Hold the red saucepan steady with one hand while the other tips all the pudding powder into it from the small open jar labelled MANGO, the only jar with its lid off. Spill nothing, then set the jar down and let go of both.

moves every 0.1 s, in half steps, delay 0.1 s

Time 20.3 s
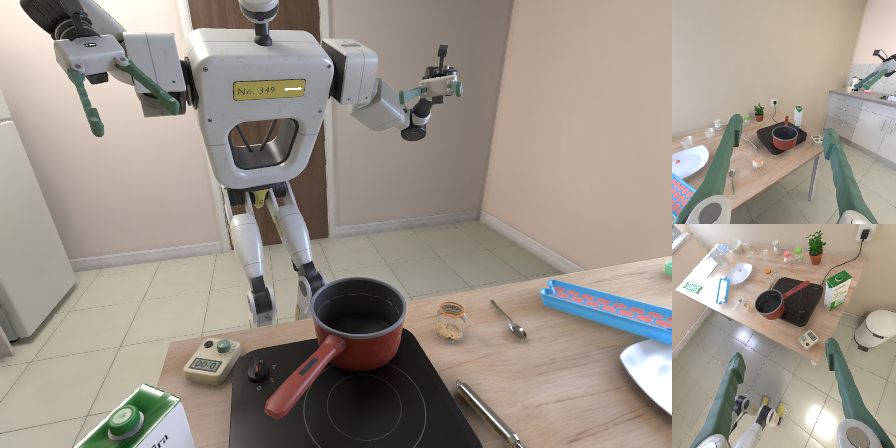C524 R413517411559573466438515423124e317433490 L559514480460507409410514541124e580551612

hold
R500504500 L500504500
R500512498e498512498 L500512500e500512498
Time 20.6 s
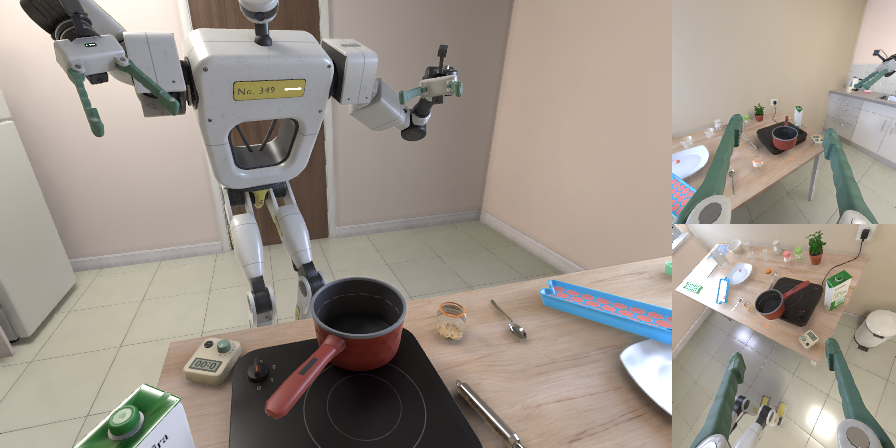C524 R413517411559573466438515423124e317433490 L559514480460507409410514541124e580551612

R500524498502500500500e527500509 L500524500e500526498
R500536498e548492515 L500534498e499536496
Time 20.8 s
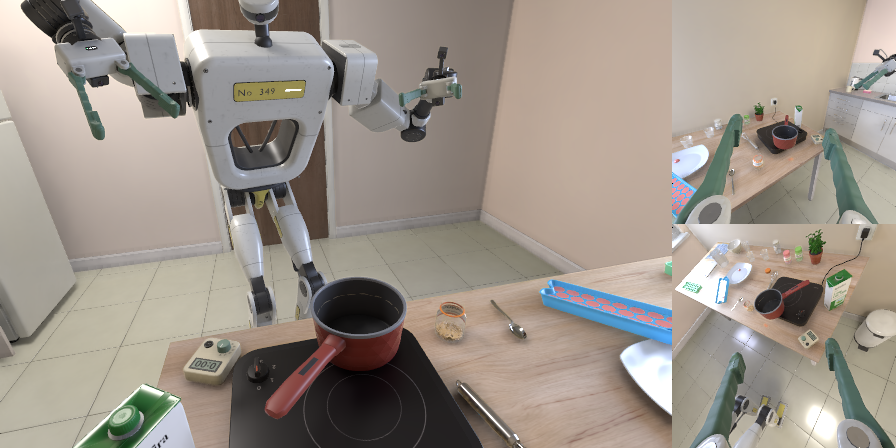C524 R414519411559573466438515423124e317434489 L559516480460507409410514541124e580553612

R503548496502500502500e537508499 L502542500e496542497
R505560497504500503500e516530479 L502550500e494548499
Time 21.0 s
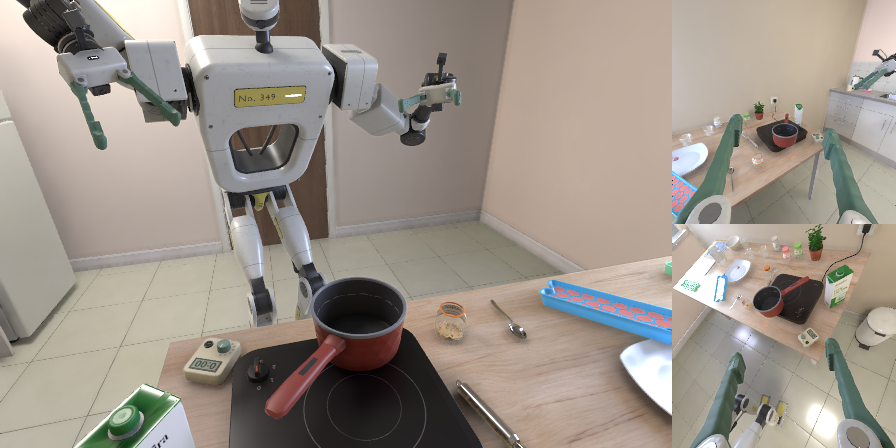C524 R413524411559574467437515423124e322433491 L559520479460507409410514541124e580556612

R501564494506500501500e507538475 L498552498e492548500
R499558494504500501500e506538481 L498544498502500500500e496544499
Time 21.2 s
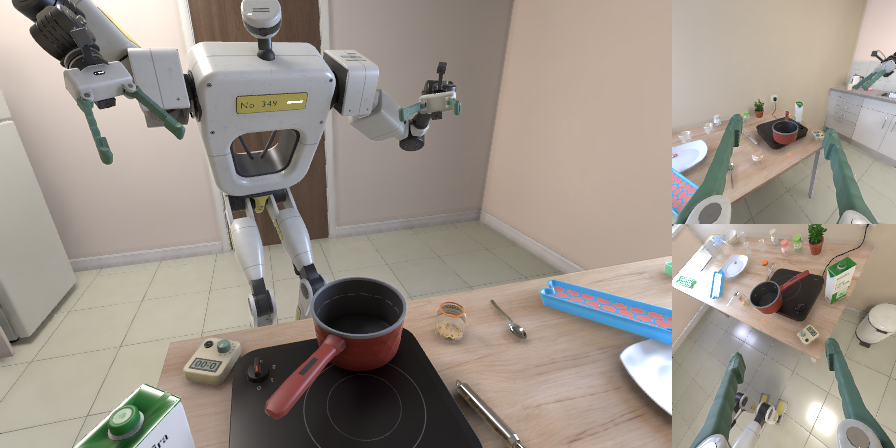C524 R414531410558575468437516424124e324436489 L560526480460507409410514541124e579562612

R503550496504500503500e507536485 L500540500e498540498
R504548499e508536487 L502540502500500500500e498540500
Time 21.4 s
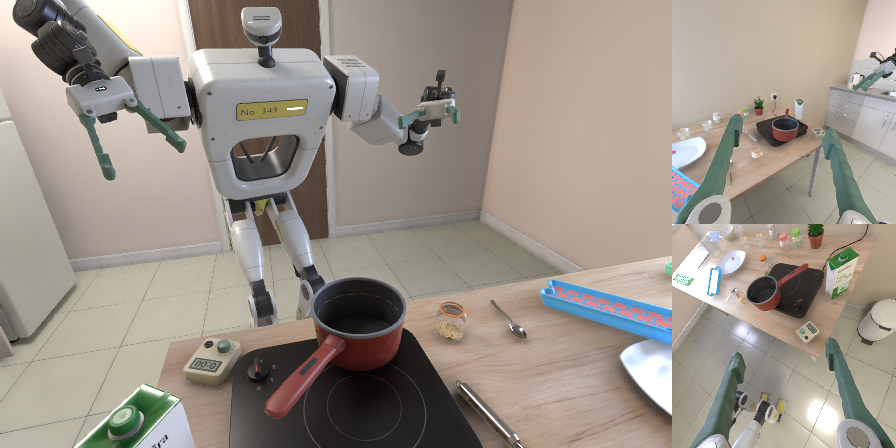C524 R414537410558576469437517424124e325440486 L559530479460507409410513541124e578567612

R503550496504500501500e509536485 L502544500e496542499
R501548496504500501500e508536487 L500540500e498542498
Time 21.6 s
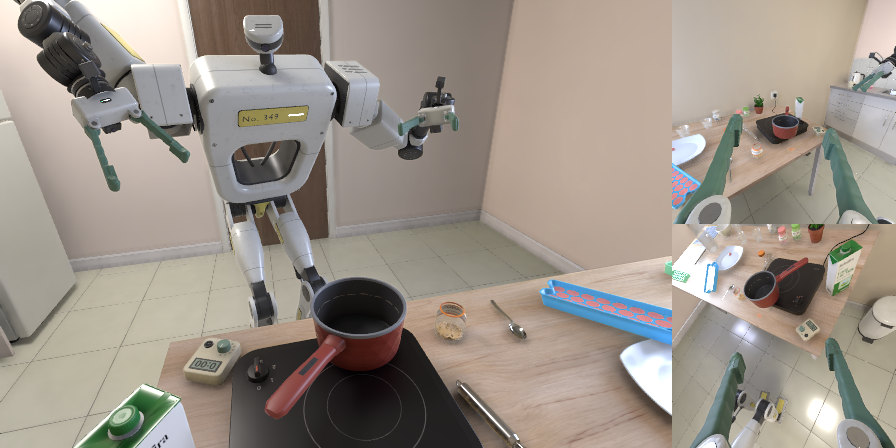C524 R414543409557577470437517424124e325444484 L560535480460507409410513541124e578571611

R501550494504500503500e507538485 L498538498e498542498
R503552496e507538483 L498542500e498542498
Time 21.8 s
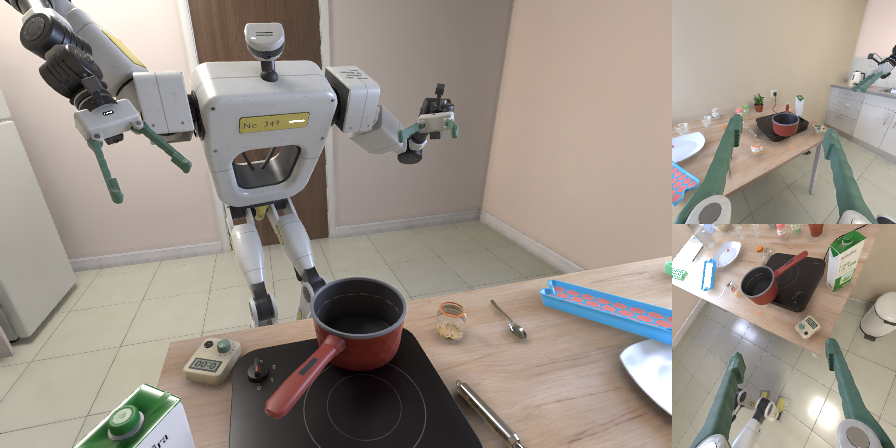C524 R414548409557577471437518424124e326448483 L560540479460507409410513541124e578576611

R503550496504500501500e509536485 L500540500e498540498
R503550494504500501500e509536485 L502540500e498540498
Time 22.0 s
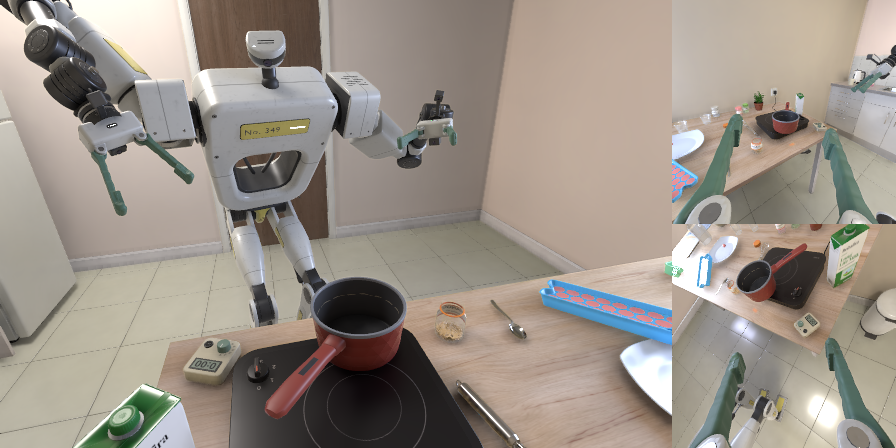C524 R415554408556578472437519425124e327452481 L559544479460507409410513541124e577581611

R503550494504500503500e509538483 L500540500e498542498
R503554494504500503500e510540479 L500542500e496544497
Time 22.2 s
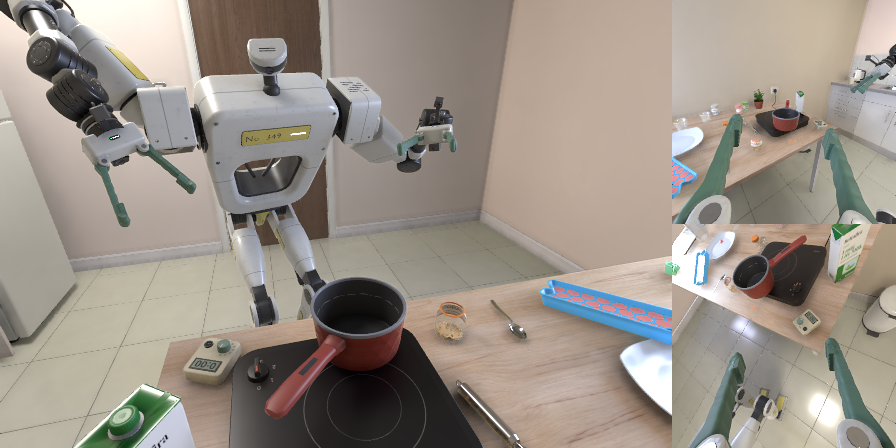C524 R415559408556579473437519425124e328456479 L560549479460507409410513541124e577585611

R503552494e509540483 L500538500e498544498
R503554494504500503500e510540481 L500540500e498542500
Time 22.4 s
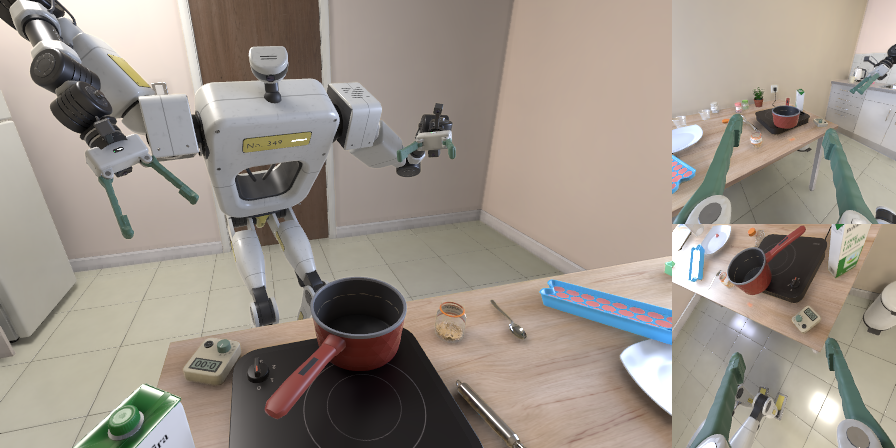C524 R415565407555579475437520425124e329461477 L560553479460507409410513541124e577590611

R503554494504500503500e512540482 L500542498e500538500
R503554493504500501500e512540482 L503548494502500500500e502538498
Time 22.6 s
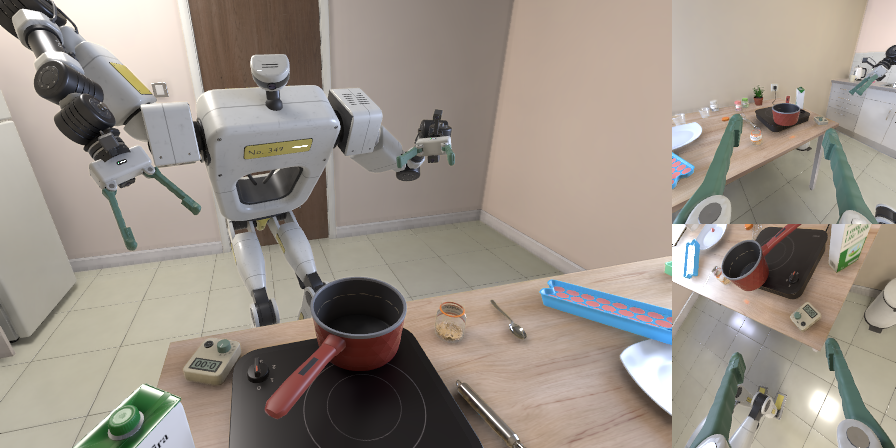C524 R416571407554580476437520425124e330465475 L560558479460507409410513541124e577594611

R503548493504500501500e510540488 L503546493504500503500e505536497
R503536494e508536500 L503536494e507532495
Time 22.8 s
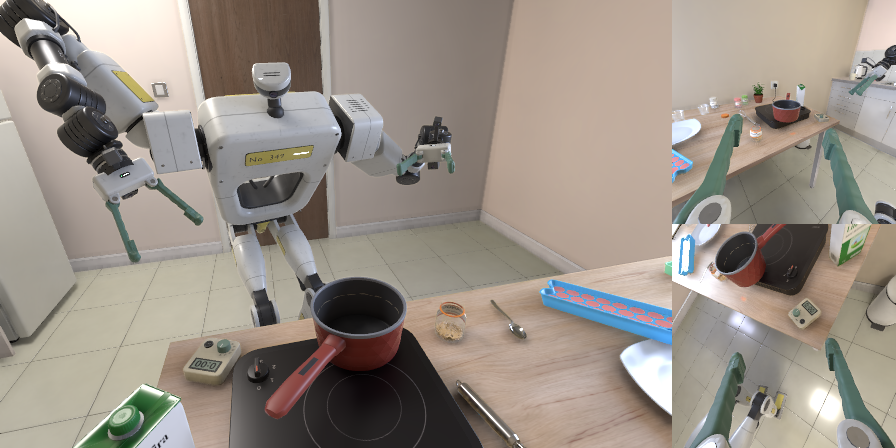C524 R416577406554581477437521426124e331470473 L560563479460508409410513541124e577599610

R500520498e506522503 L502520498e505520497
Re502506500 L500506500
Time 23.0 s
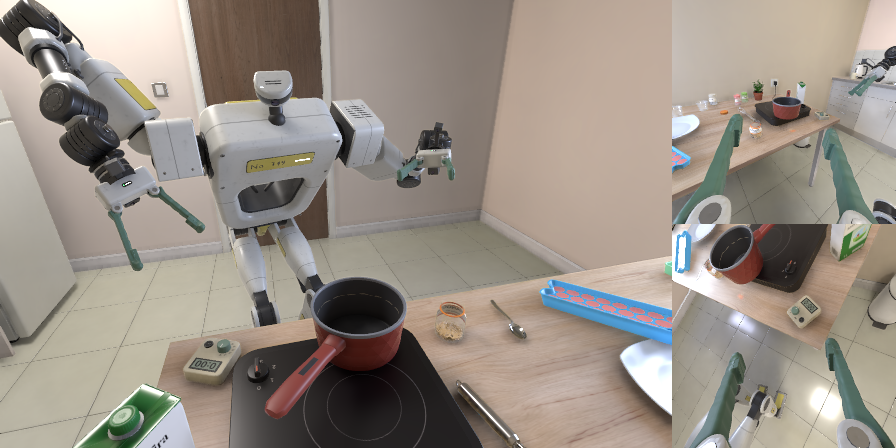C524 R417580405554581477436522426124e332474473 L560566478460508409410511541124e577602610

hold
hold
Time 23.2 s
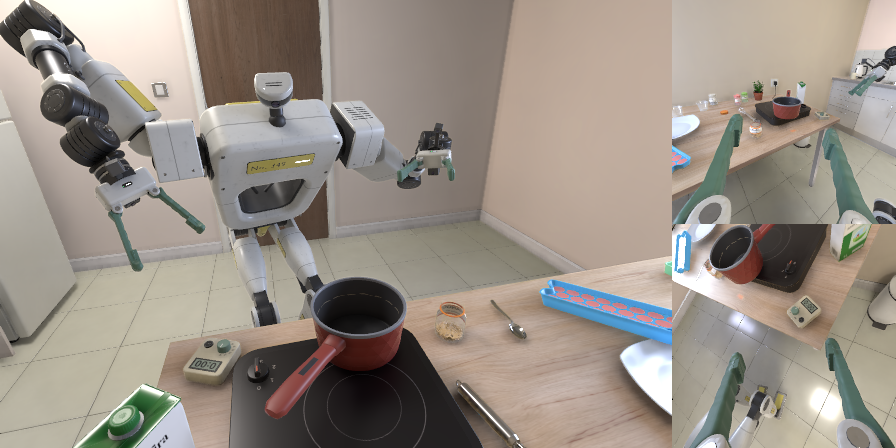C524 R416580405554581477437521426124e333475473 L560566478460508409410512541124e578603610

hold
hold
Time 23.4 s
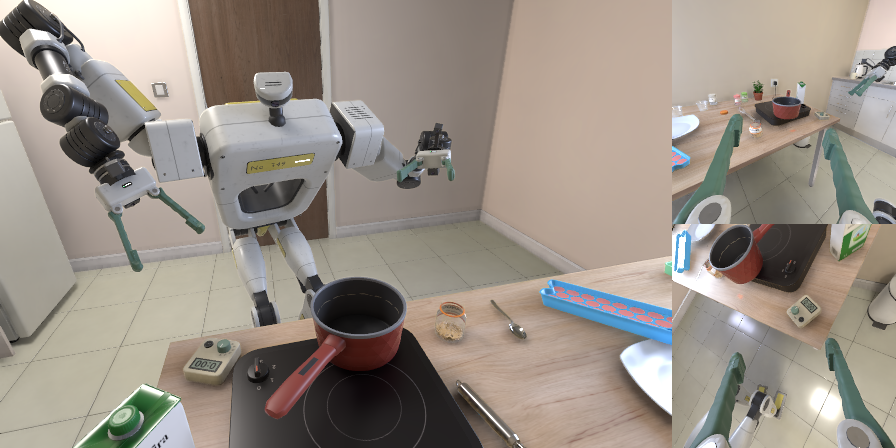C524 R416580405554581477437521426124e333474473 L560566478460508409410512541124e577603610

R505502495500502498460e492510490 L501504494500500500472
R510502490503504494460e480520478 L500506488502498500500
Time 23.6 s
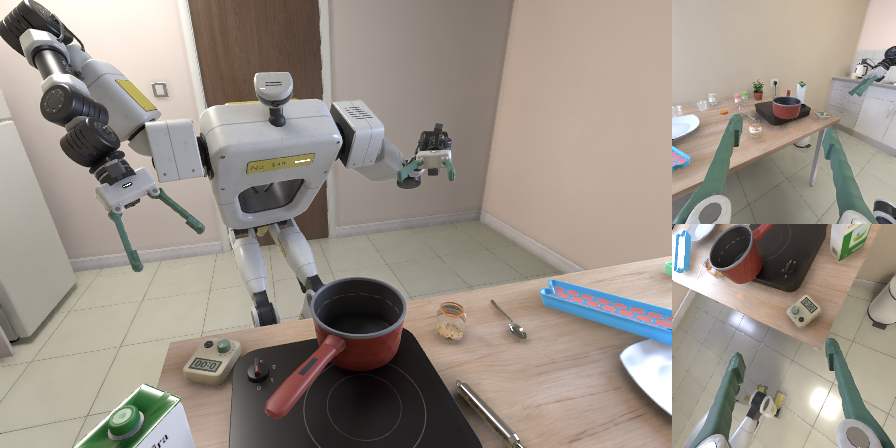C524 R416580405554581477436522426124e333474473 L560567478460508409410512541124e577603610

R518504481504506491460e468534464 L502510476
R525506474505510487460e458548452 L502514468502496500500
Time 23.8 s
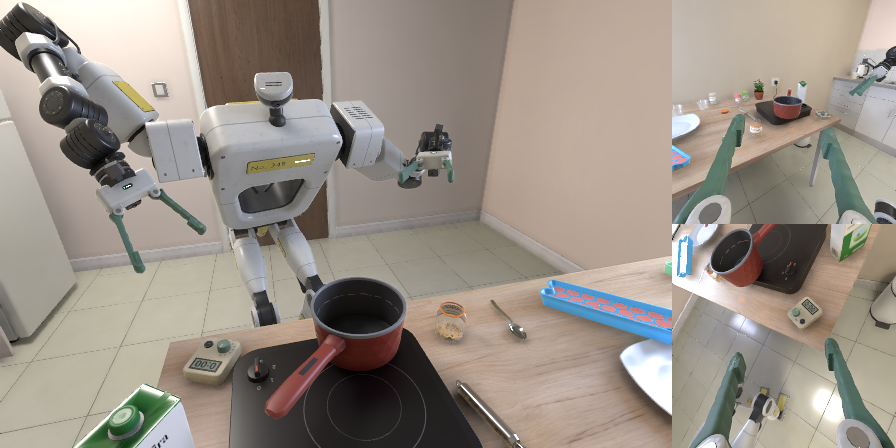C524 R418581404556580477436524427117e331476471 L560567476460509409409511540112e578603609

R535508466506514481460e449566436 L506520456504494501500
R542508459506516477460e449580425 L506524448504494501500
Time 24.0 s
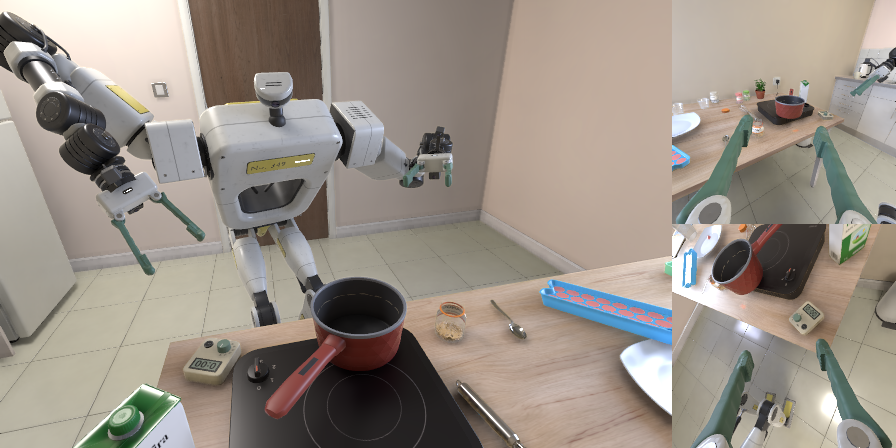C524 R421581401559577476434529431091e326481466 L561569472462509408409511539096e580602608

R548510452509518473466 L505528442506492501500
R550512450509518471500 L505530438506492501500
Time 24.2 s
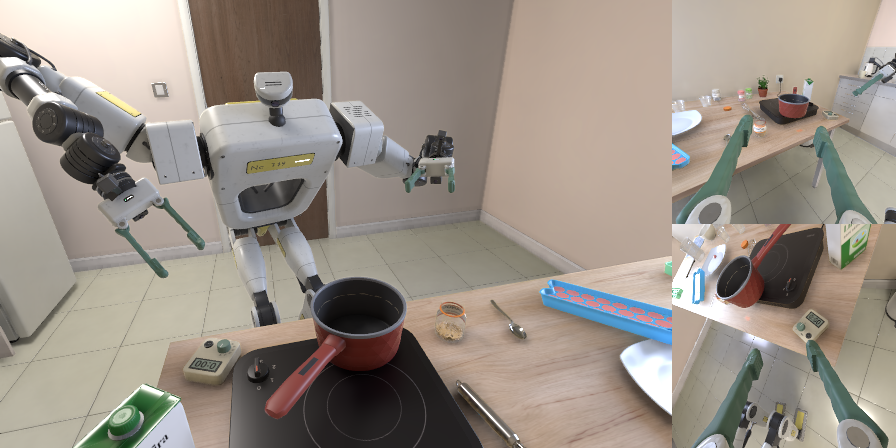C524 R426582396565572475433537436062e320490458 L561572466464511408408510537096e584600605

R552510451507518471500 L508530436506492501500
R552508451507520471500 L507528438504490501500
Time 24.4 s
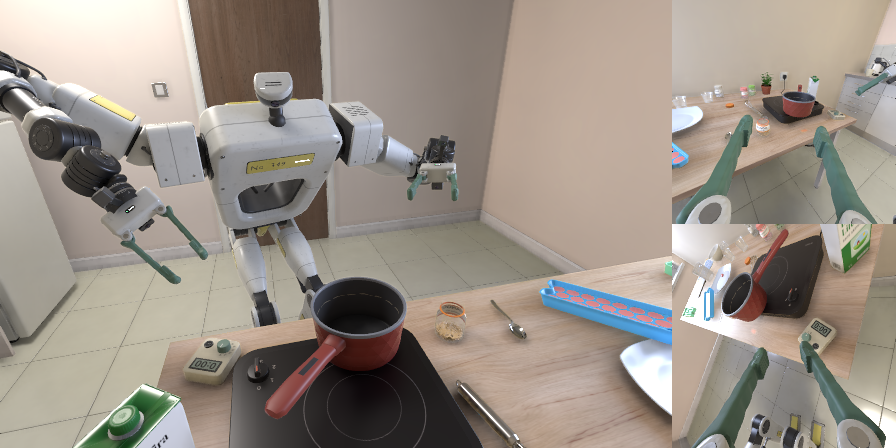C524 R431583390570566472433547442050e319496450 L562575459466513407407508535096e588597601

R550508448507520471500 L507528438504490501500
R550508448508520469500 L507530438506492501500
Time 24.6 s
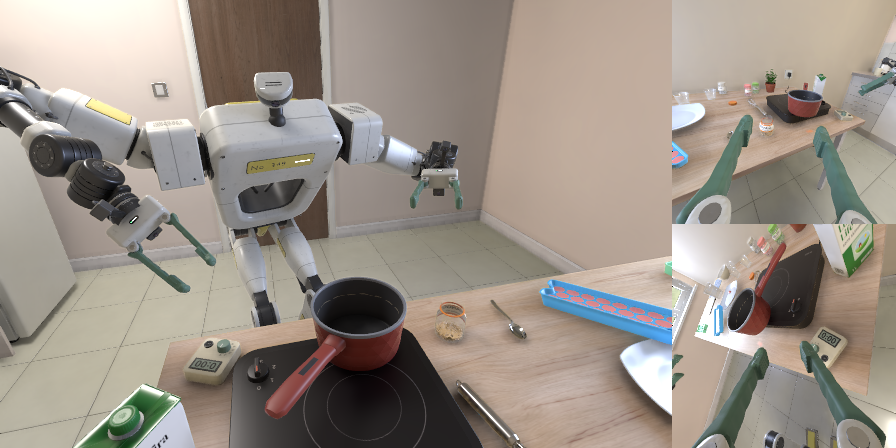C524 R437584385575559469435556449050e318502442 L562578452469514406406508532096e592594597

R550508448510520469500e515552440 L505530438506492501500
R550510450509518471500e523544441 L503532440506490501500
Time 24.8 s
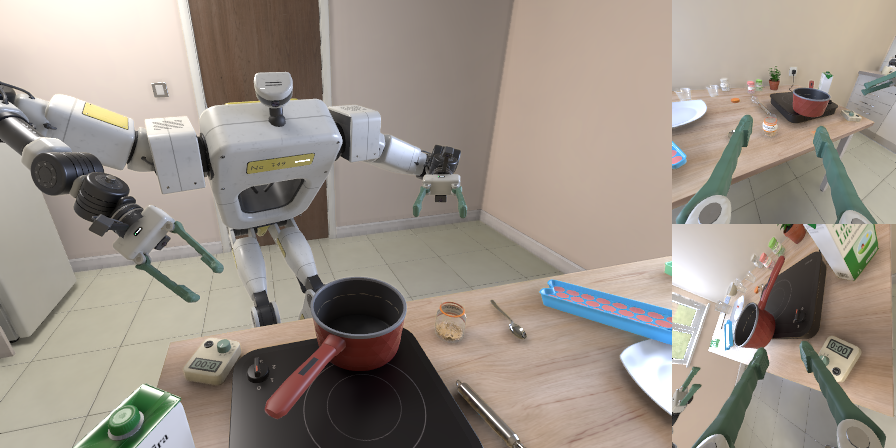C524 R443585379578551465438565456050e319509436 L563581446472517406405506530096e596592591

R548508450507518471500e527542442 L500534445506490501500
R548508452507518471500 L497534449506490501500
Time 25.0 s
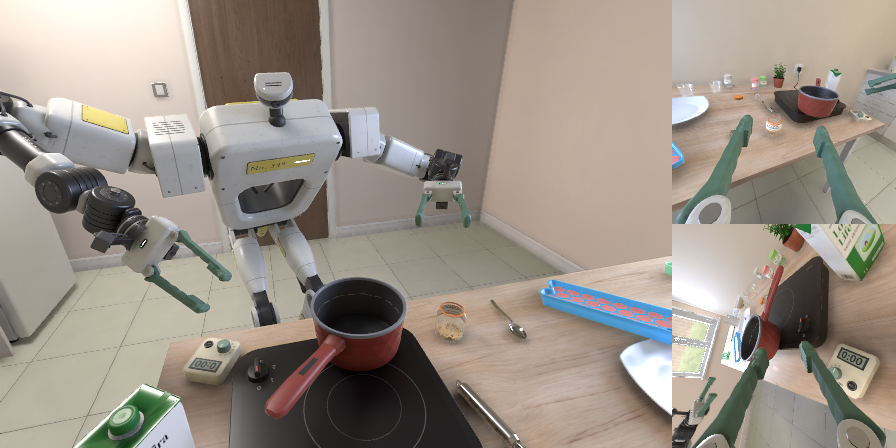C524 R448586374581545462442572462050e322513429 L563585439475519405404505526096e598594585

R547508454507518473500 L493536448508490501500
R547508454507518473500 L491540450508488501500
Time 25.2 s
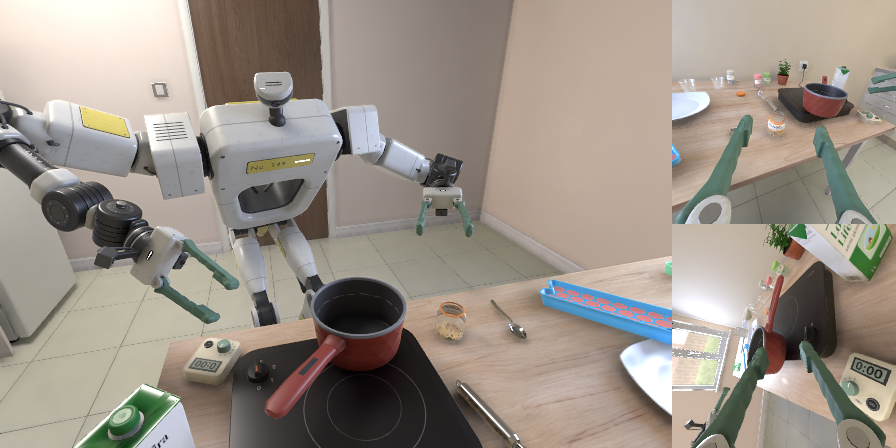C524 R453587368582537457448579469050e325517423 L563589433479521405403504523096e598598578

R550508452507518471500 L491544450508488501500
R550508450508518469500 L489544449508488501500
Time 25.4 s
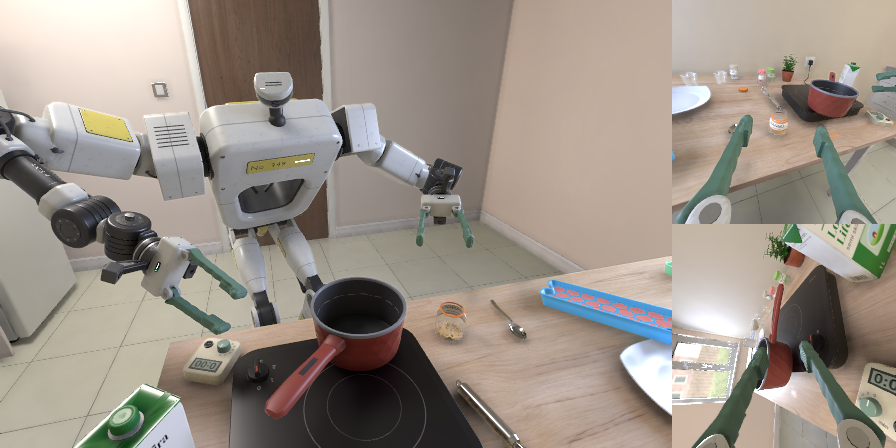C524 R458588363582531452454585475050e330520417 L562593428483523404402503518096e597603571

R552508451508520469500 L489544449508488501500
R552508451508520469500 L489544449508488501500
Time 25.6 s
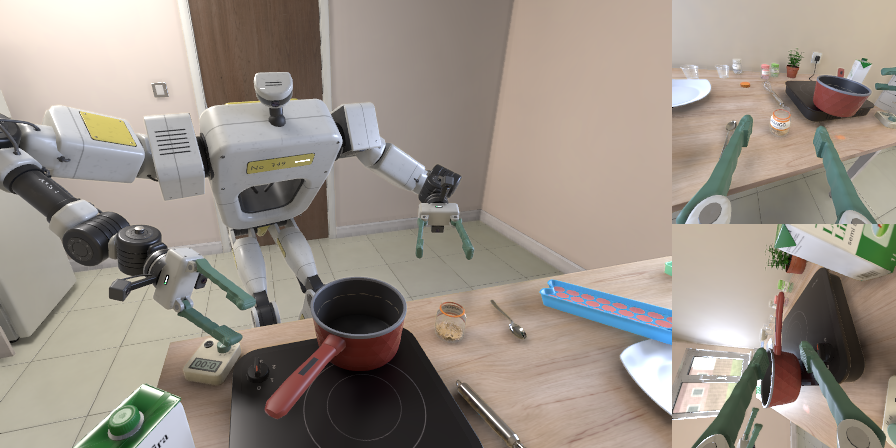C524 R463589357582523447462590481050e337525411 L561598422487526404401502514096e595608564

R549508454507518471500 L491544451508488501500
R547508458507516473500 L492540454508488501500
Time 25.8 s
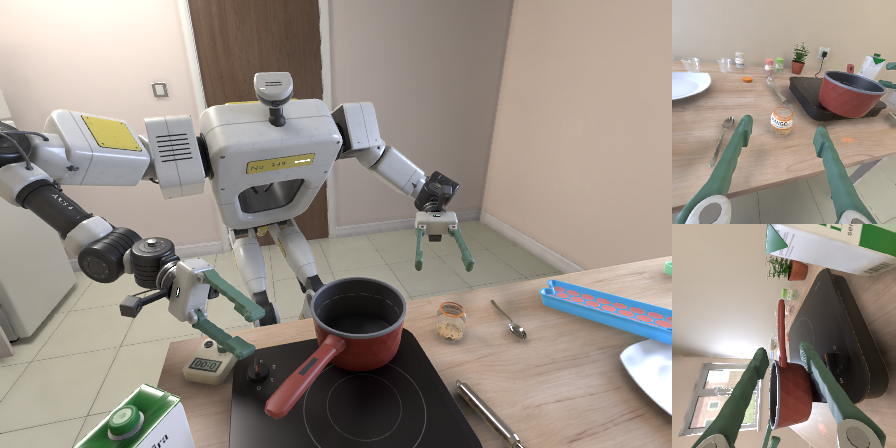C524 R468590351580516442471595486050e344529405 L559603416491529405401501510096e592612557

R541506463506514477500 L493534460508490501500
R534506470506512481500 L494528468506492501500
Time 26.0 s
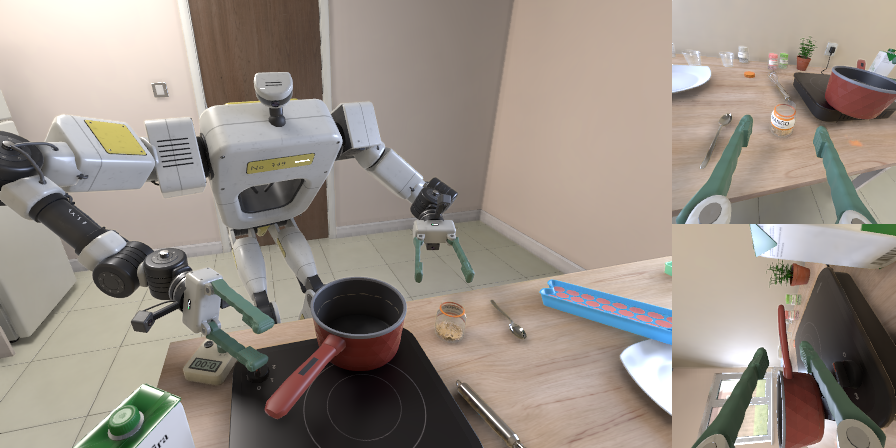C524 R473591347577510438479597491050e351534401 L559607411495532405400500506096e589616551

R524504478503510486500 L496520479504494501500
R515504486501506492500 L497514485502496500500
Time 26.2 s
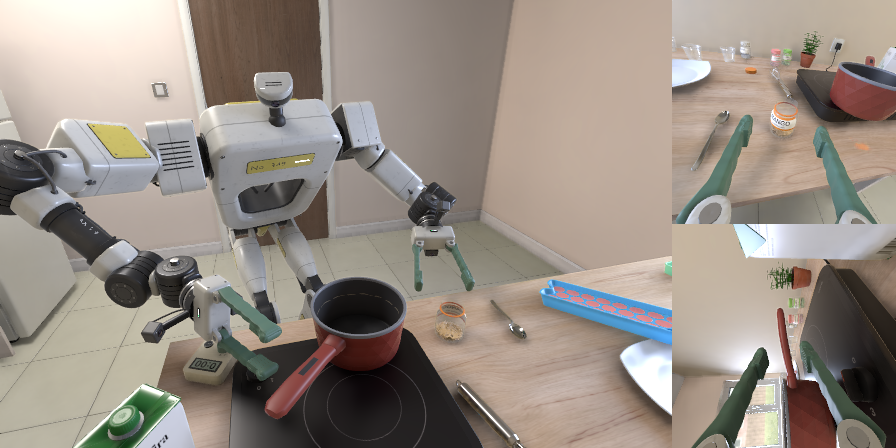C524 R476592343575507435485599493050e357538398 L558610408497534406400500503096e587618547

R507500493501502494500 L498508491
L500502498500498500500
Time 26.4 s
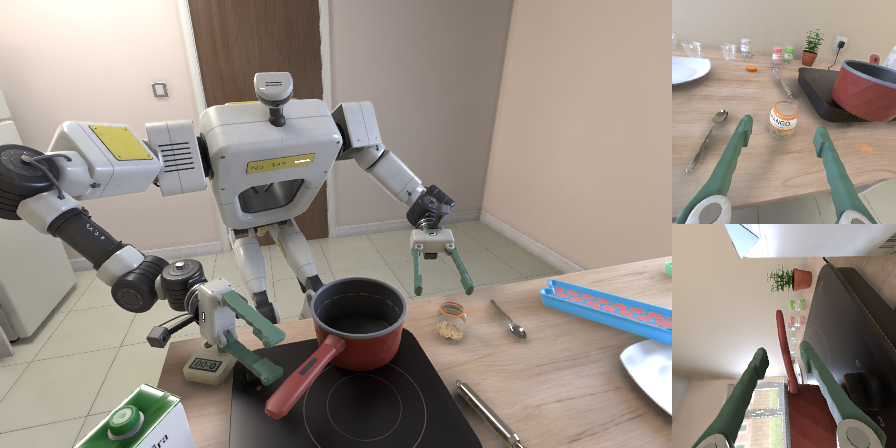C524 R477592342574505433488599494050e359540397 L557611407498534406400500502096e585619545

hold
hold
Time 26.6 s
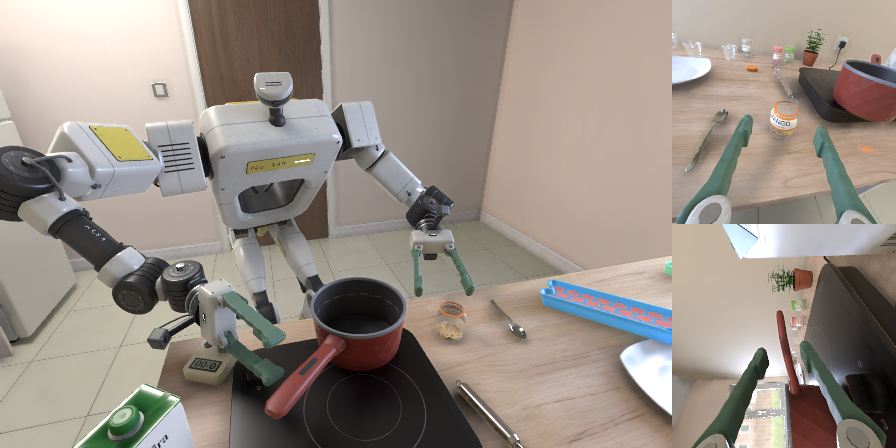C524 R477592342574504433489599494050e360540396 L558611407499534406400500501096e585619545

R507502497 L498506491
R514504490500502500500 L498510479
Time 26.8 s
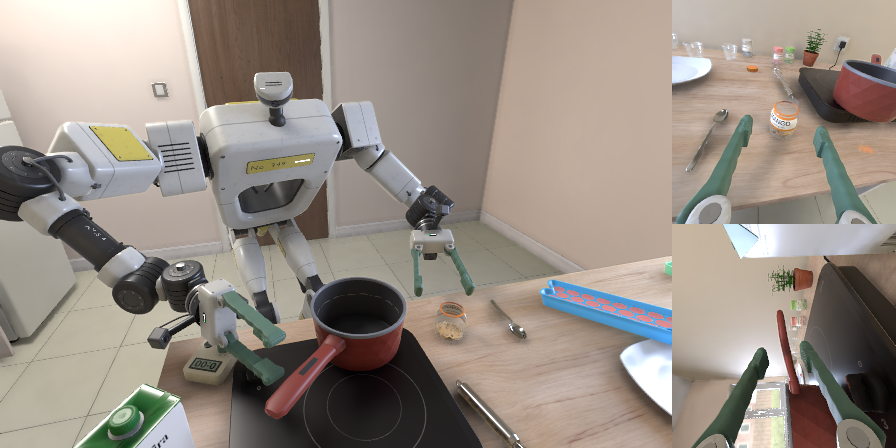C524 R477592342574504433489599494050e360540396 L558611407499534406400500501096e585619545

R523506484e519506495 L498518465
R531504477e520516493 L499524453
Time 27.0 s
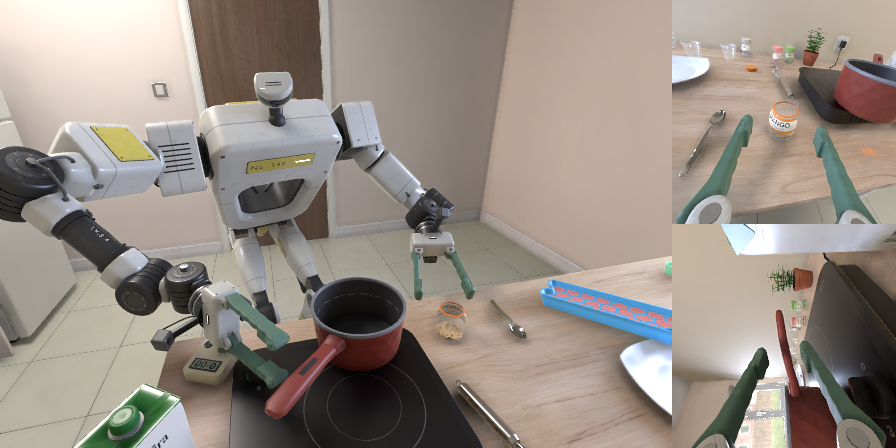C524 R479592341574504433489599494050e362541396 L557612404499534406400500501096e584620543

R533502476e520518493 L498526447
R531504475500500500488e517516495 L500524447500500500482
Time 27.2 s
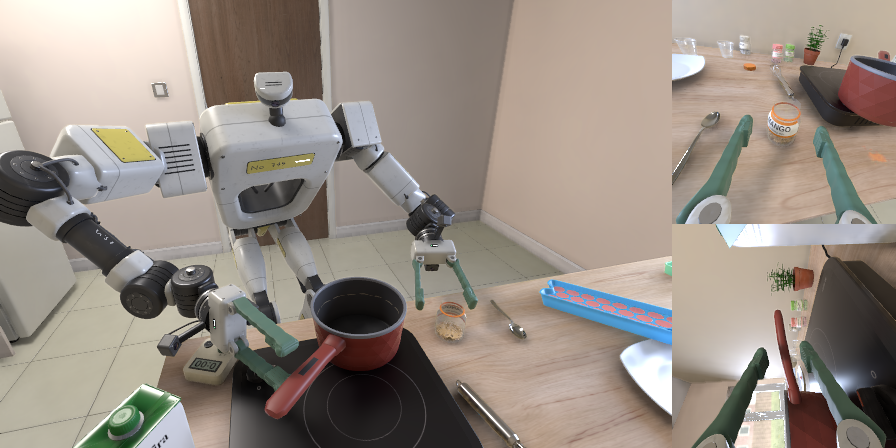C524 R483592338574504433489599494050e364542395 L557615398499534406400500501096e582622539

R526502480e517512495 L498522455
R521500486500502500460e515508497 L499516463500500500460
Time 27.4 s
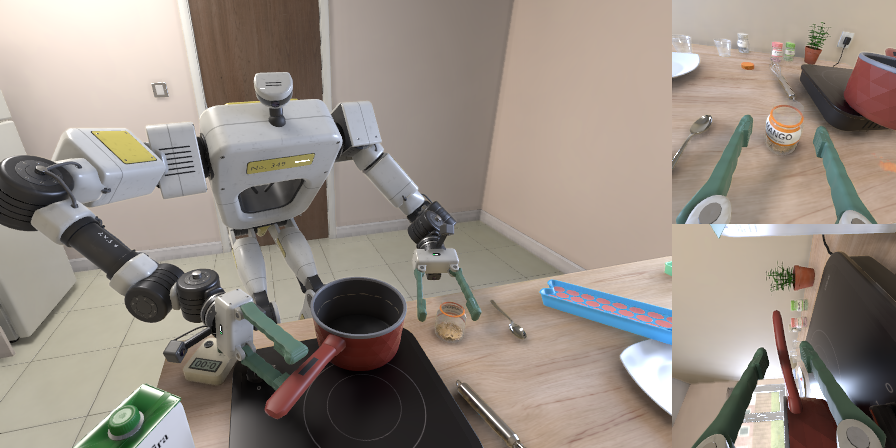C524 R486593335574504433489599494049e366544394 L557618393498534406400500502093e579623535

R514500490500500502460e509506498 L500510476500500500460
R507502493500500502468e500508500 L500506488500500500460
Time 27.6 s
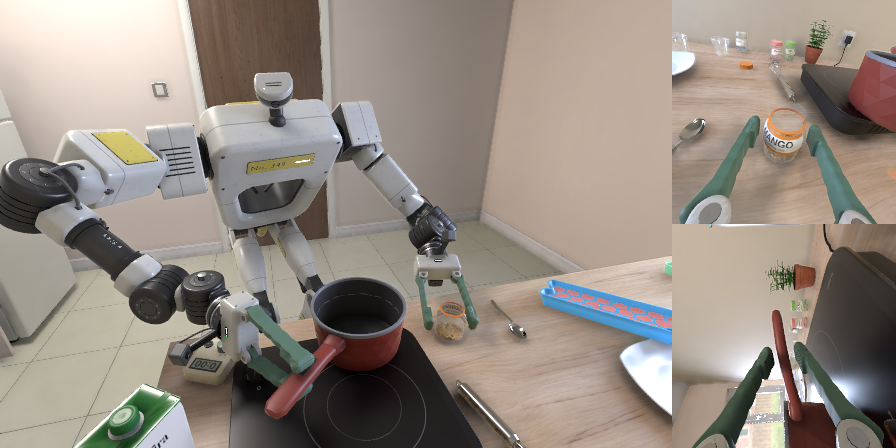C524 R488593334573504432489599494025e368545394 L557620389498535406400500502067e578624532

L499502496500500500460
L498502500500500500490
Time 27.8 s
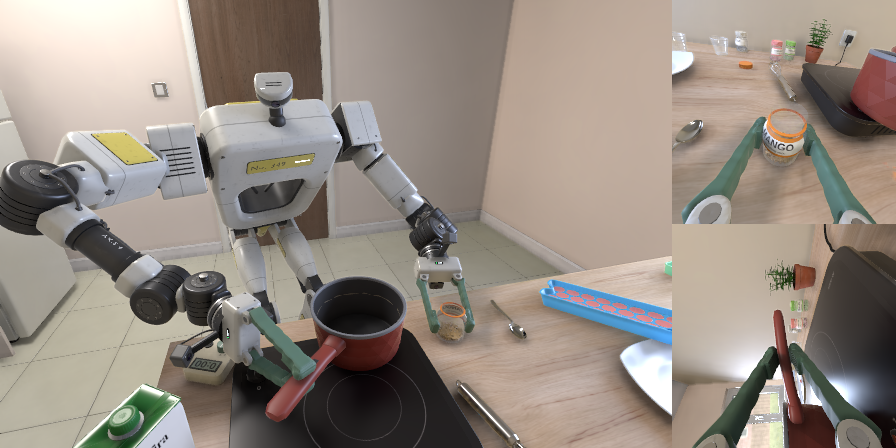C524 R489593333573505432488599494016e368546394 L557620388498535406400500502053e577623531

R500500500 L500502500500500500490
L500502500500500500490
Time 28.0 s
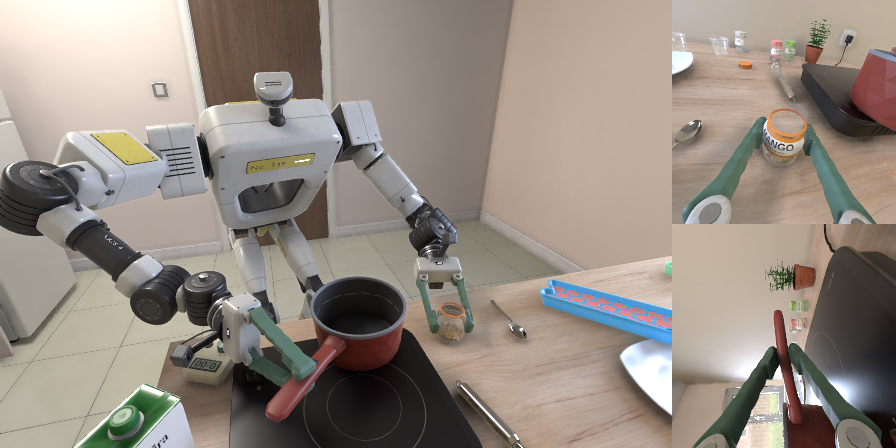C524 R489593333573505432488599494015e368547394 L557620388498534406400500502053e577623531

hold
hold
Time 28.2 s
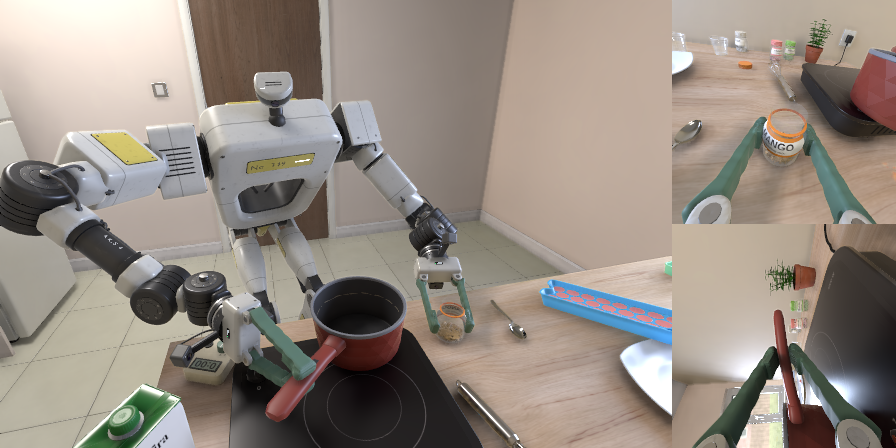C524 R489593333573505432488599493015e368547394 L557620388498535406400500502052e577623531

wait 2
L500494500
L500486500
L498470500500498502500
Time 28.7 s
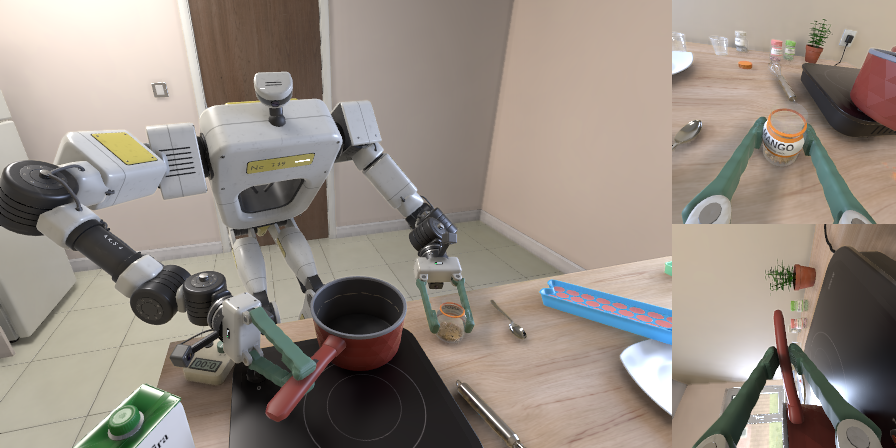C524 R489593333573505432488599493015e368546394 L557620388498535406400500502052e577623530

L493454497499498506500e500494480
L487436494496498509500e500490469
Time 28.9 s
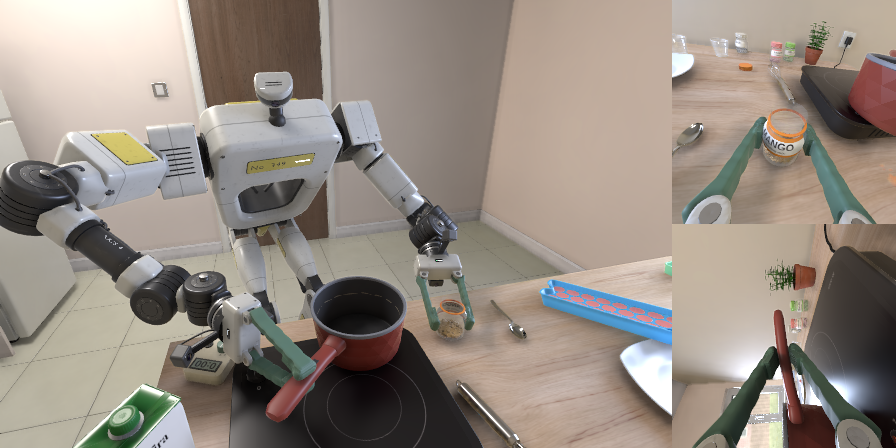C524 R489593333573505432488599493015e368546394 L557617388498534406400499501052e578623529

L483422493495498513500e501484462
L479410492497496516500
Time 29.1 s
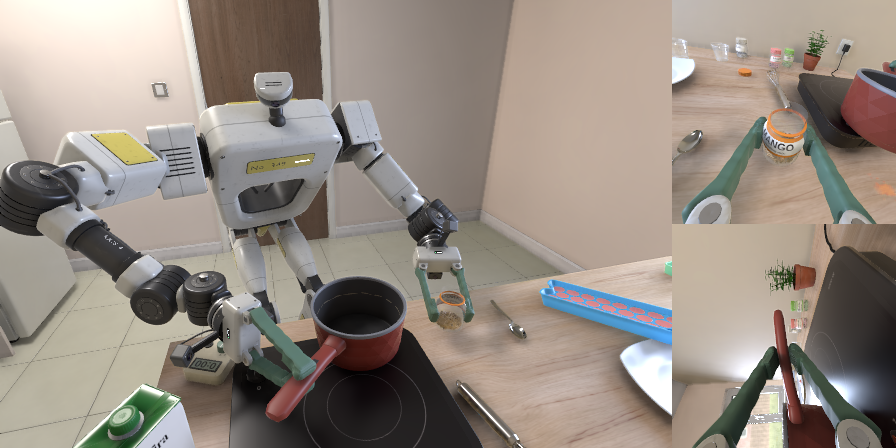C524 R489593333573505432488599493015e368547394 L555610387498533406400496501052e577622526

L475406491496496520500
L472404489494496519500
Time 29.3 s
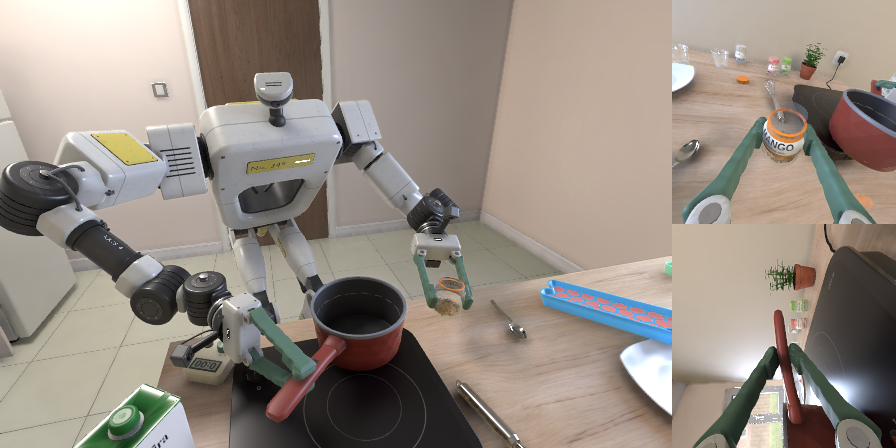C524 R489593333573505432488599493015e368547394 L553601386497532405401490499052e577619521

L470408488494496521500
L462420485494496521500
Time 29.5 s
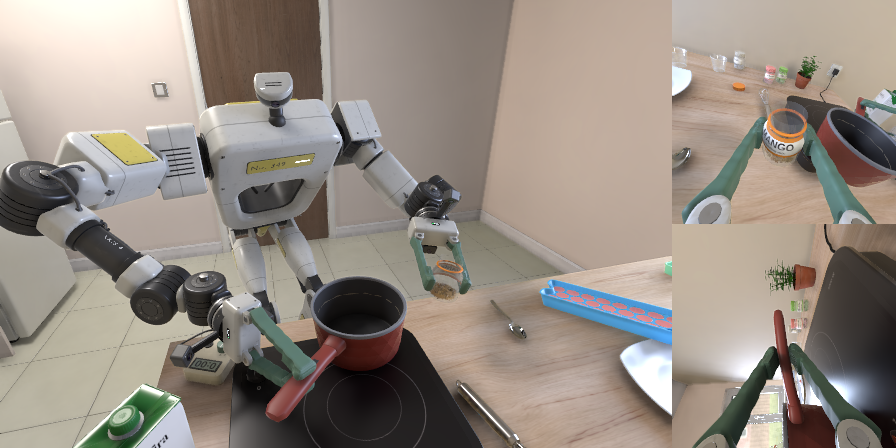C524 R489593333573505432488599493015e368547394 L550590385497529404402482498052e577616515

L449436480494496523500
L435454476493494525500e450508452
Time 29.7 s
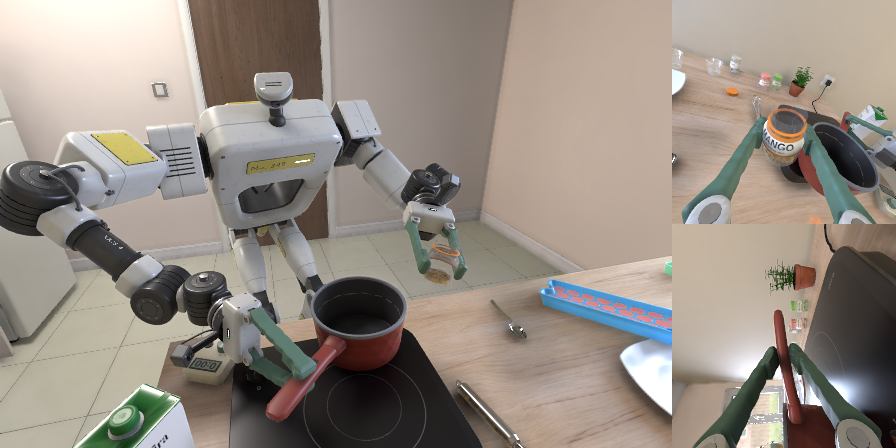C524 R489593333573505432488599493015e368547394 L546581384496527404403474497052e576613509

R500500500502500498500 L424470472491494525500e438522460
L414484470491494525500e434528469
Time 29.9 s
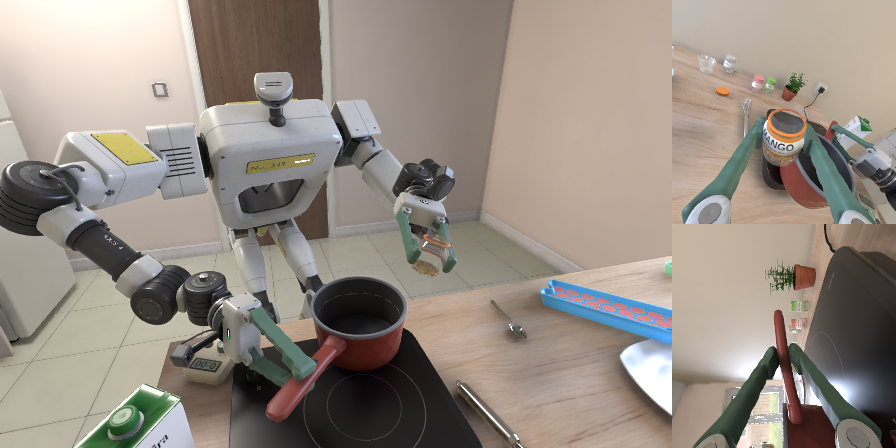C524 R489593333573505432488599493015e368547394 L539576381495524403406465496052e571613503

L409492467491494527500
L407494466491494527500
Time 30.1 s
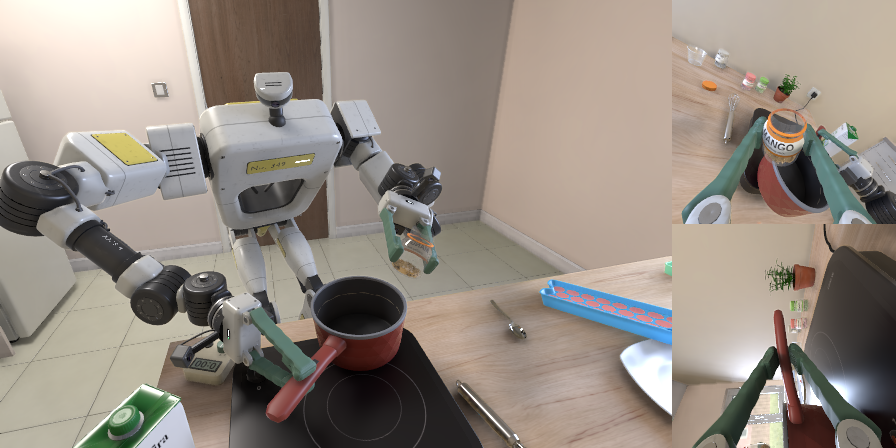C524 R489593333573505432488599494015e368547394 L530574378495521402410456495052e564616499

L410496469491494525500
L424496474492496523500
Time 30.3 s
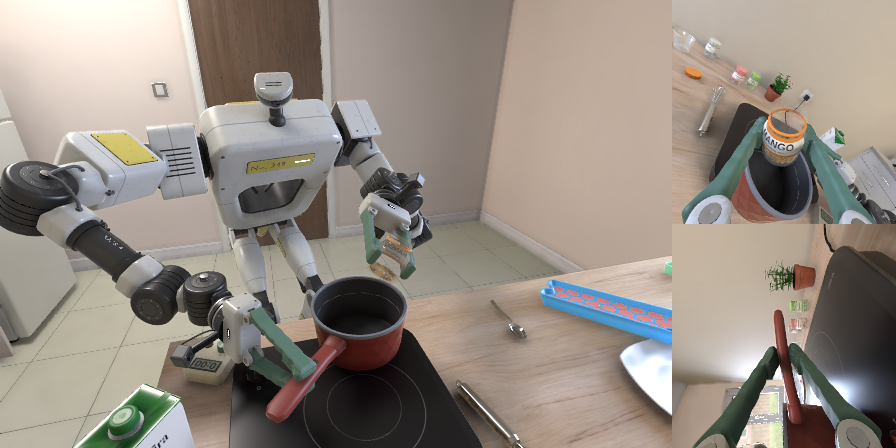C524 R489593333573505432488599494015e368547394 L520573374495518402416447494052e557618496

L439494478492496519500
L456496484495496513500
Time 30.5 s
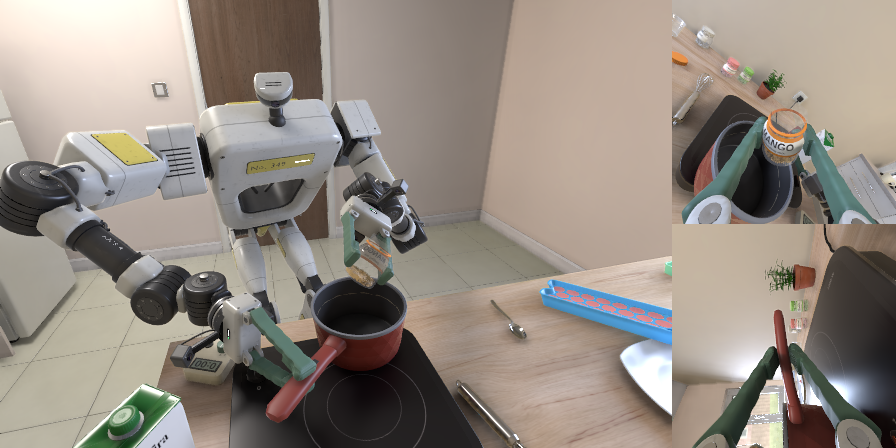C524 R489593333573505432488599494015e368547394 L511573371495515401421440494052e554617494

L471498491496498509500
L487498495
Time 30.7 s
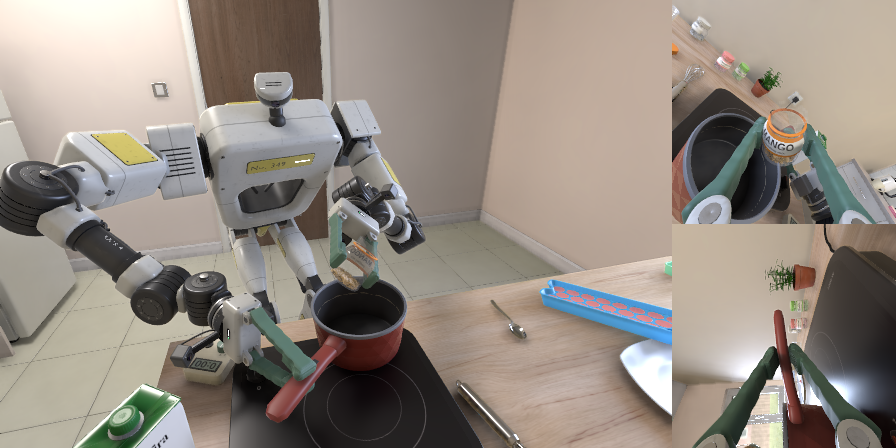C524 R489593333573505432488599494015e368547394 L505573369496513401424435494052e552616492

hold
hold
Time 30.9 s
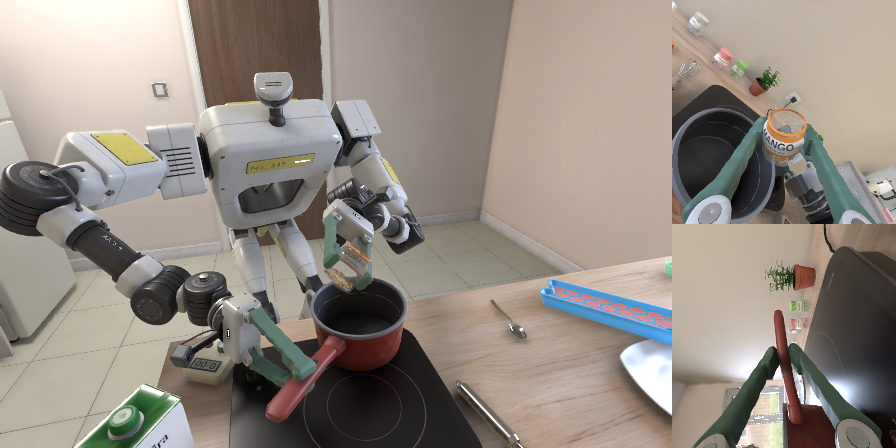C524 R489593333573505432488599494015e368547394 L504573369496512401425434495052e551616491

hold
hold
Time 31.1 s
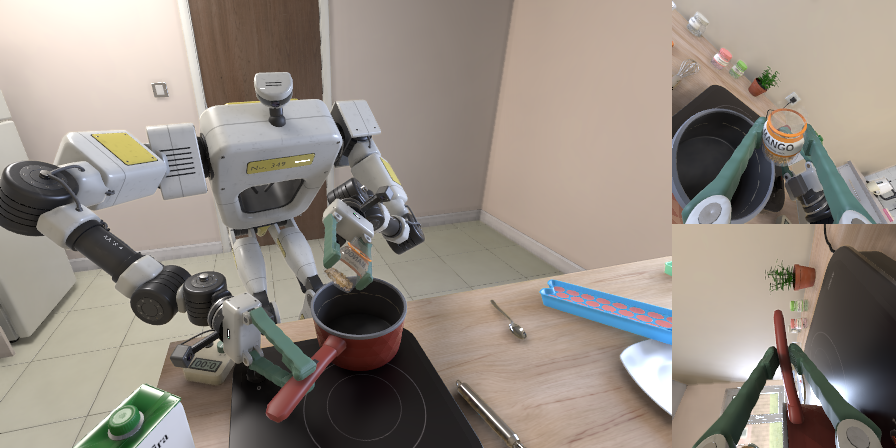C524 R489593333573505432488599494015e368547394 L504573369496512401425434495052e551616491

L500498500497498518500
L500498500495496538500e466528510
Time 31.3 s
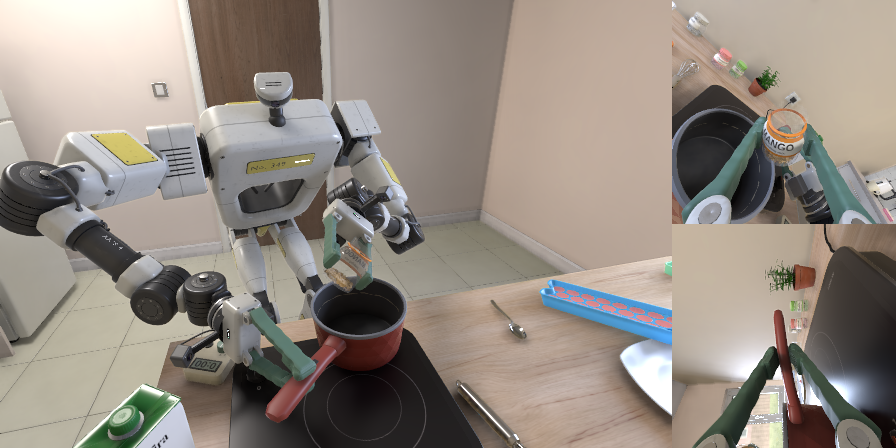C524 R489593333573505432488599494015e368547394 L504573369496512401425434495052e551616491

L500498500496494554500
L498498500496494566500
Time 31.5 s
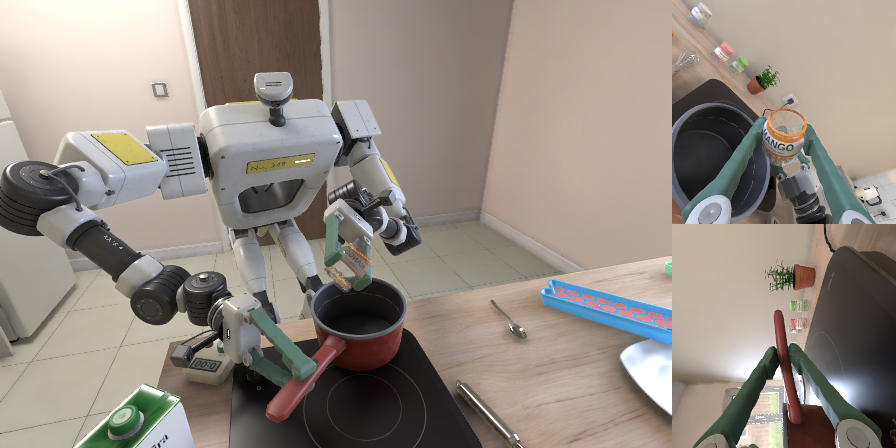C524 R489593333573505432488599494015e368547394 L504572369495510401435424495052e548619492

L498498502494494576500
L500500502493494580500
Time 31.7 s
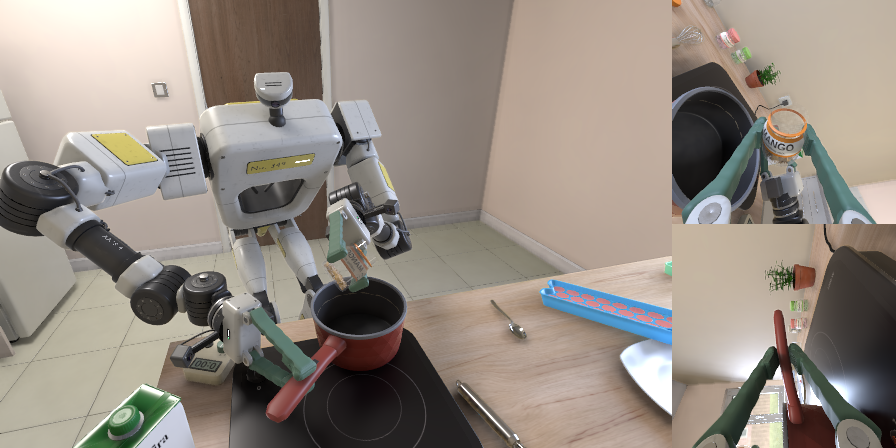C524 R489593333573505432488599494015e368547394 L504572368495508400456410495052e541623494

L500498500493494580500
L500498500494496578500
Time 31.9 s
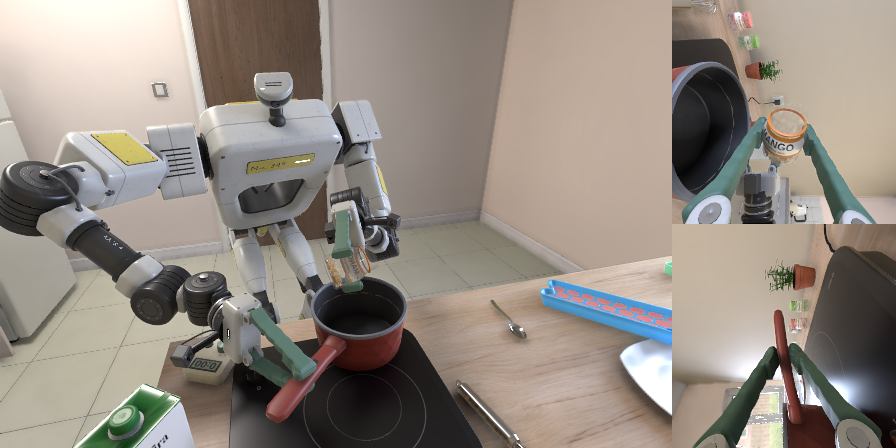C524 R489593333573505432488599494015e368547394 L504572369495504400485401496052e532628496

L500500500494498574500e446516516
L500500500495500570500e479510512
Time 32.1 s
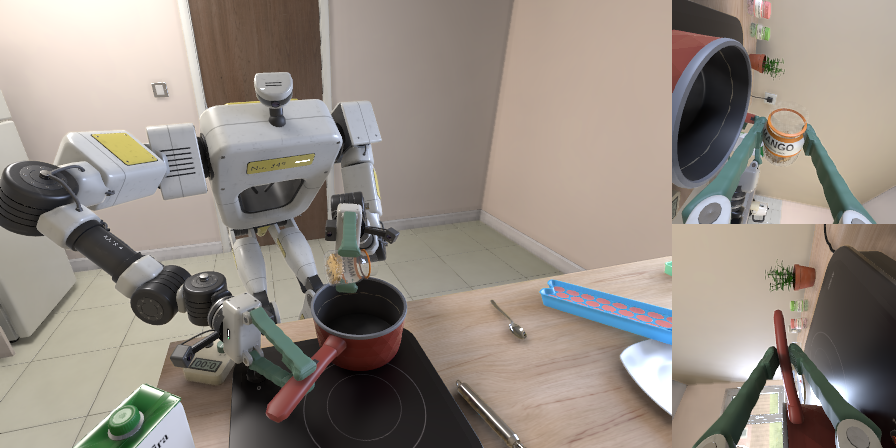C524 R489593333573505432488599494015e368547394 L504572369496501400515401498052e523631498

L500498500496502564500e492506509
L500498500495502560500e501506506
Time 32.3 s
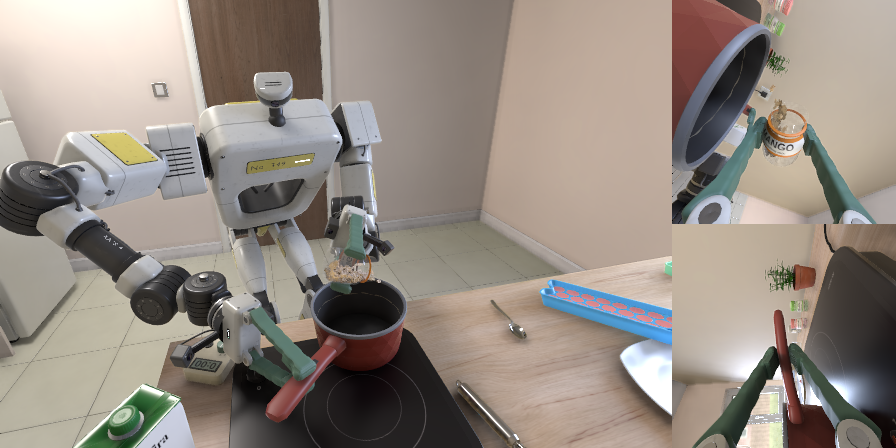C524 R489593333573505432488599493015e368547394 L504572369496498400541409500052e520632500

L498498502495502558500e495506507
L500500502496502556500e497506507
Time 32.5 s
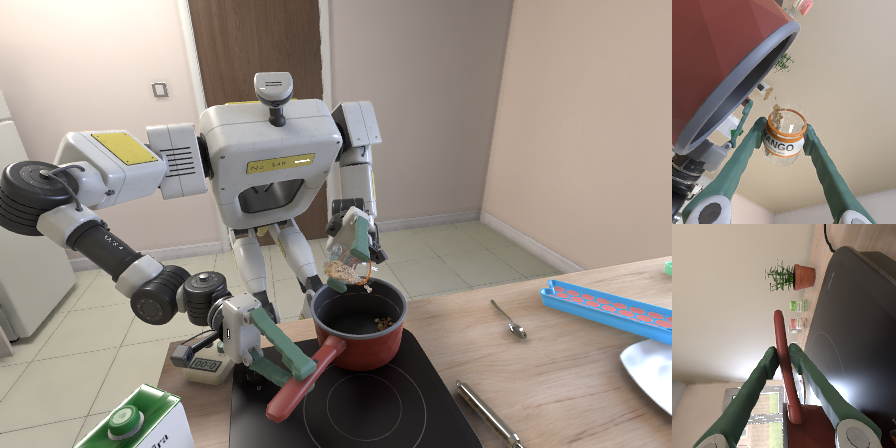C524 R489593333573505432488599494015e368547394 L504572368496496400561421501052e520632500

L500498500496504552500e499504506
L500500500497504550500e503502505
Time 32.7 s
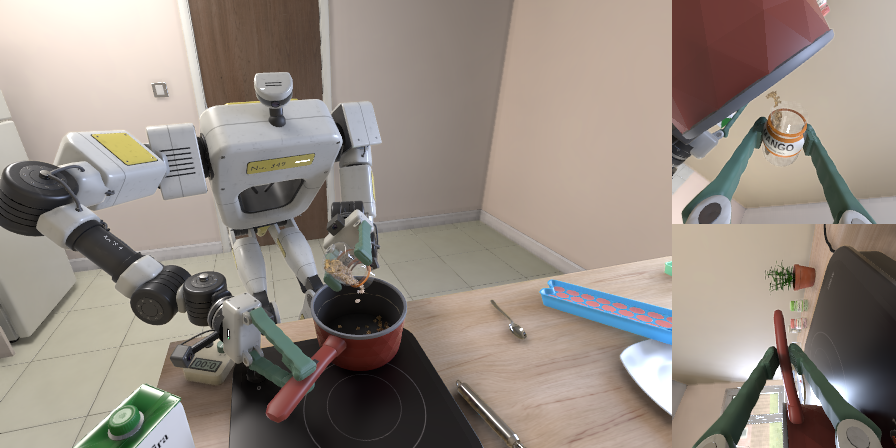C524 R489593333573505432488599494015e368547394 L504572369496493400577436501052e519633501

L500500500497504548500
L500498500497504546500e493504505
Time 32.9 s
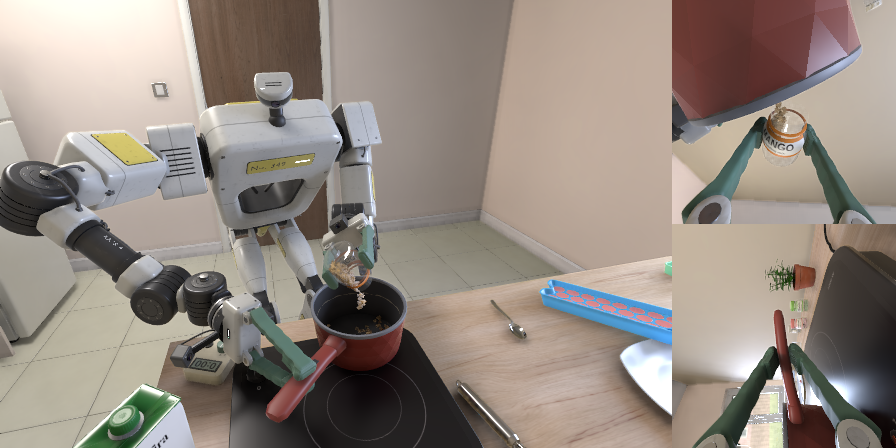C524 R489593333573505432488599494015e368547394 L504572369496491400587452501052e519633502

L500498500496504542500e504502503
L500500500497504538500
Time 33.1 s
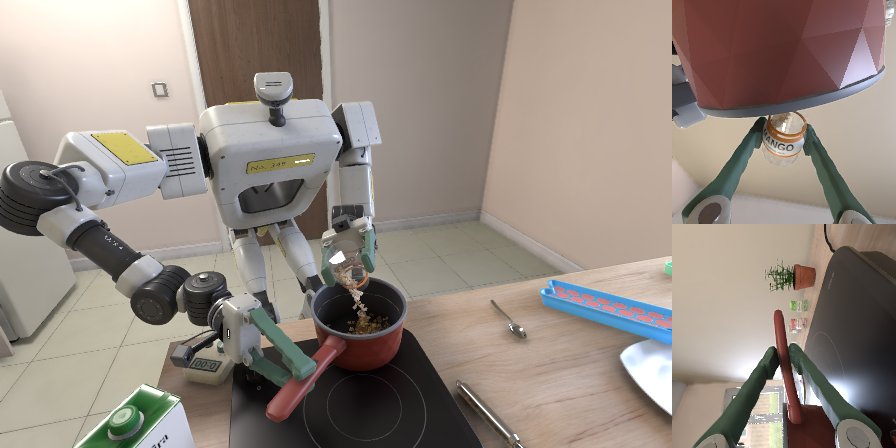C524 R489593333573505432488599494015e368547394 L504572369496490401595468500052e518634502

L500500500498504532500e499502504
L498500502499504528500e514500501
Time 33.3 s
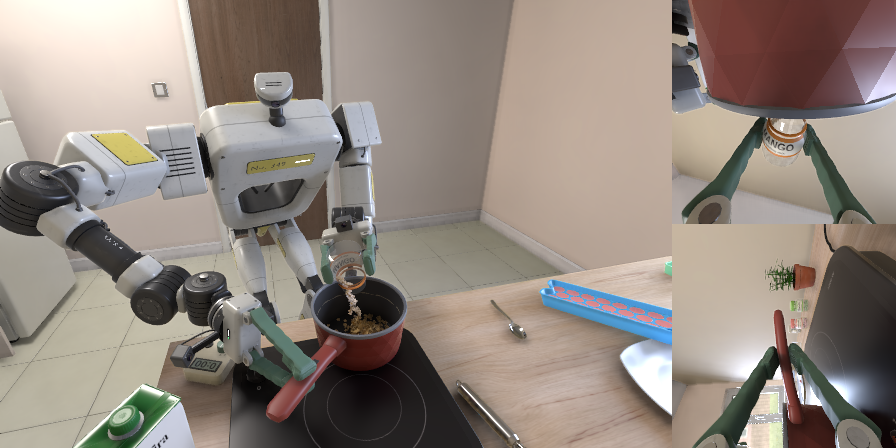C524 R489593333573505432488599494015e368547394 L504572368496488401598482498052e517634503

L500498500498504522500
L502498500497502514500
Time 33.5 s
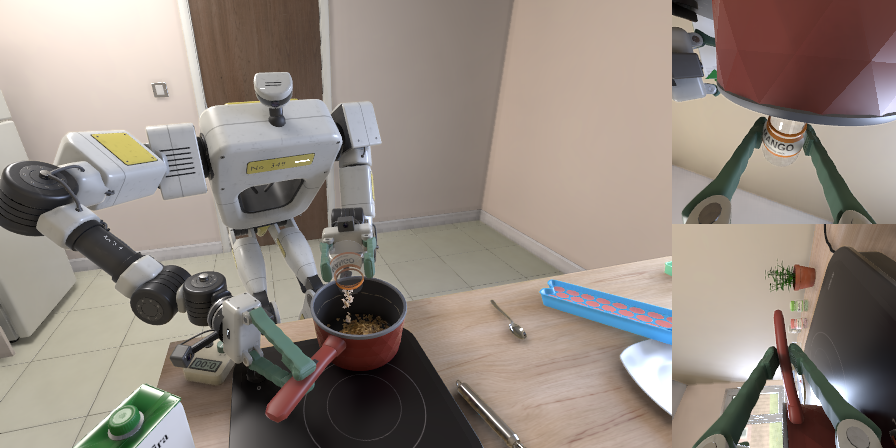C524 R489593333573505432488599494015e368547394 L504572369496487401600493497052e519634503

L500500500499502506500
L500500502500500502500
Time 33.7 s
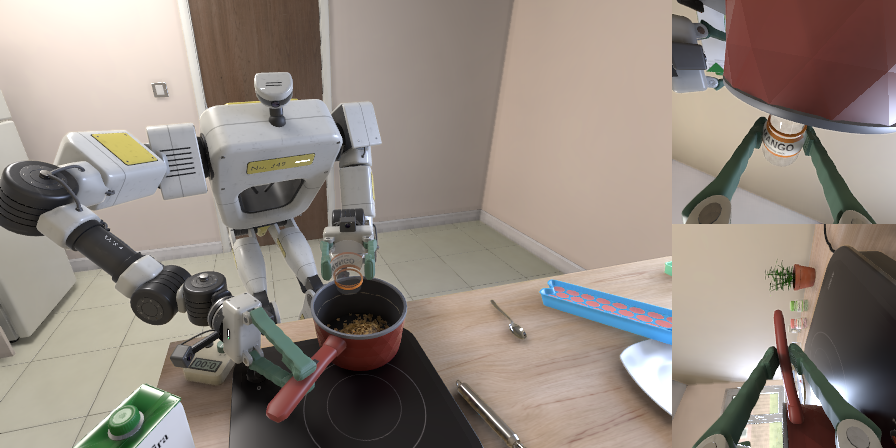C524 R489593333573505432488599494015e368547394 L504571369496486401600499496052e518634503

hold
hold
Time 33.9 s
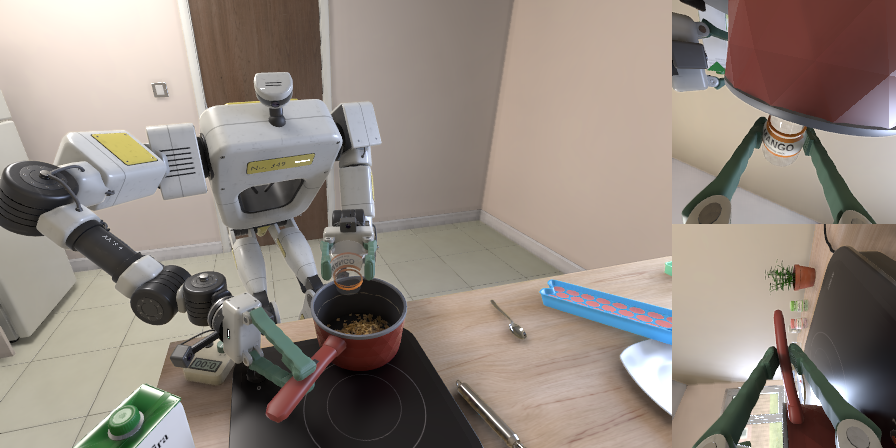C524 R489593333573505432488599494015e368547394 L504572369496486401600500496052e518635503

hold
L498500500501498484500
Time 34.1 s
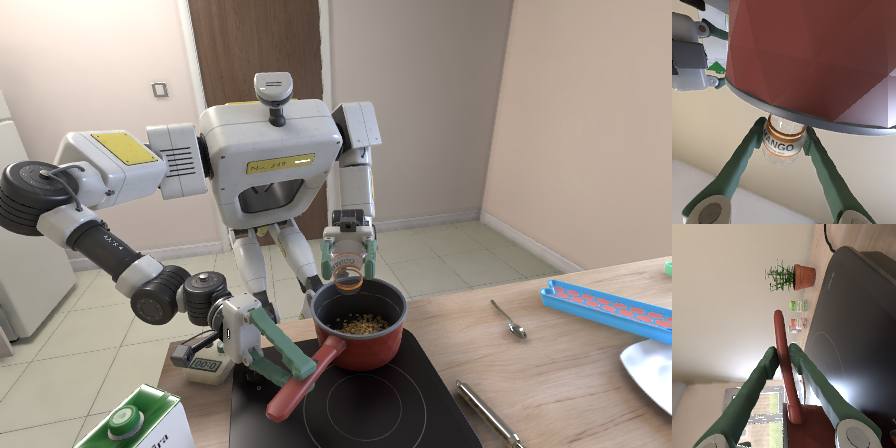C524 R489593333573505432488599494015e368547394 L504572369496486401600500496052e518635503

L500500500503496464500
L502500500505494442500
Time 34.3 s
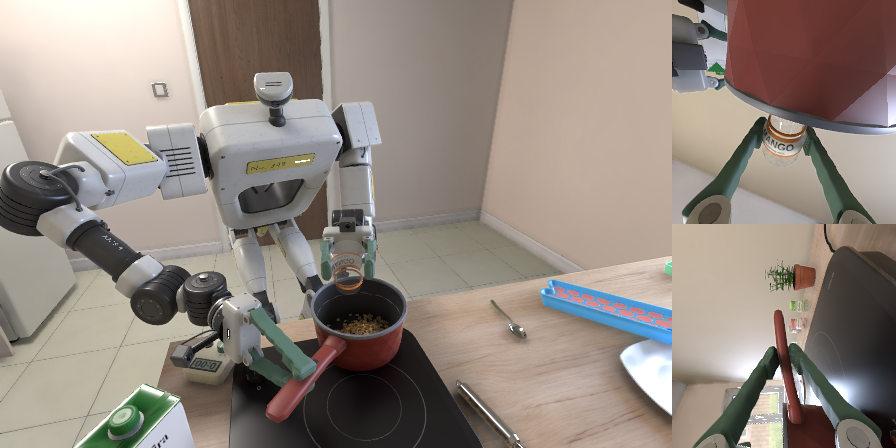C524 R489593333573505432488599494015e368547394 L504572369496486401600495497052e519634503

L500500500506492424500
L500502500507492410500
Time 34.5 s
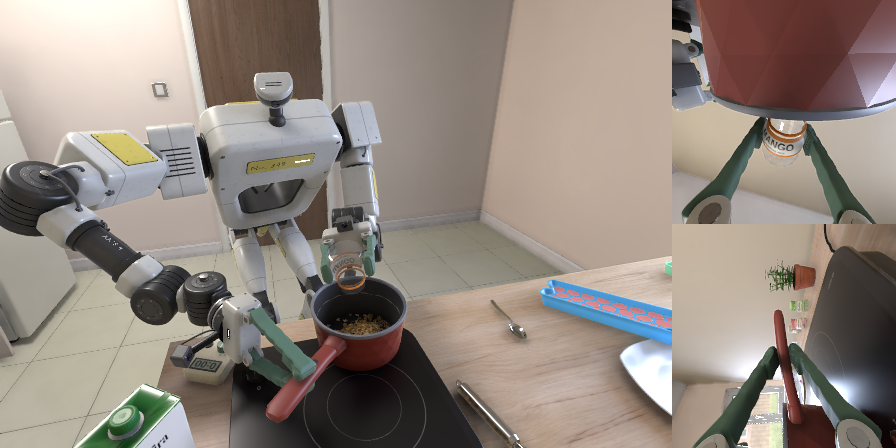C524 R489593333573505432488599494015e368547394 L504572369496489401597475499052e524633502

L500502500508494402500e592460476
L502502498507496398500
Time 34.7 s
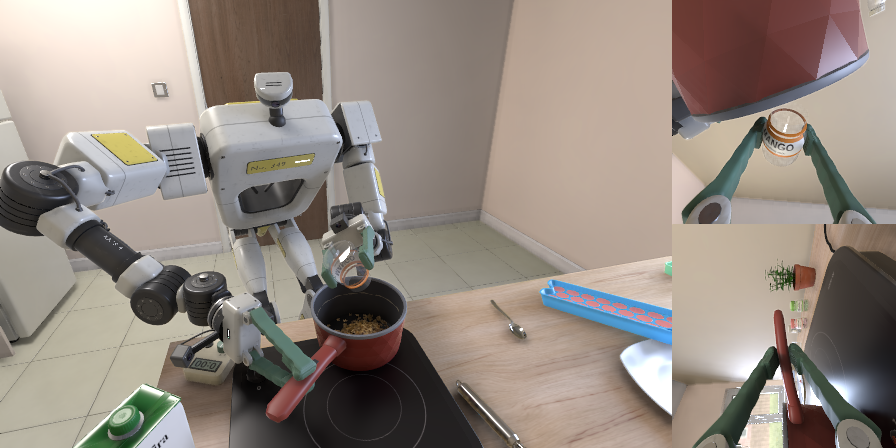C524 R489593333573505432488599494015e368547394 L504572369496492400583444501052e532631500

L502500500507498396500
L500500500508500394500
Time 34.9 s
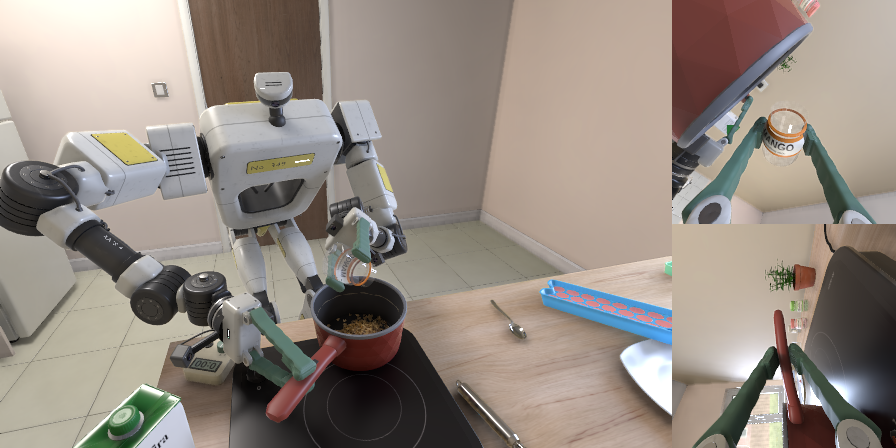C524 R489593333573505432488599493015e368547394 L504572369496496400556417501052e543625497

L500500500508502394500
L500502500507504398500
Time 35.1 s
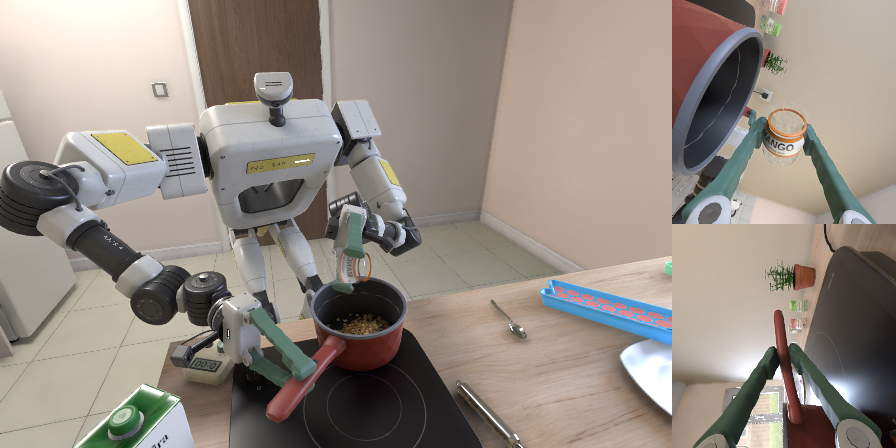C524 R489593333573505432488599494015e368547394 L504572369496500400519402499052e552618494

L500500500507504406500
L500500500507506418500
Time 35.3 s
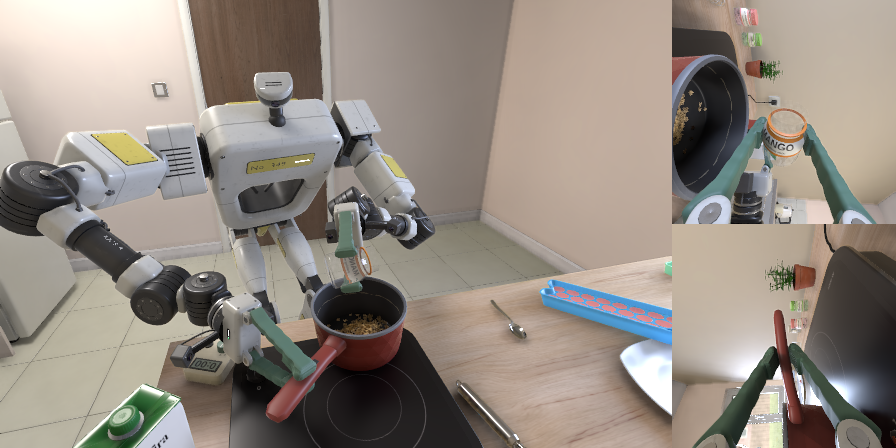C524 R489593333573505432488599494015e368547394 L504572369496504400479402497052e561610492

L500500500507506432500
L500502502506506446500
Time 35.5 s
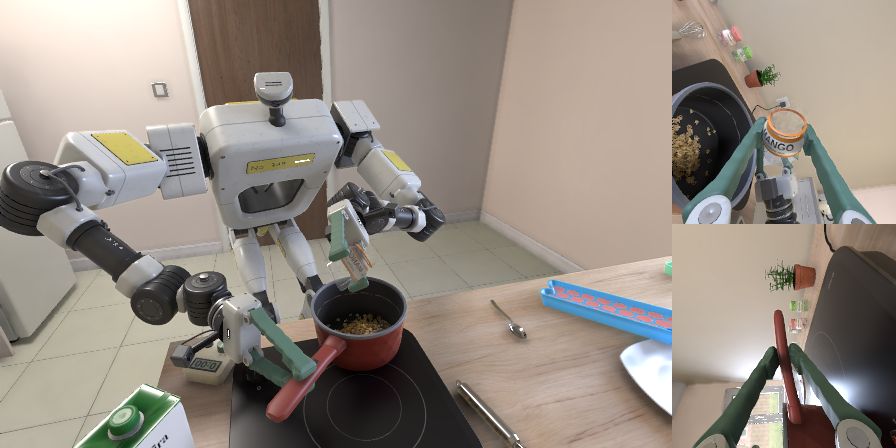C524 R489593333573505432488599494015e368547394 L504572368496508400449414495052e566603490

L502500502505506460500
L509502504504504476500
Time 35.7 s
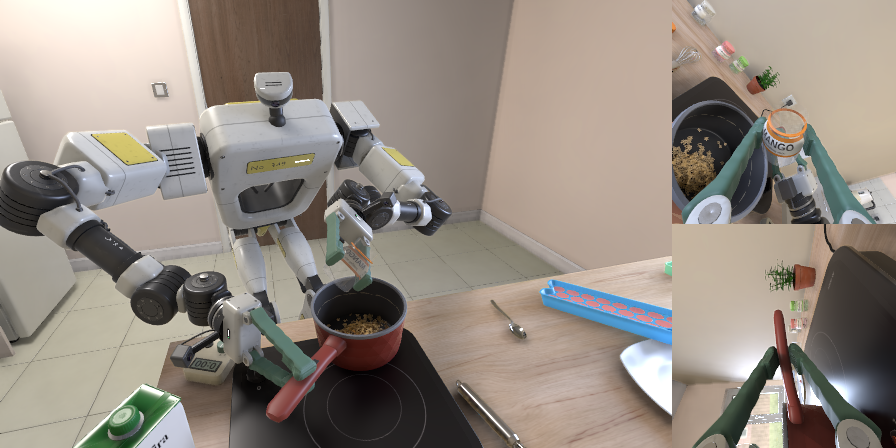C524 R489593333573505432488599494015e368547394 L504572369496510401432427495052e569598488

L523502508505502487500
L542502516505502487500
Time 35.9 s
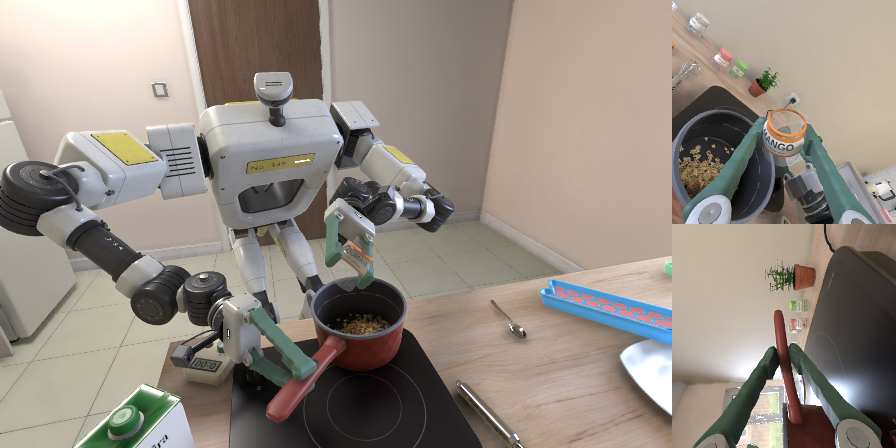C524 R489593333573505432488599494015e368547394 L505573369496512401425434495052e571596488

L561502524505504483500
L582504531506506479500e556486547
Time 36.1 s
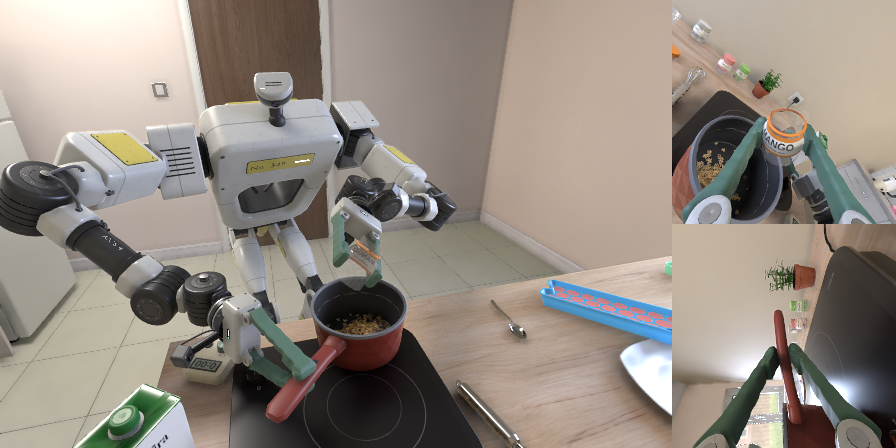C524 R489593333573505432488599494015e368547394 L509573370496514401422438494052e574596491

L595506534509506473500e567474555
L601506537509506471500e567466557
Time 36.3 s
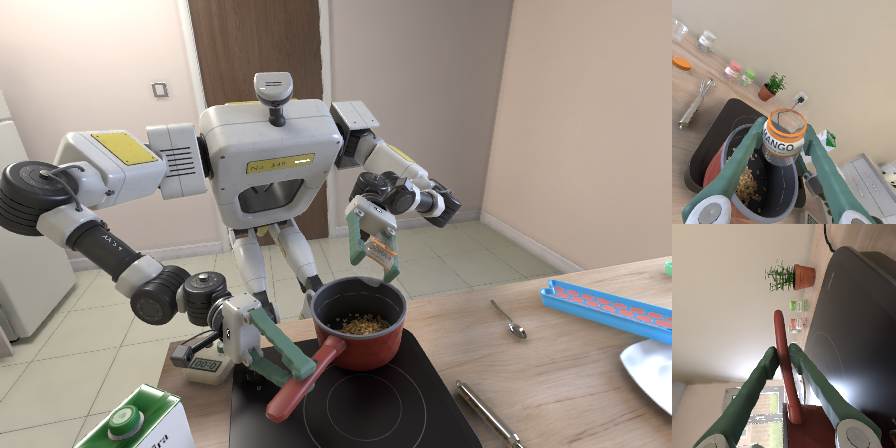C524 R489593333573505432488599494015e368547394 L517573374495516401417445495052e580595496

L599510537509506471500
L591524533509506471500
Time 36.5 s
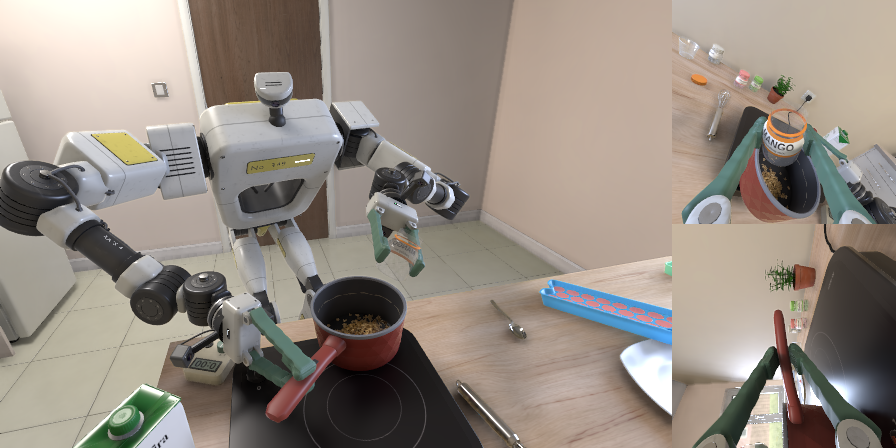C524 R489593333573505432488599493015e368547394 L529574378495520402411455495052e587591502

R500498500 L580538529509506473500
L565558524509506473500
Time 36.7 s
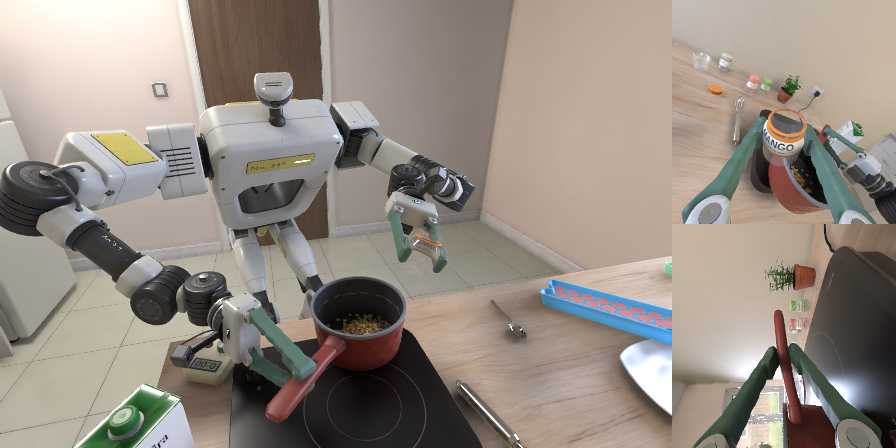C524 R489593333573505432488599494015e368547394 L539576381495524403406465496052e593588509

L552576518507506475500
L540592514506504477500
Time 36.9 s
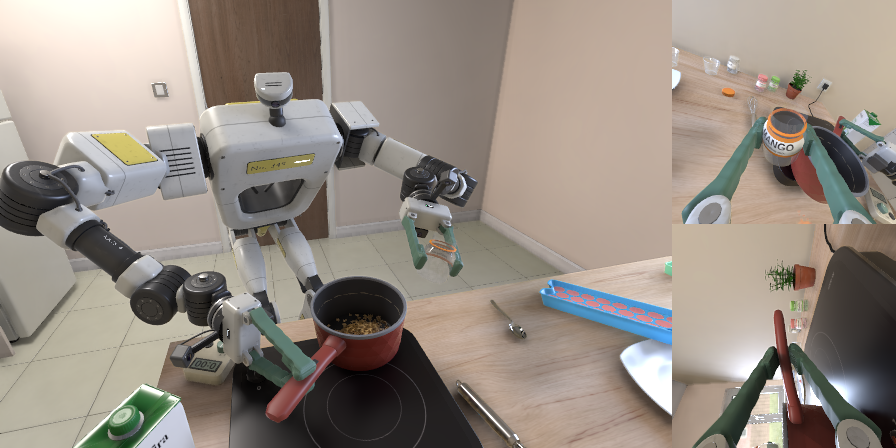C524 R489593333573505432488599493015e368547394 L546582384495527404403475497052e597588515

L532602512506504479500
L526600511506504479500
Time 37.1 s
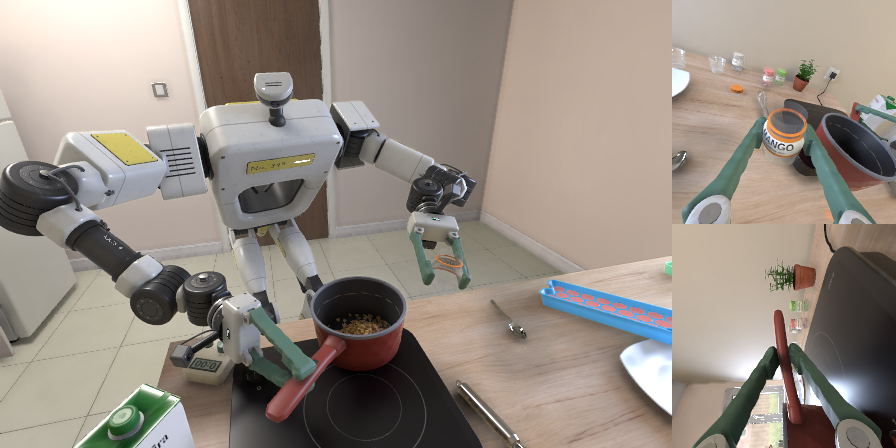C524 R489593333573505432488599493015e368547394 L551592385496530405401483499052e598590521

L522592510504502480500
L517580507503502486500
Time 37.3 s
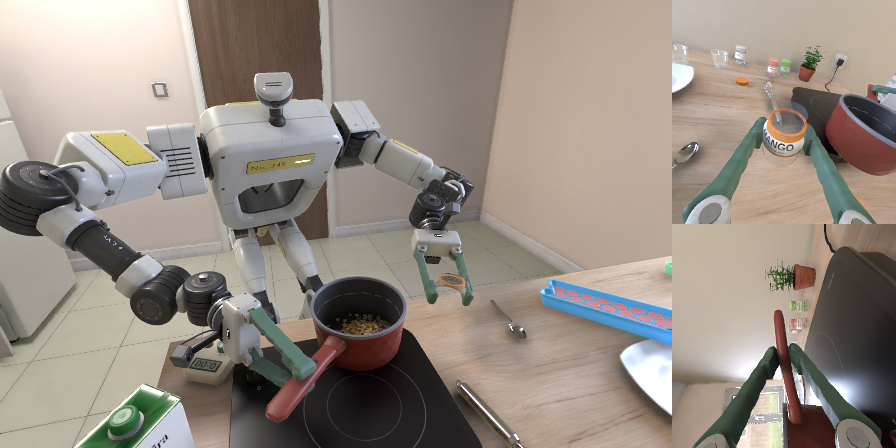C524 R489593333573505432488599493015e368547394 L554603387497532405400492500052e598594525

L513564506504502491500e497514518
L507544503e498506510
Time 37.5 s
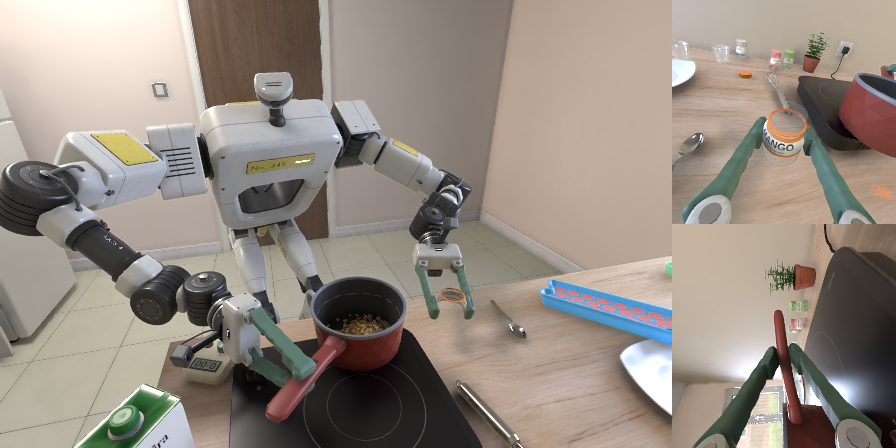C524 R489593333573505432488599493015e368547394 L556612387498534406400497501052e597597528

L502530502500500498500
L500518500
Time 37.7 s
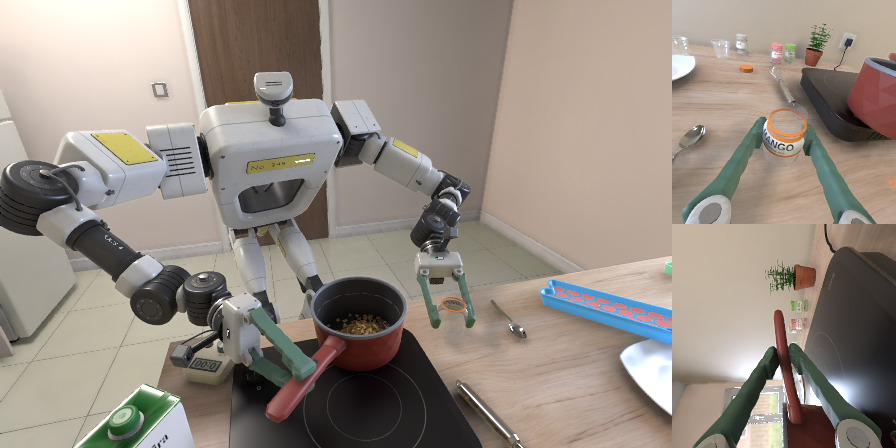C524 R489593333573505432488599493015e368546394 L557618388498535406400499501052e597598529

L500510500
hold
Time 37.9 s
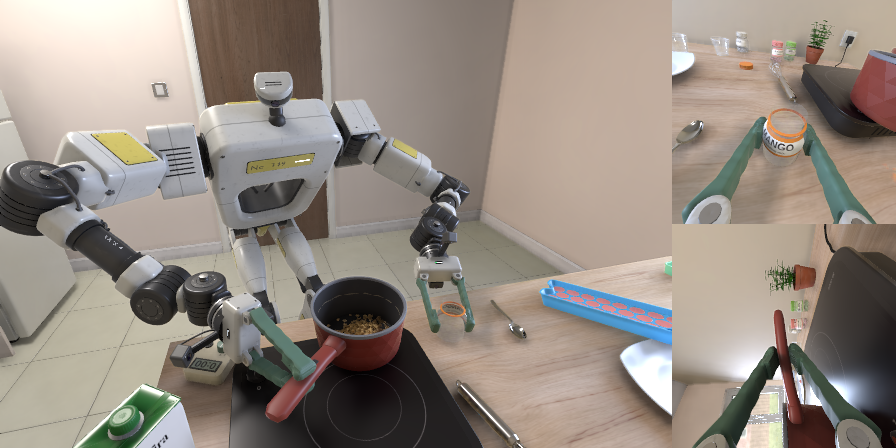C524 R489593333573505432488599493015e368546394 L557620388499534406400500501052e597599529

hold
R500498500502500498516 L500502502500500500520
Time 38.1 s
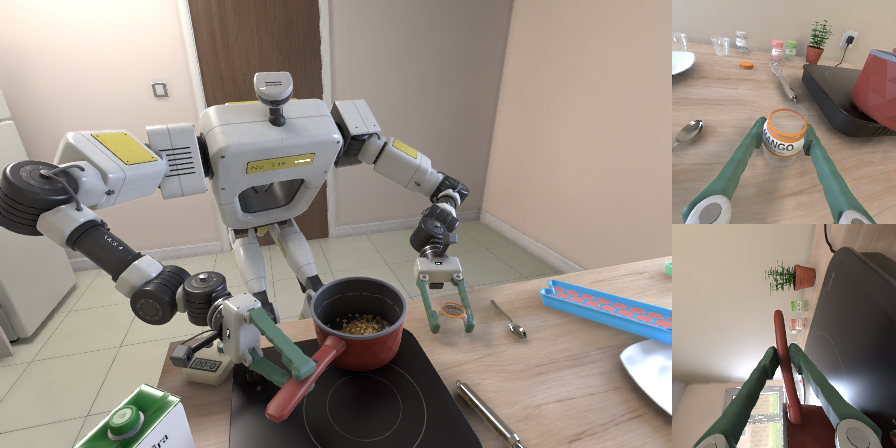C524 R489593333573505432488599493015e368546394 L557620388499534406400500501052e597599529

hold
L500502500
R500502502
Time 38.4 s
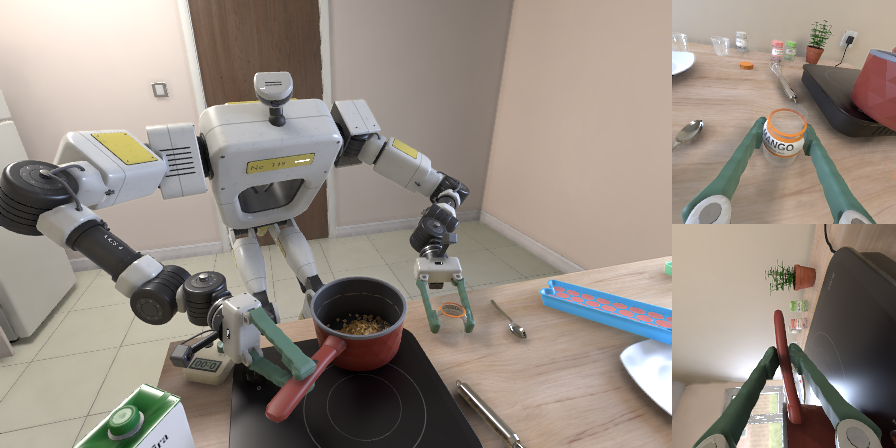C524 R489593333573504432488599493017e368546394 L557620388499534406400500501052e597599529

hold
R500502500
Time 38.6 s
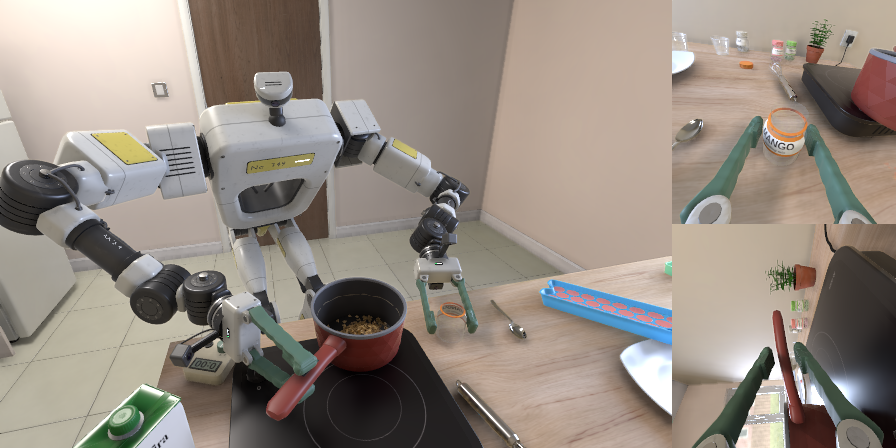C524 R489593333573505432488599494031e368546394 L557620388499534406400500501072e597599529

R496500501500500500512 L499496506500500500518
R490500508 L499492516
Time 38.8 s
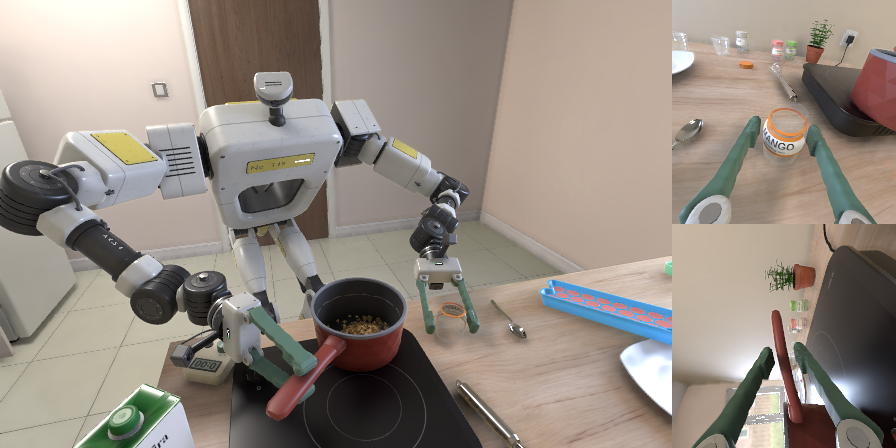C524 R489593333573505432488599494031e368546394 L557620388499534406400500501073e597599529

R479498516 L500484531
R469496527 L501474547
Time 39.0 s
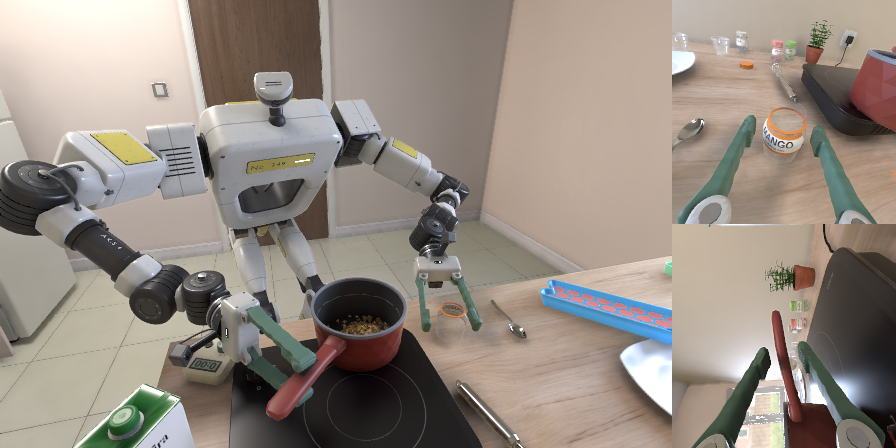C524 R488593334573505432488599494043e367546394 L557620389499534406400500501091e597599531

R457494533 L501464561
R453490536 L500452567
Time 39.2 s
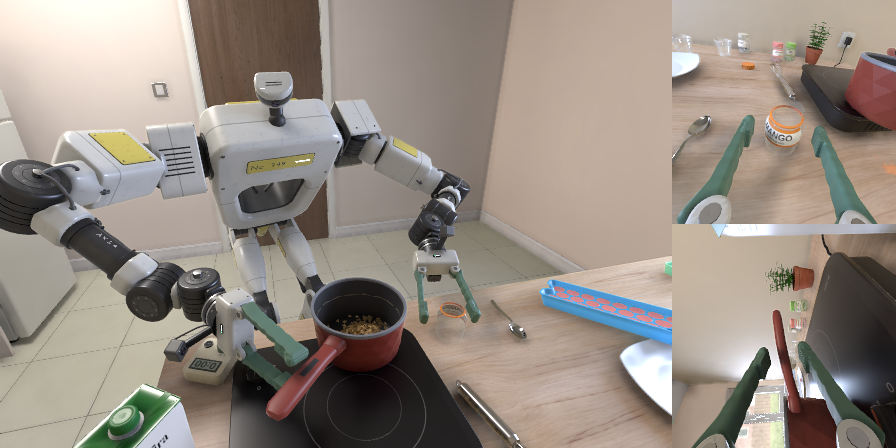C524 R485593337573505432488599494043e364546395 L557617394499534406400500501091e599597534

R451486536 L502444567
R455478534 L501438561
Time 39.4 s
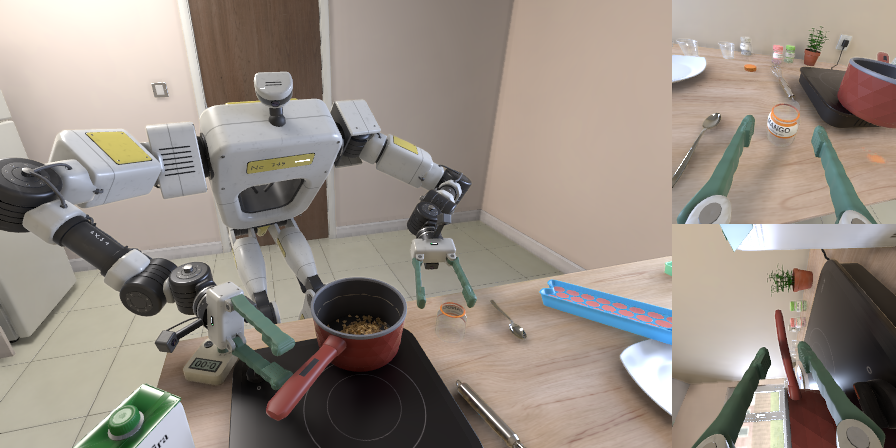C524 R479592341573505432488599494043e358545396 L557612402499534406400500501091e602594540

R464478528 L501446547
R476482520 L500462533
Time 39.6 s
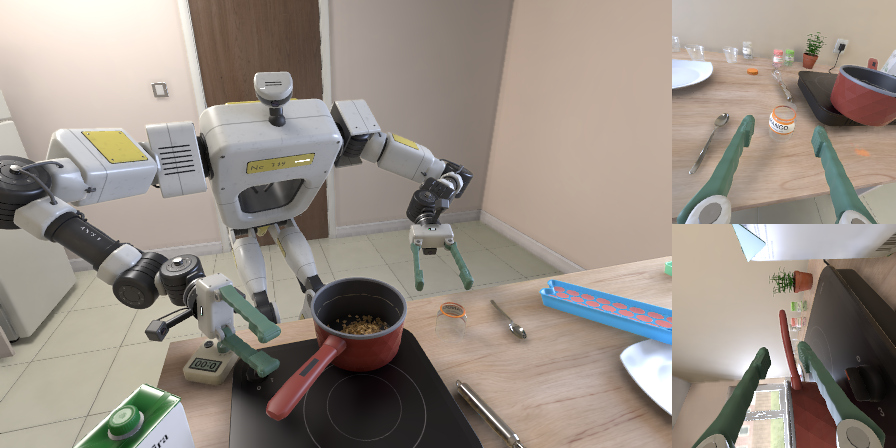C524 R474590345573505432488599494043e352544398 L557606409499534406400500501091e605589545

R488488510 L501478516
L501492506
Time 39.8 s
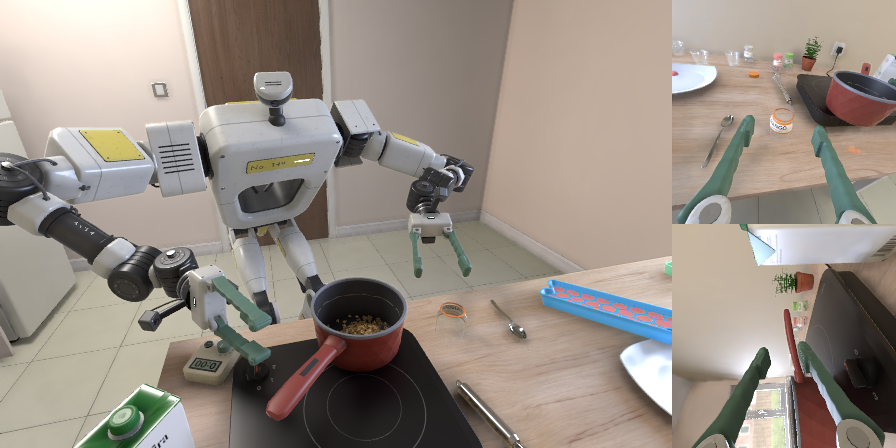C524 R471587347573505432488599494043e349544400 L557601413499534406400500501091e606586547

hold
hold
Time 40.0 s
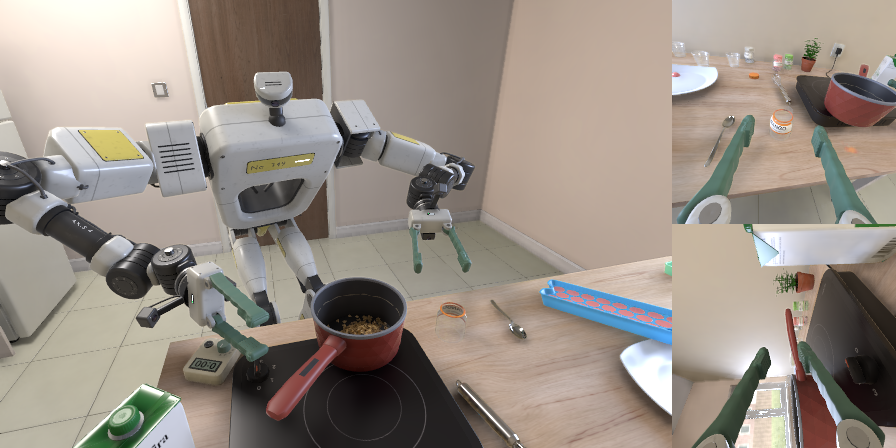C524 R471587348573505432488599494043e348543400 L557600414499534406400500501091e607585548

hold
hold
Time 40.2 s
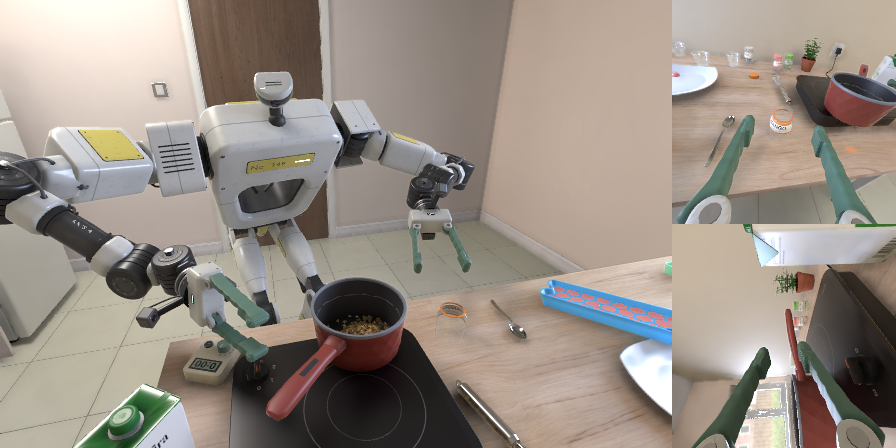C524 R471587348573505432488599494043e348543400 L557600414499534406400500501091e607585548

R500500500
hold
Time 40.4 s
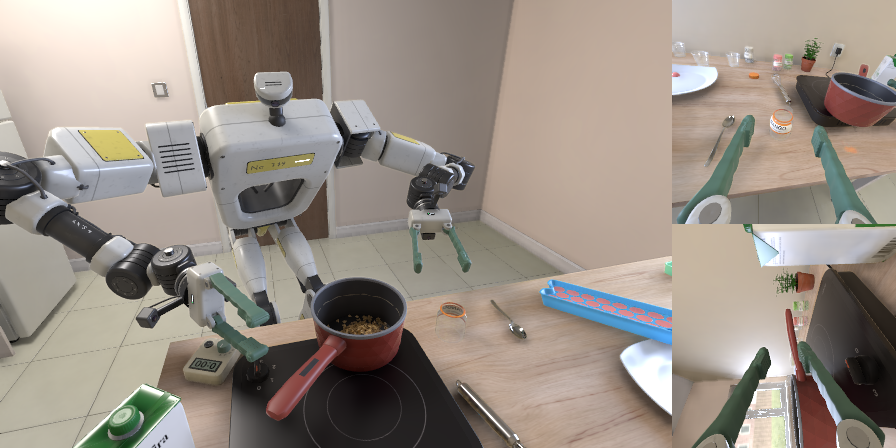C524 R471587348573505432488599494043e348543400 L557600414499534406400500501091e607585548

hold
hold
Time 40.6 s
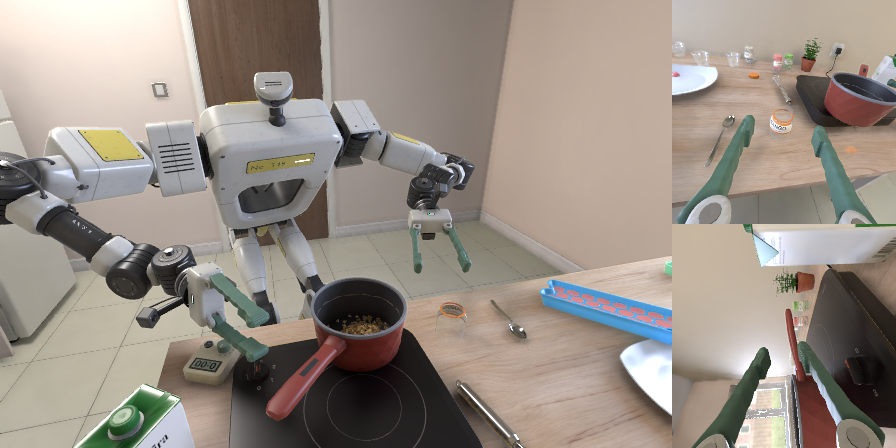C524 R471587348573505432488599494043e348543400 L557600413499534406400500501091e607585548

hold
hold
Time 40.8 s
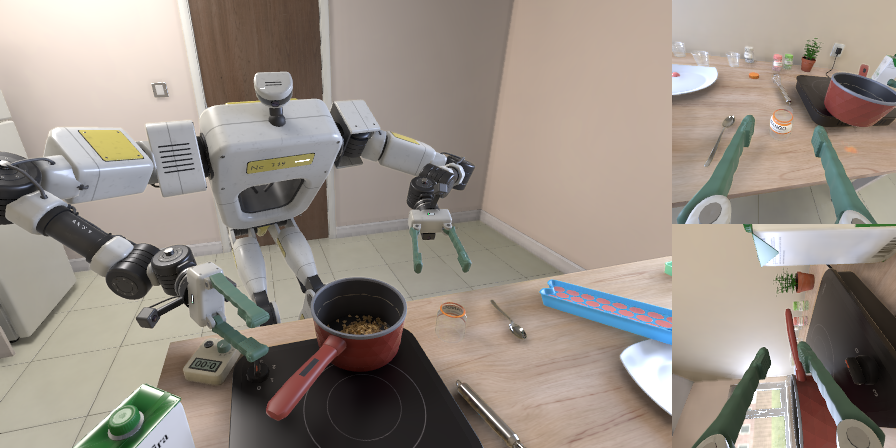C524 R471587348573505432488599494043e348543400 L557600413499534406400500501091e607585548

done
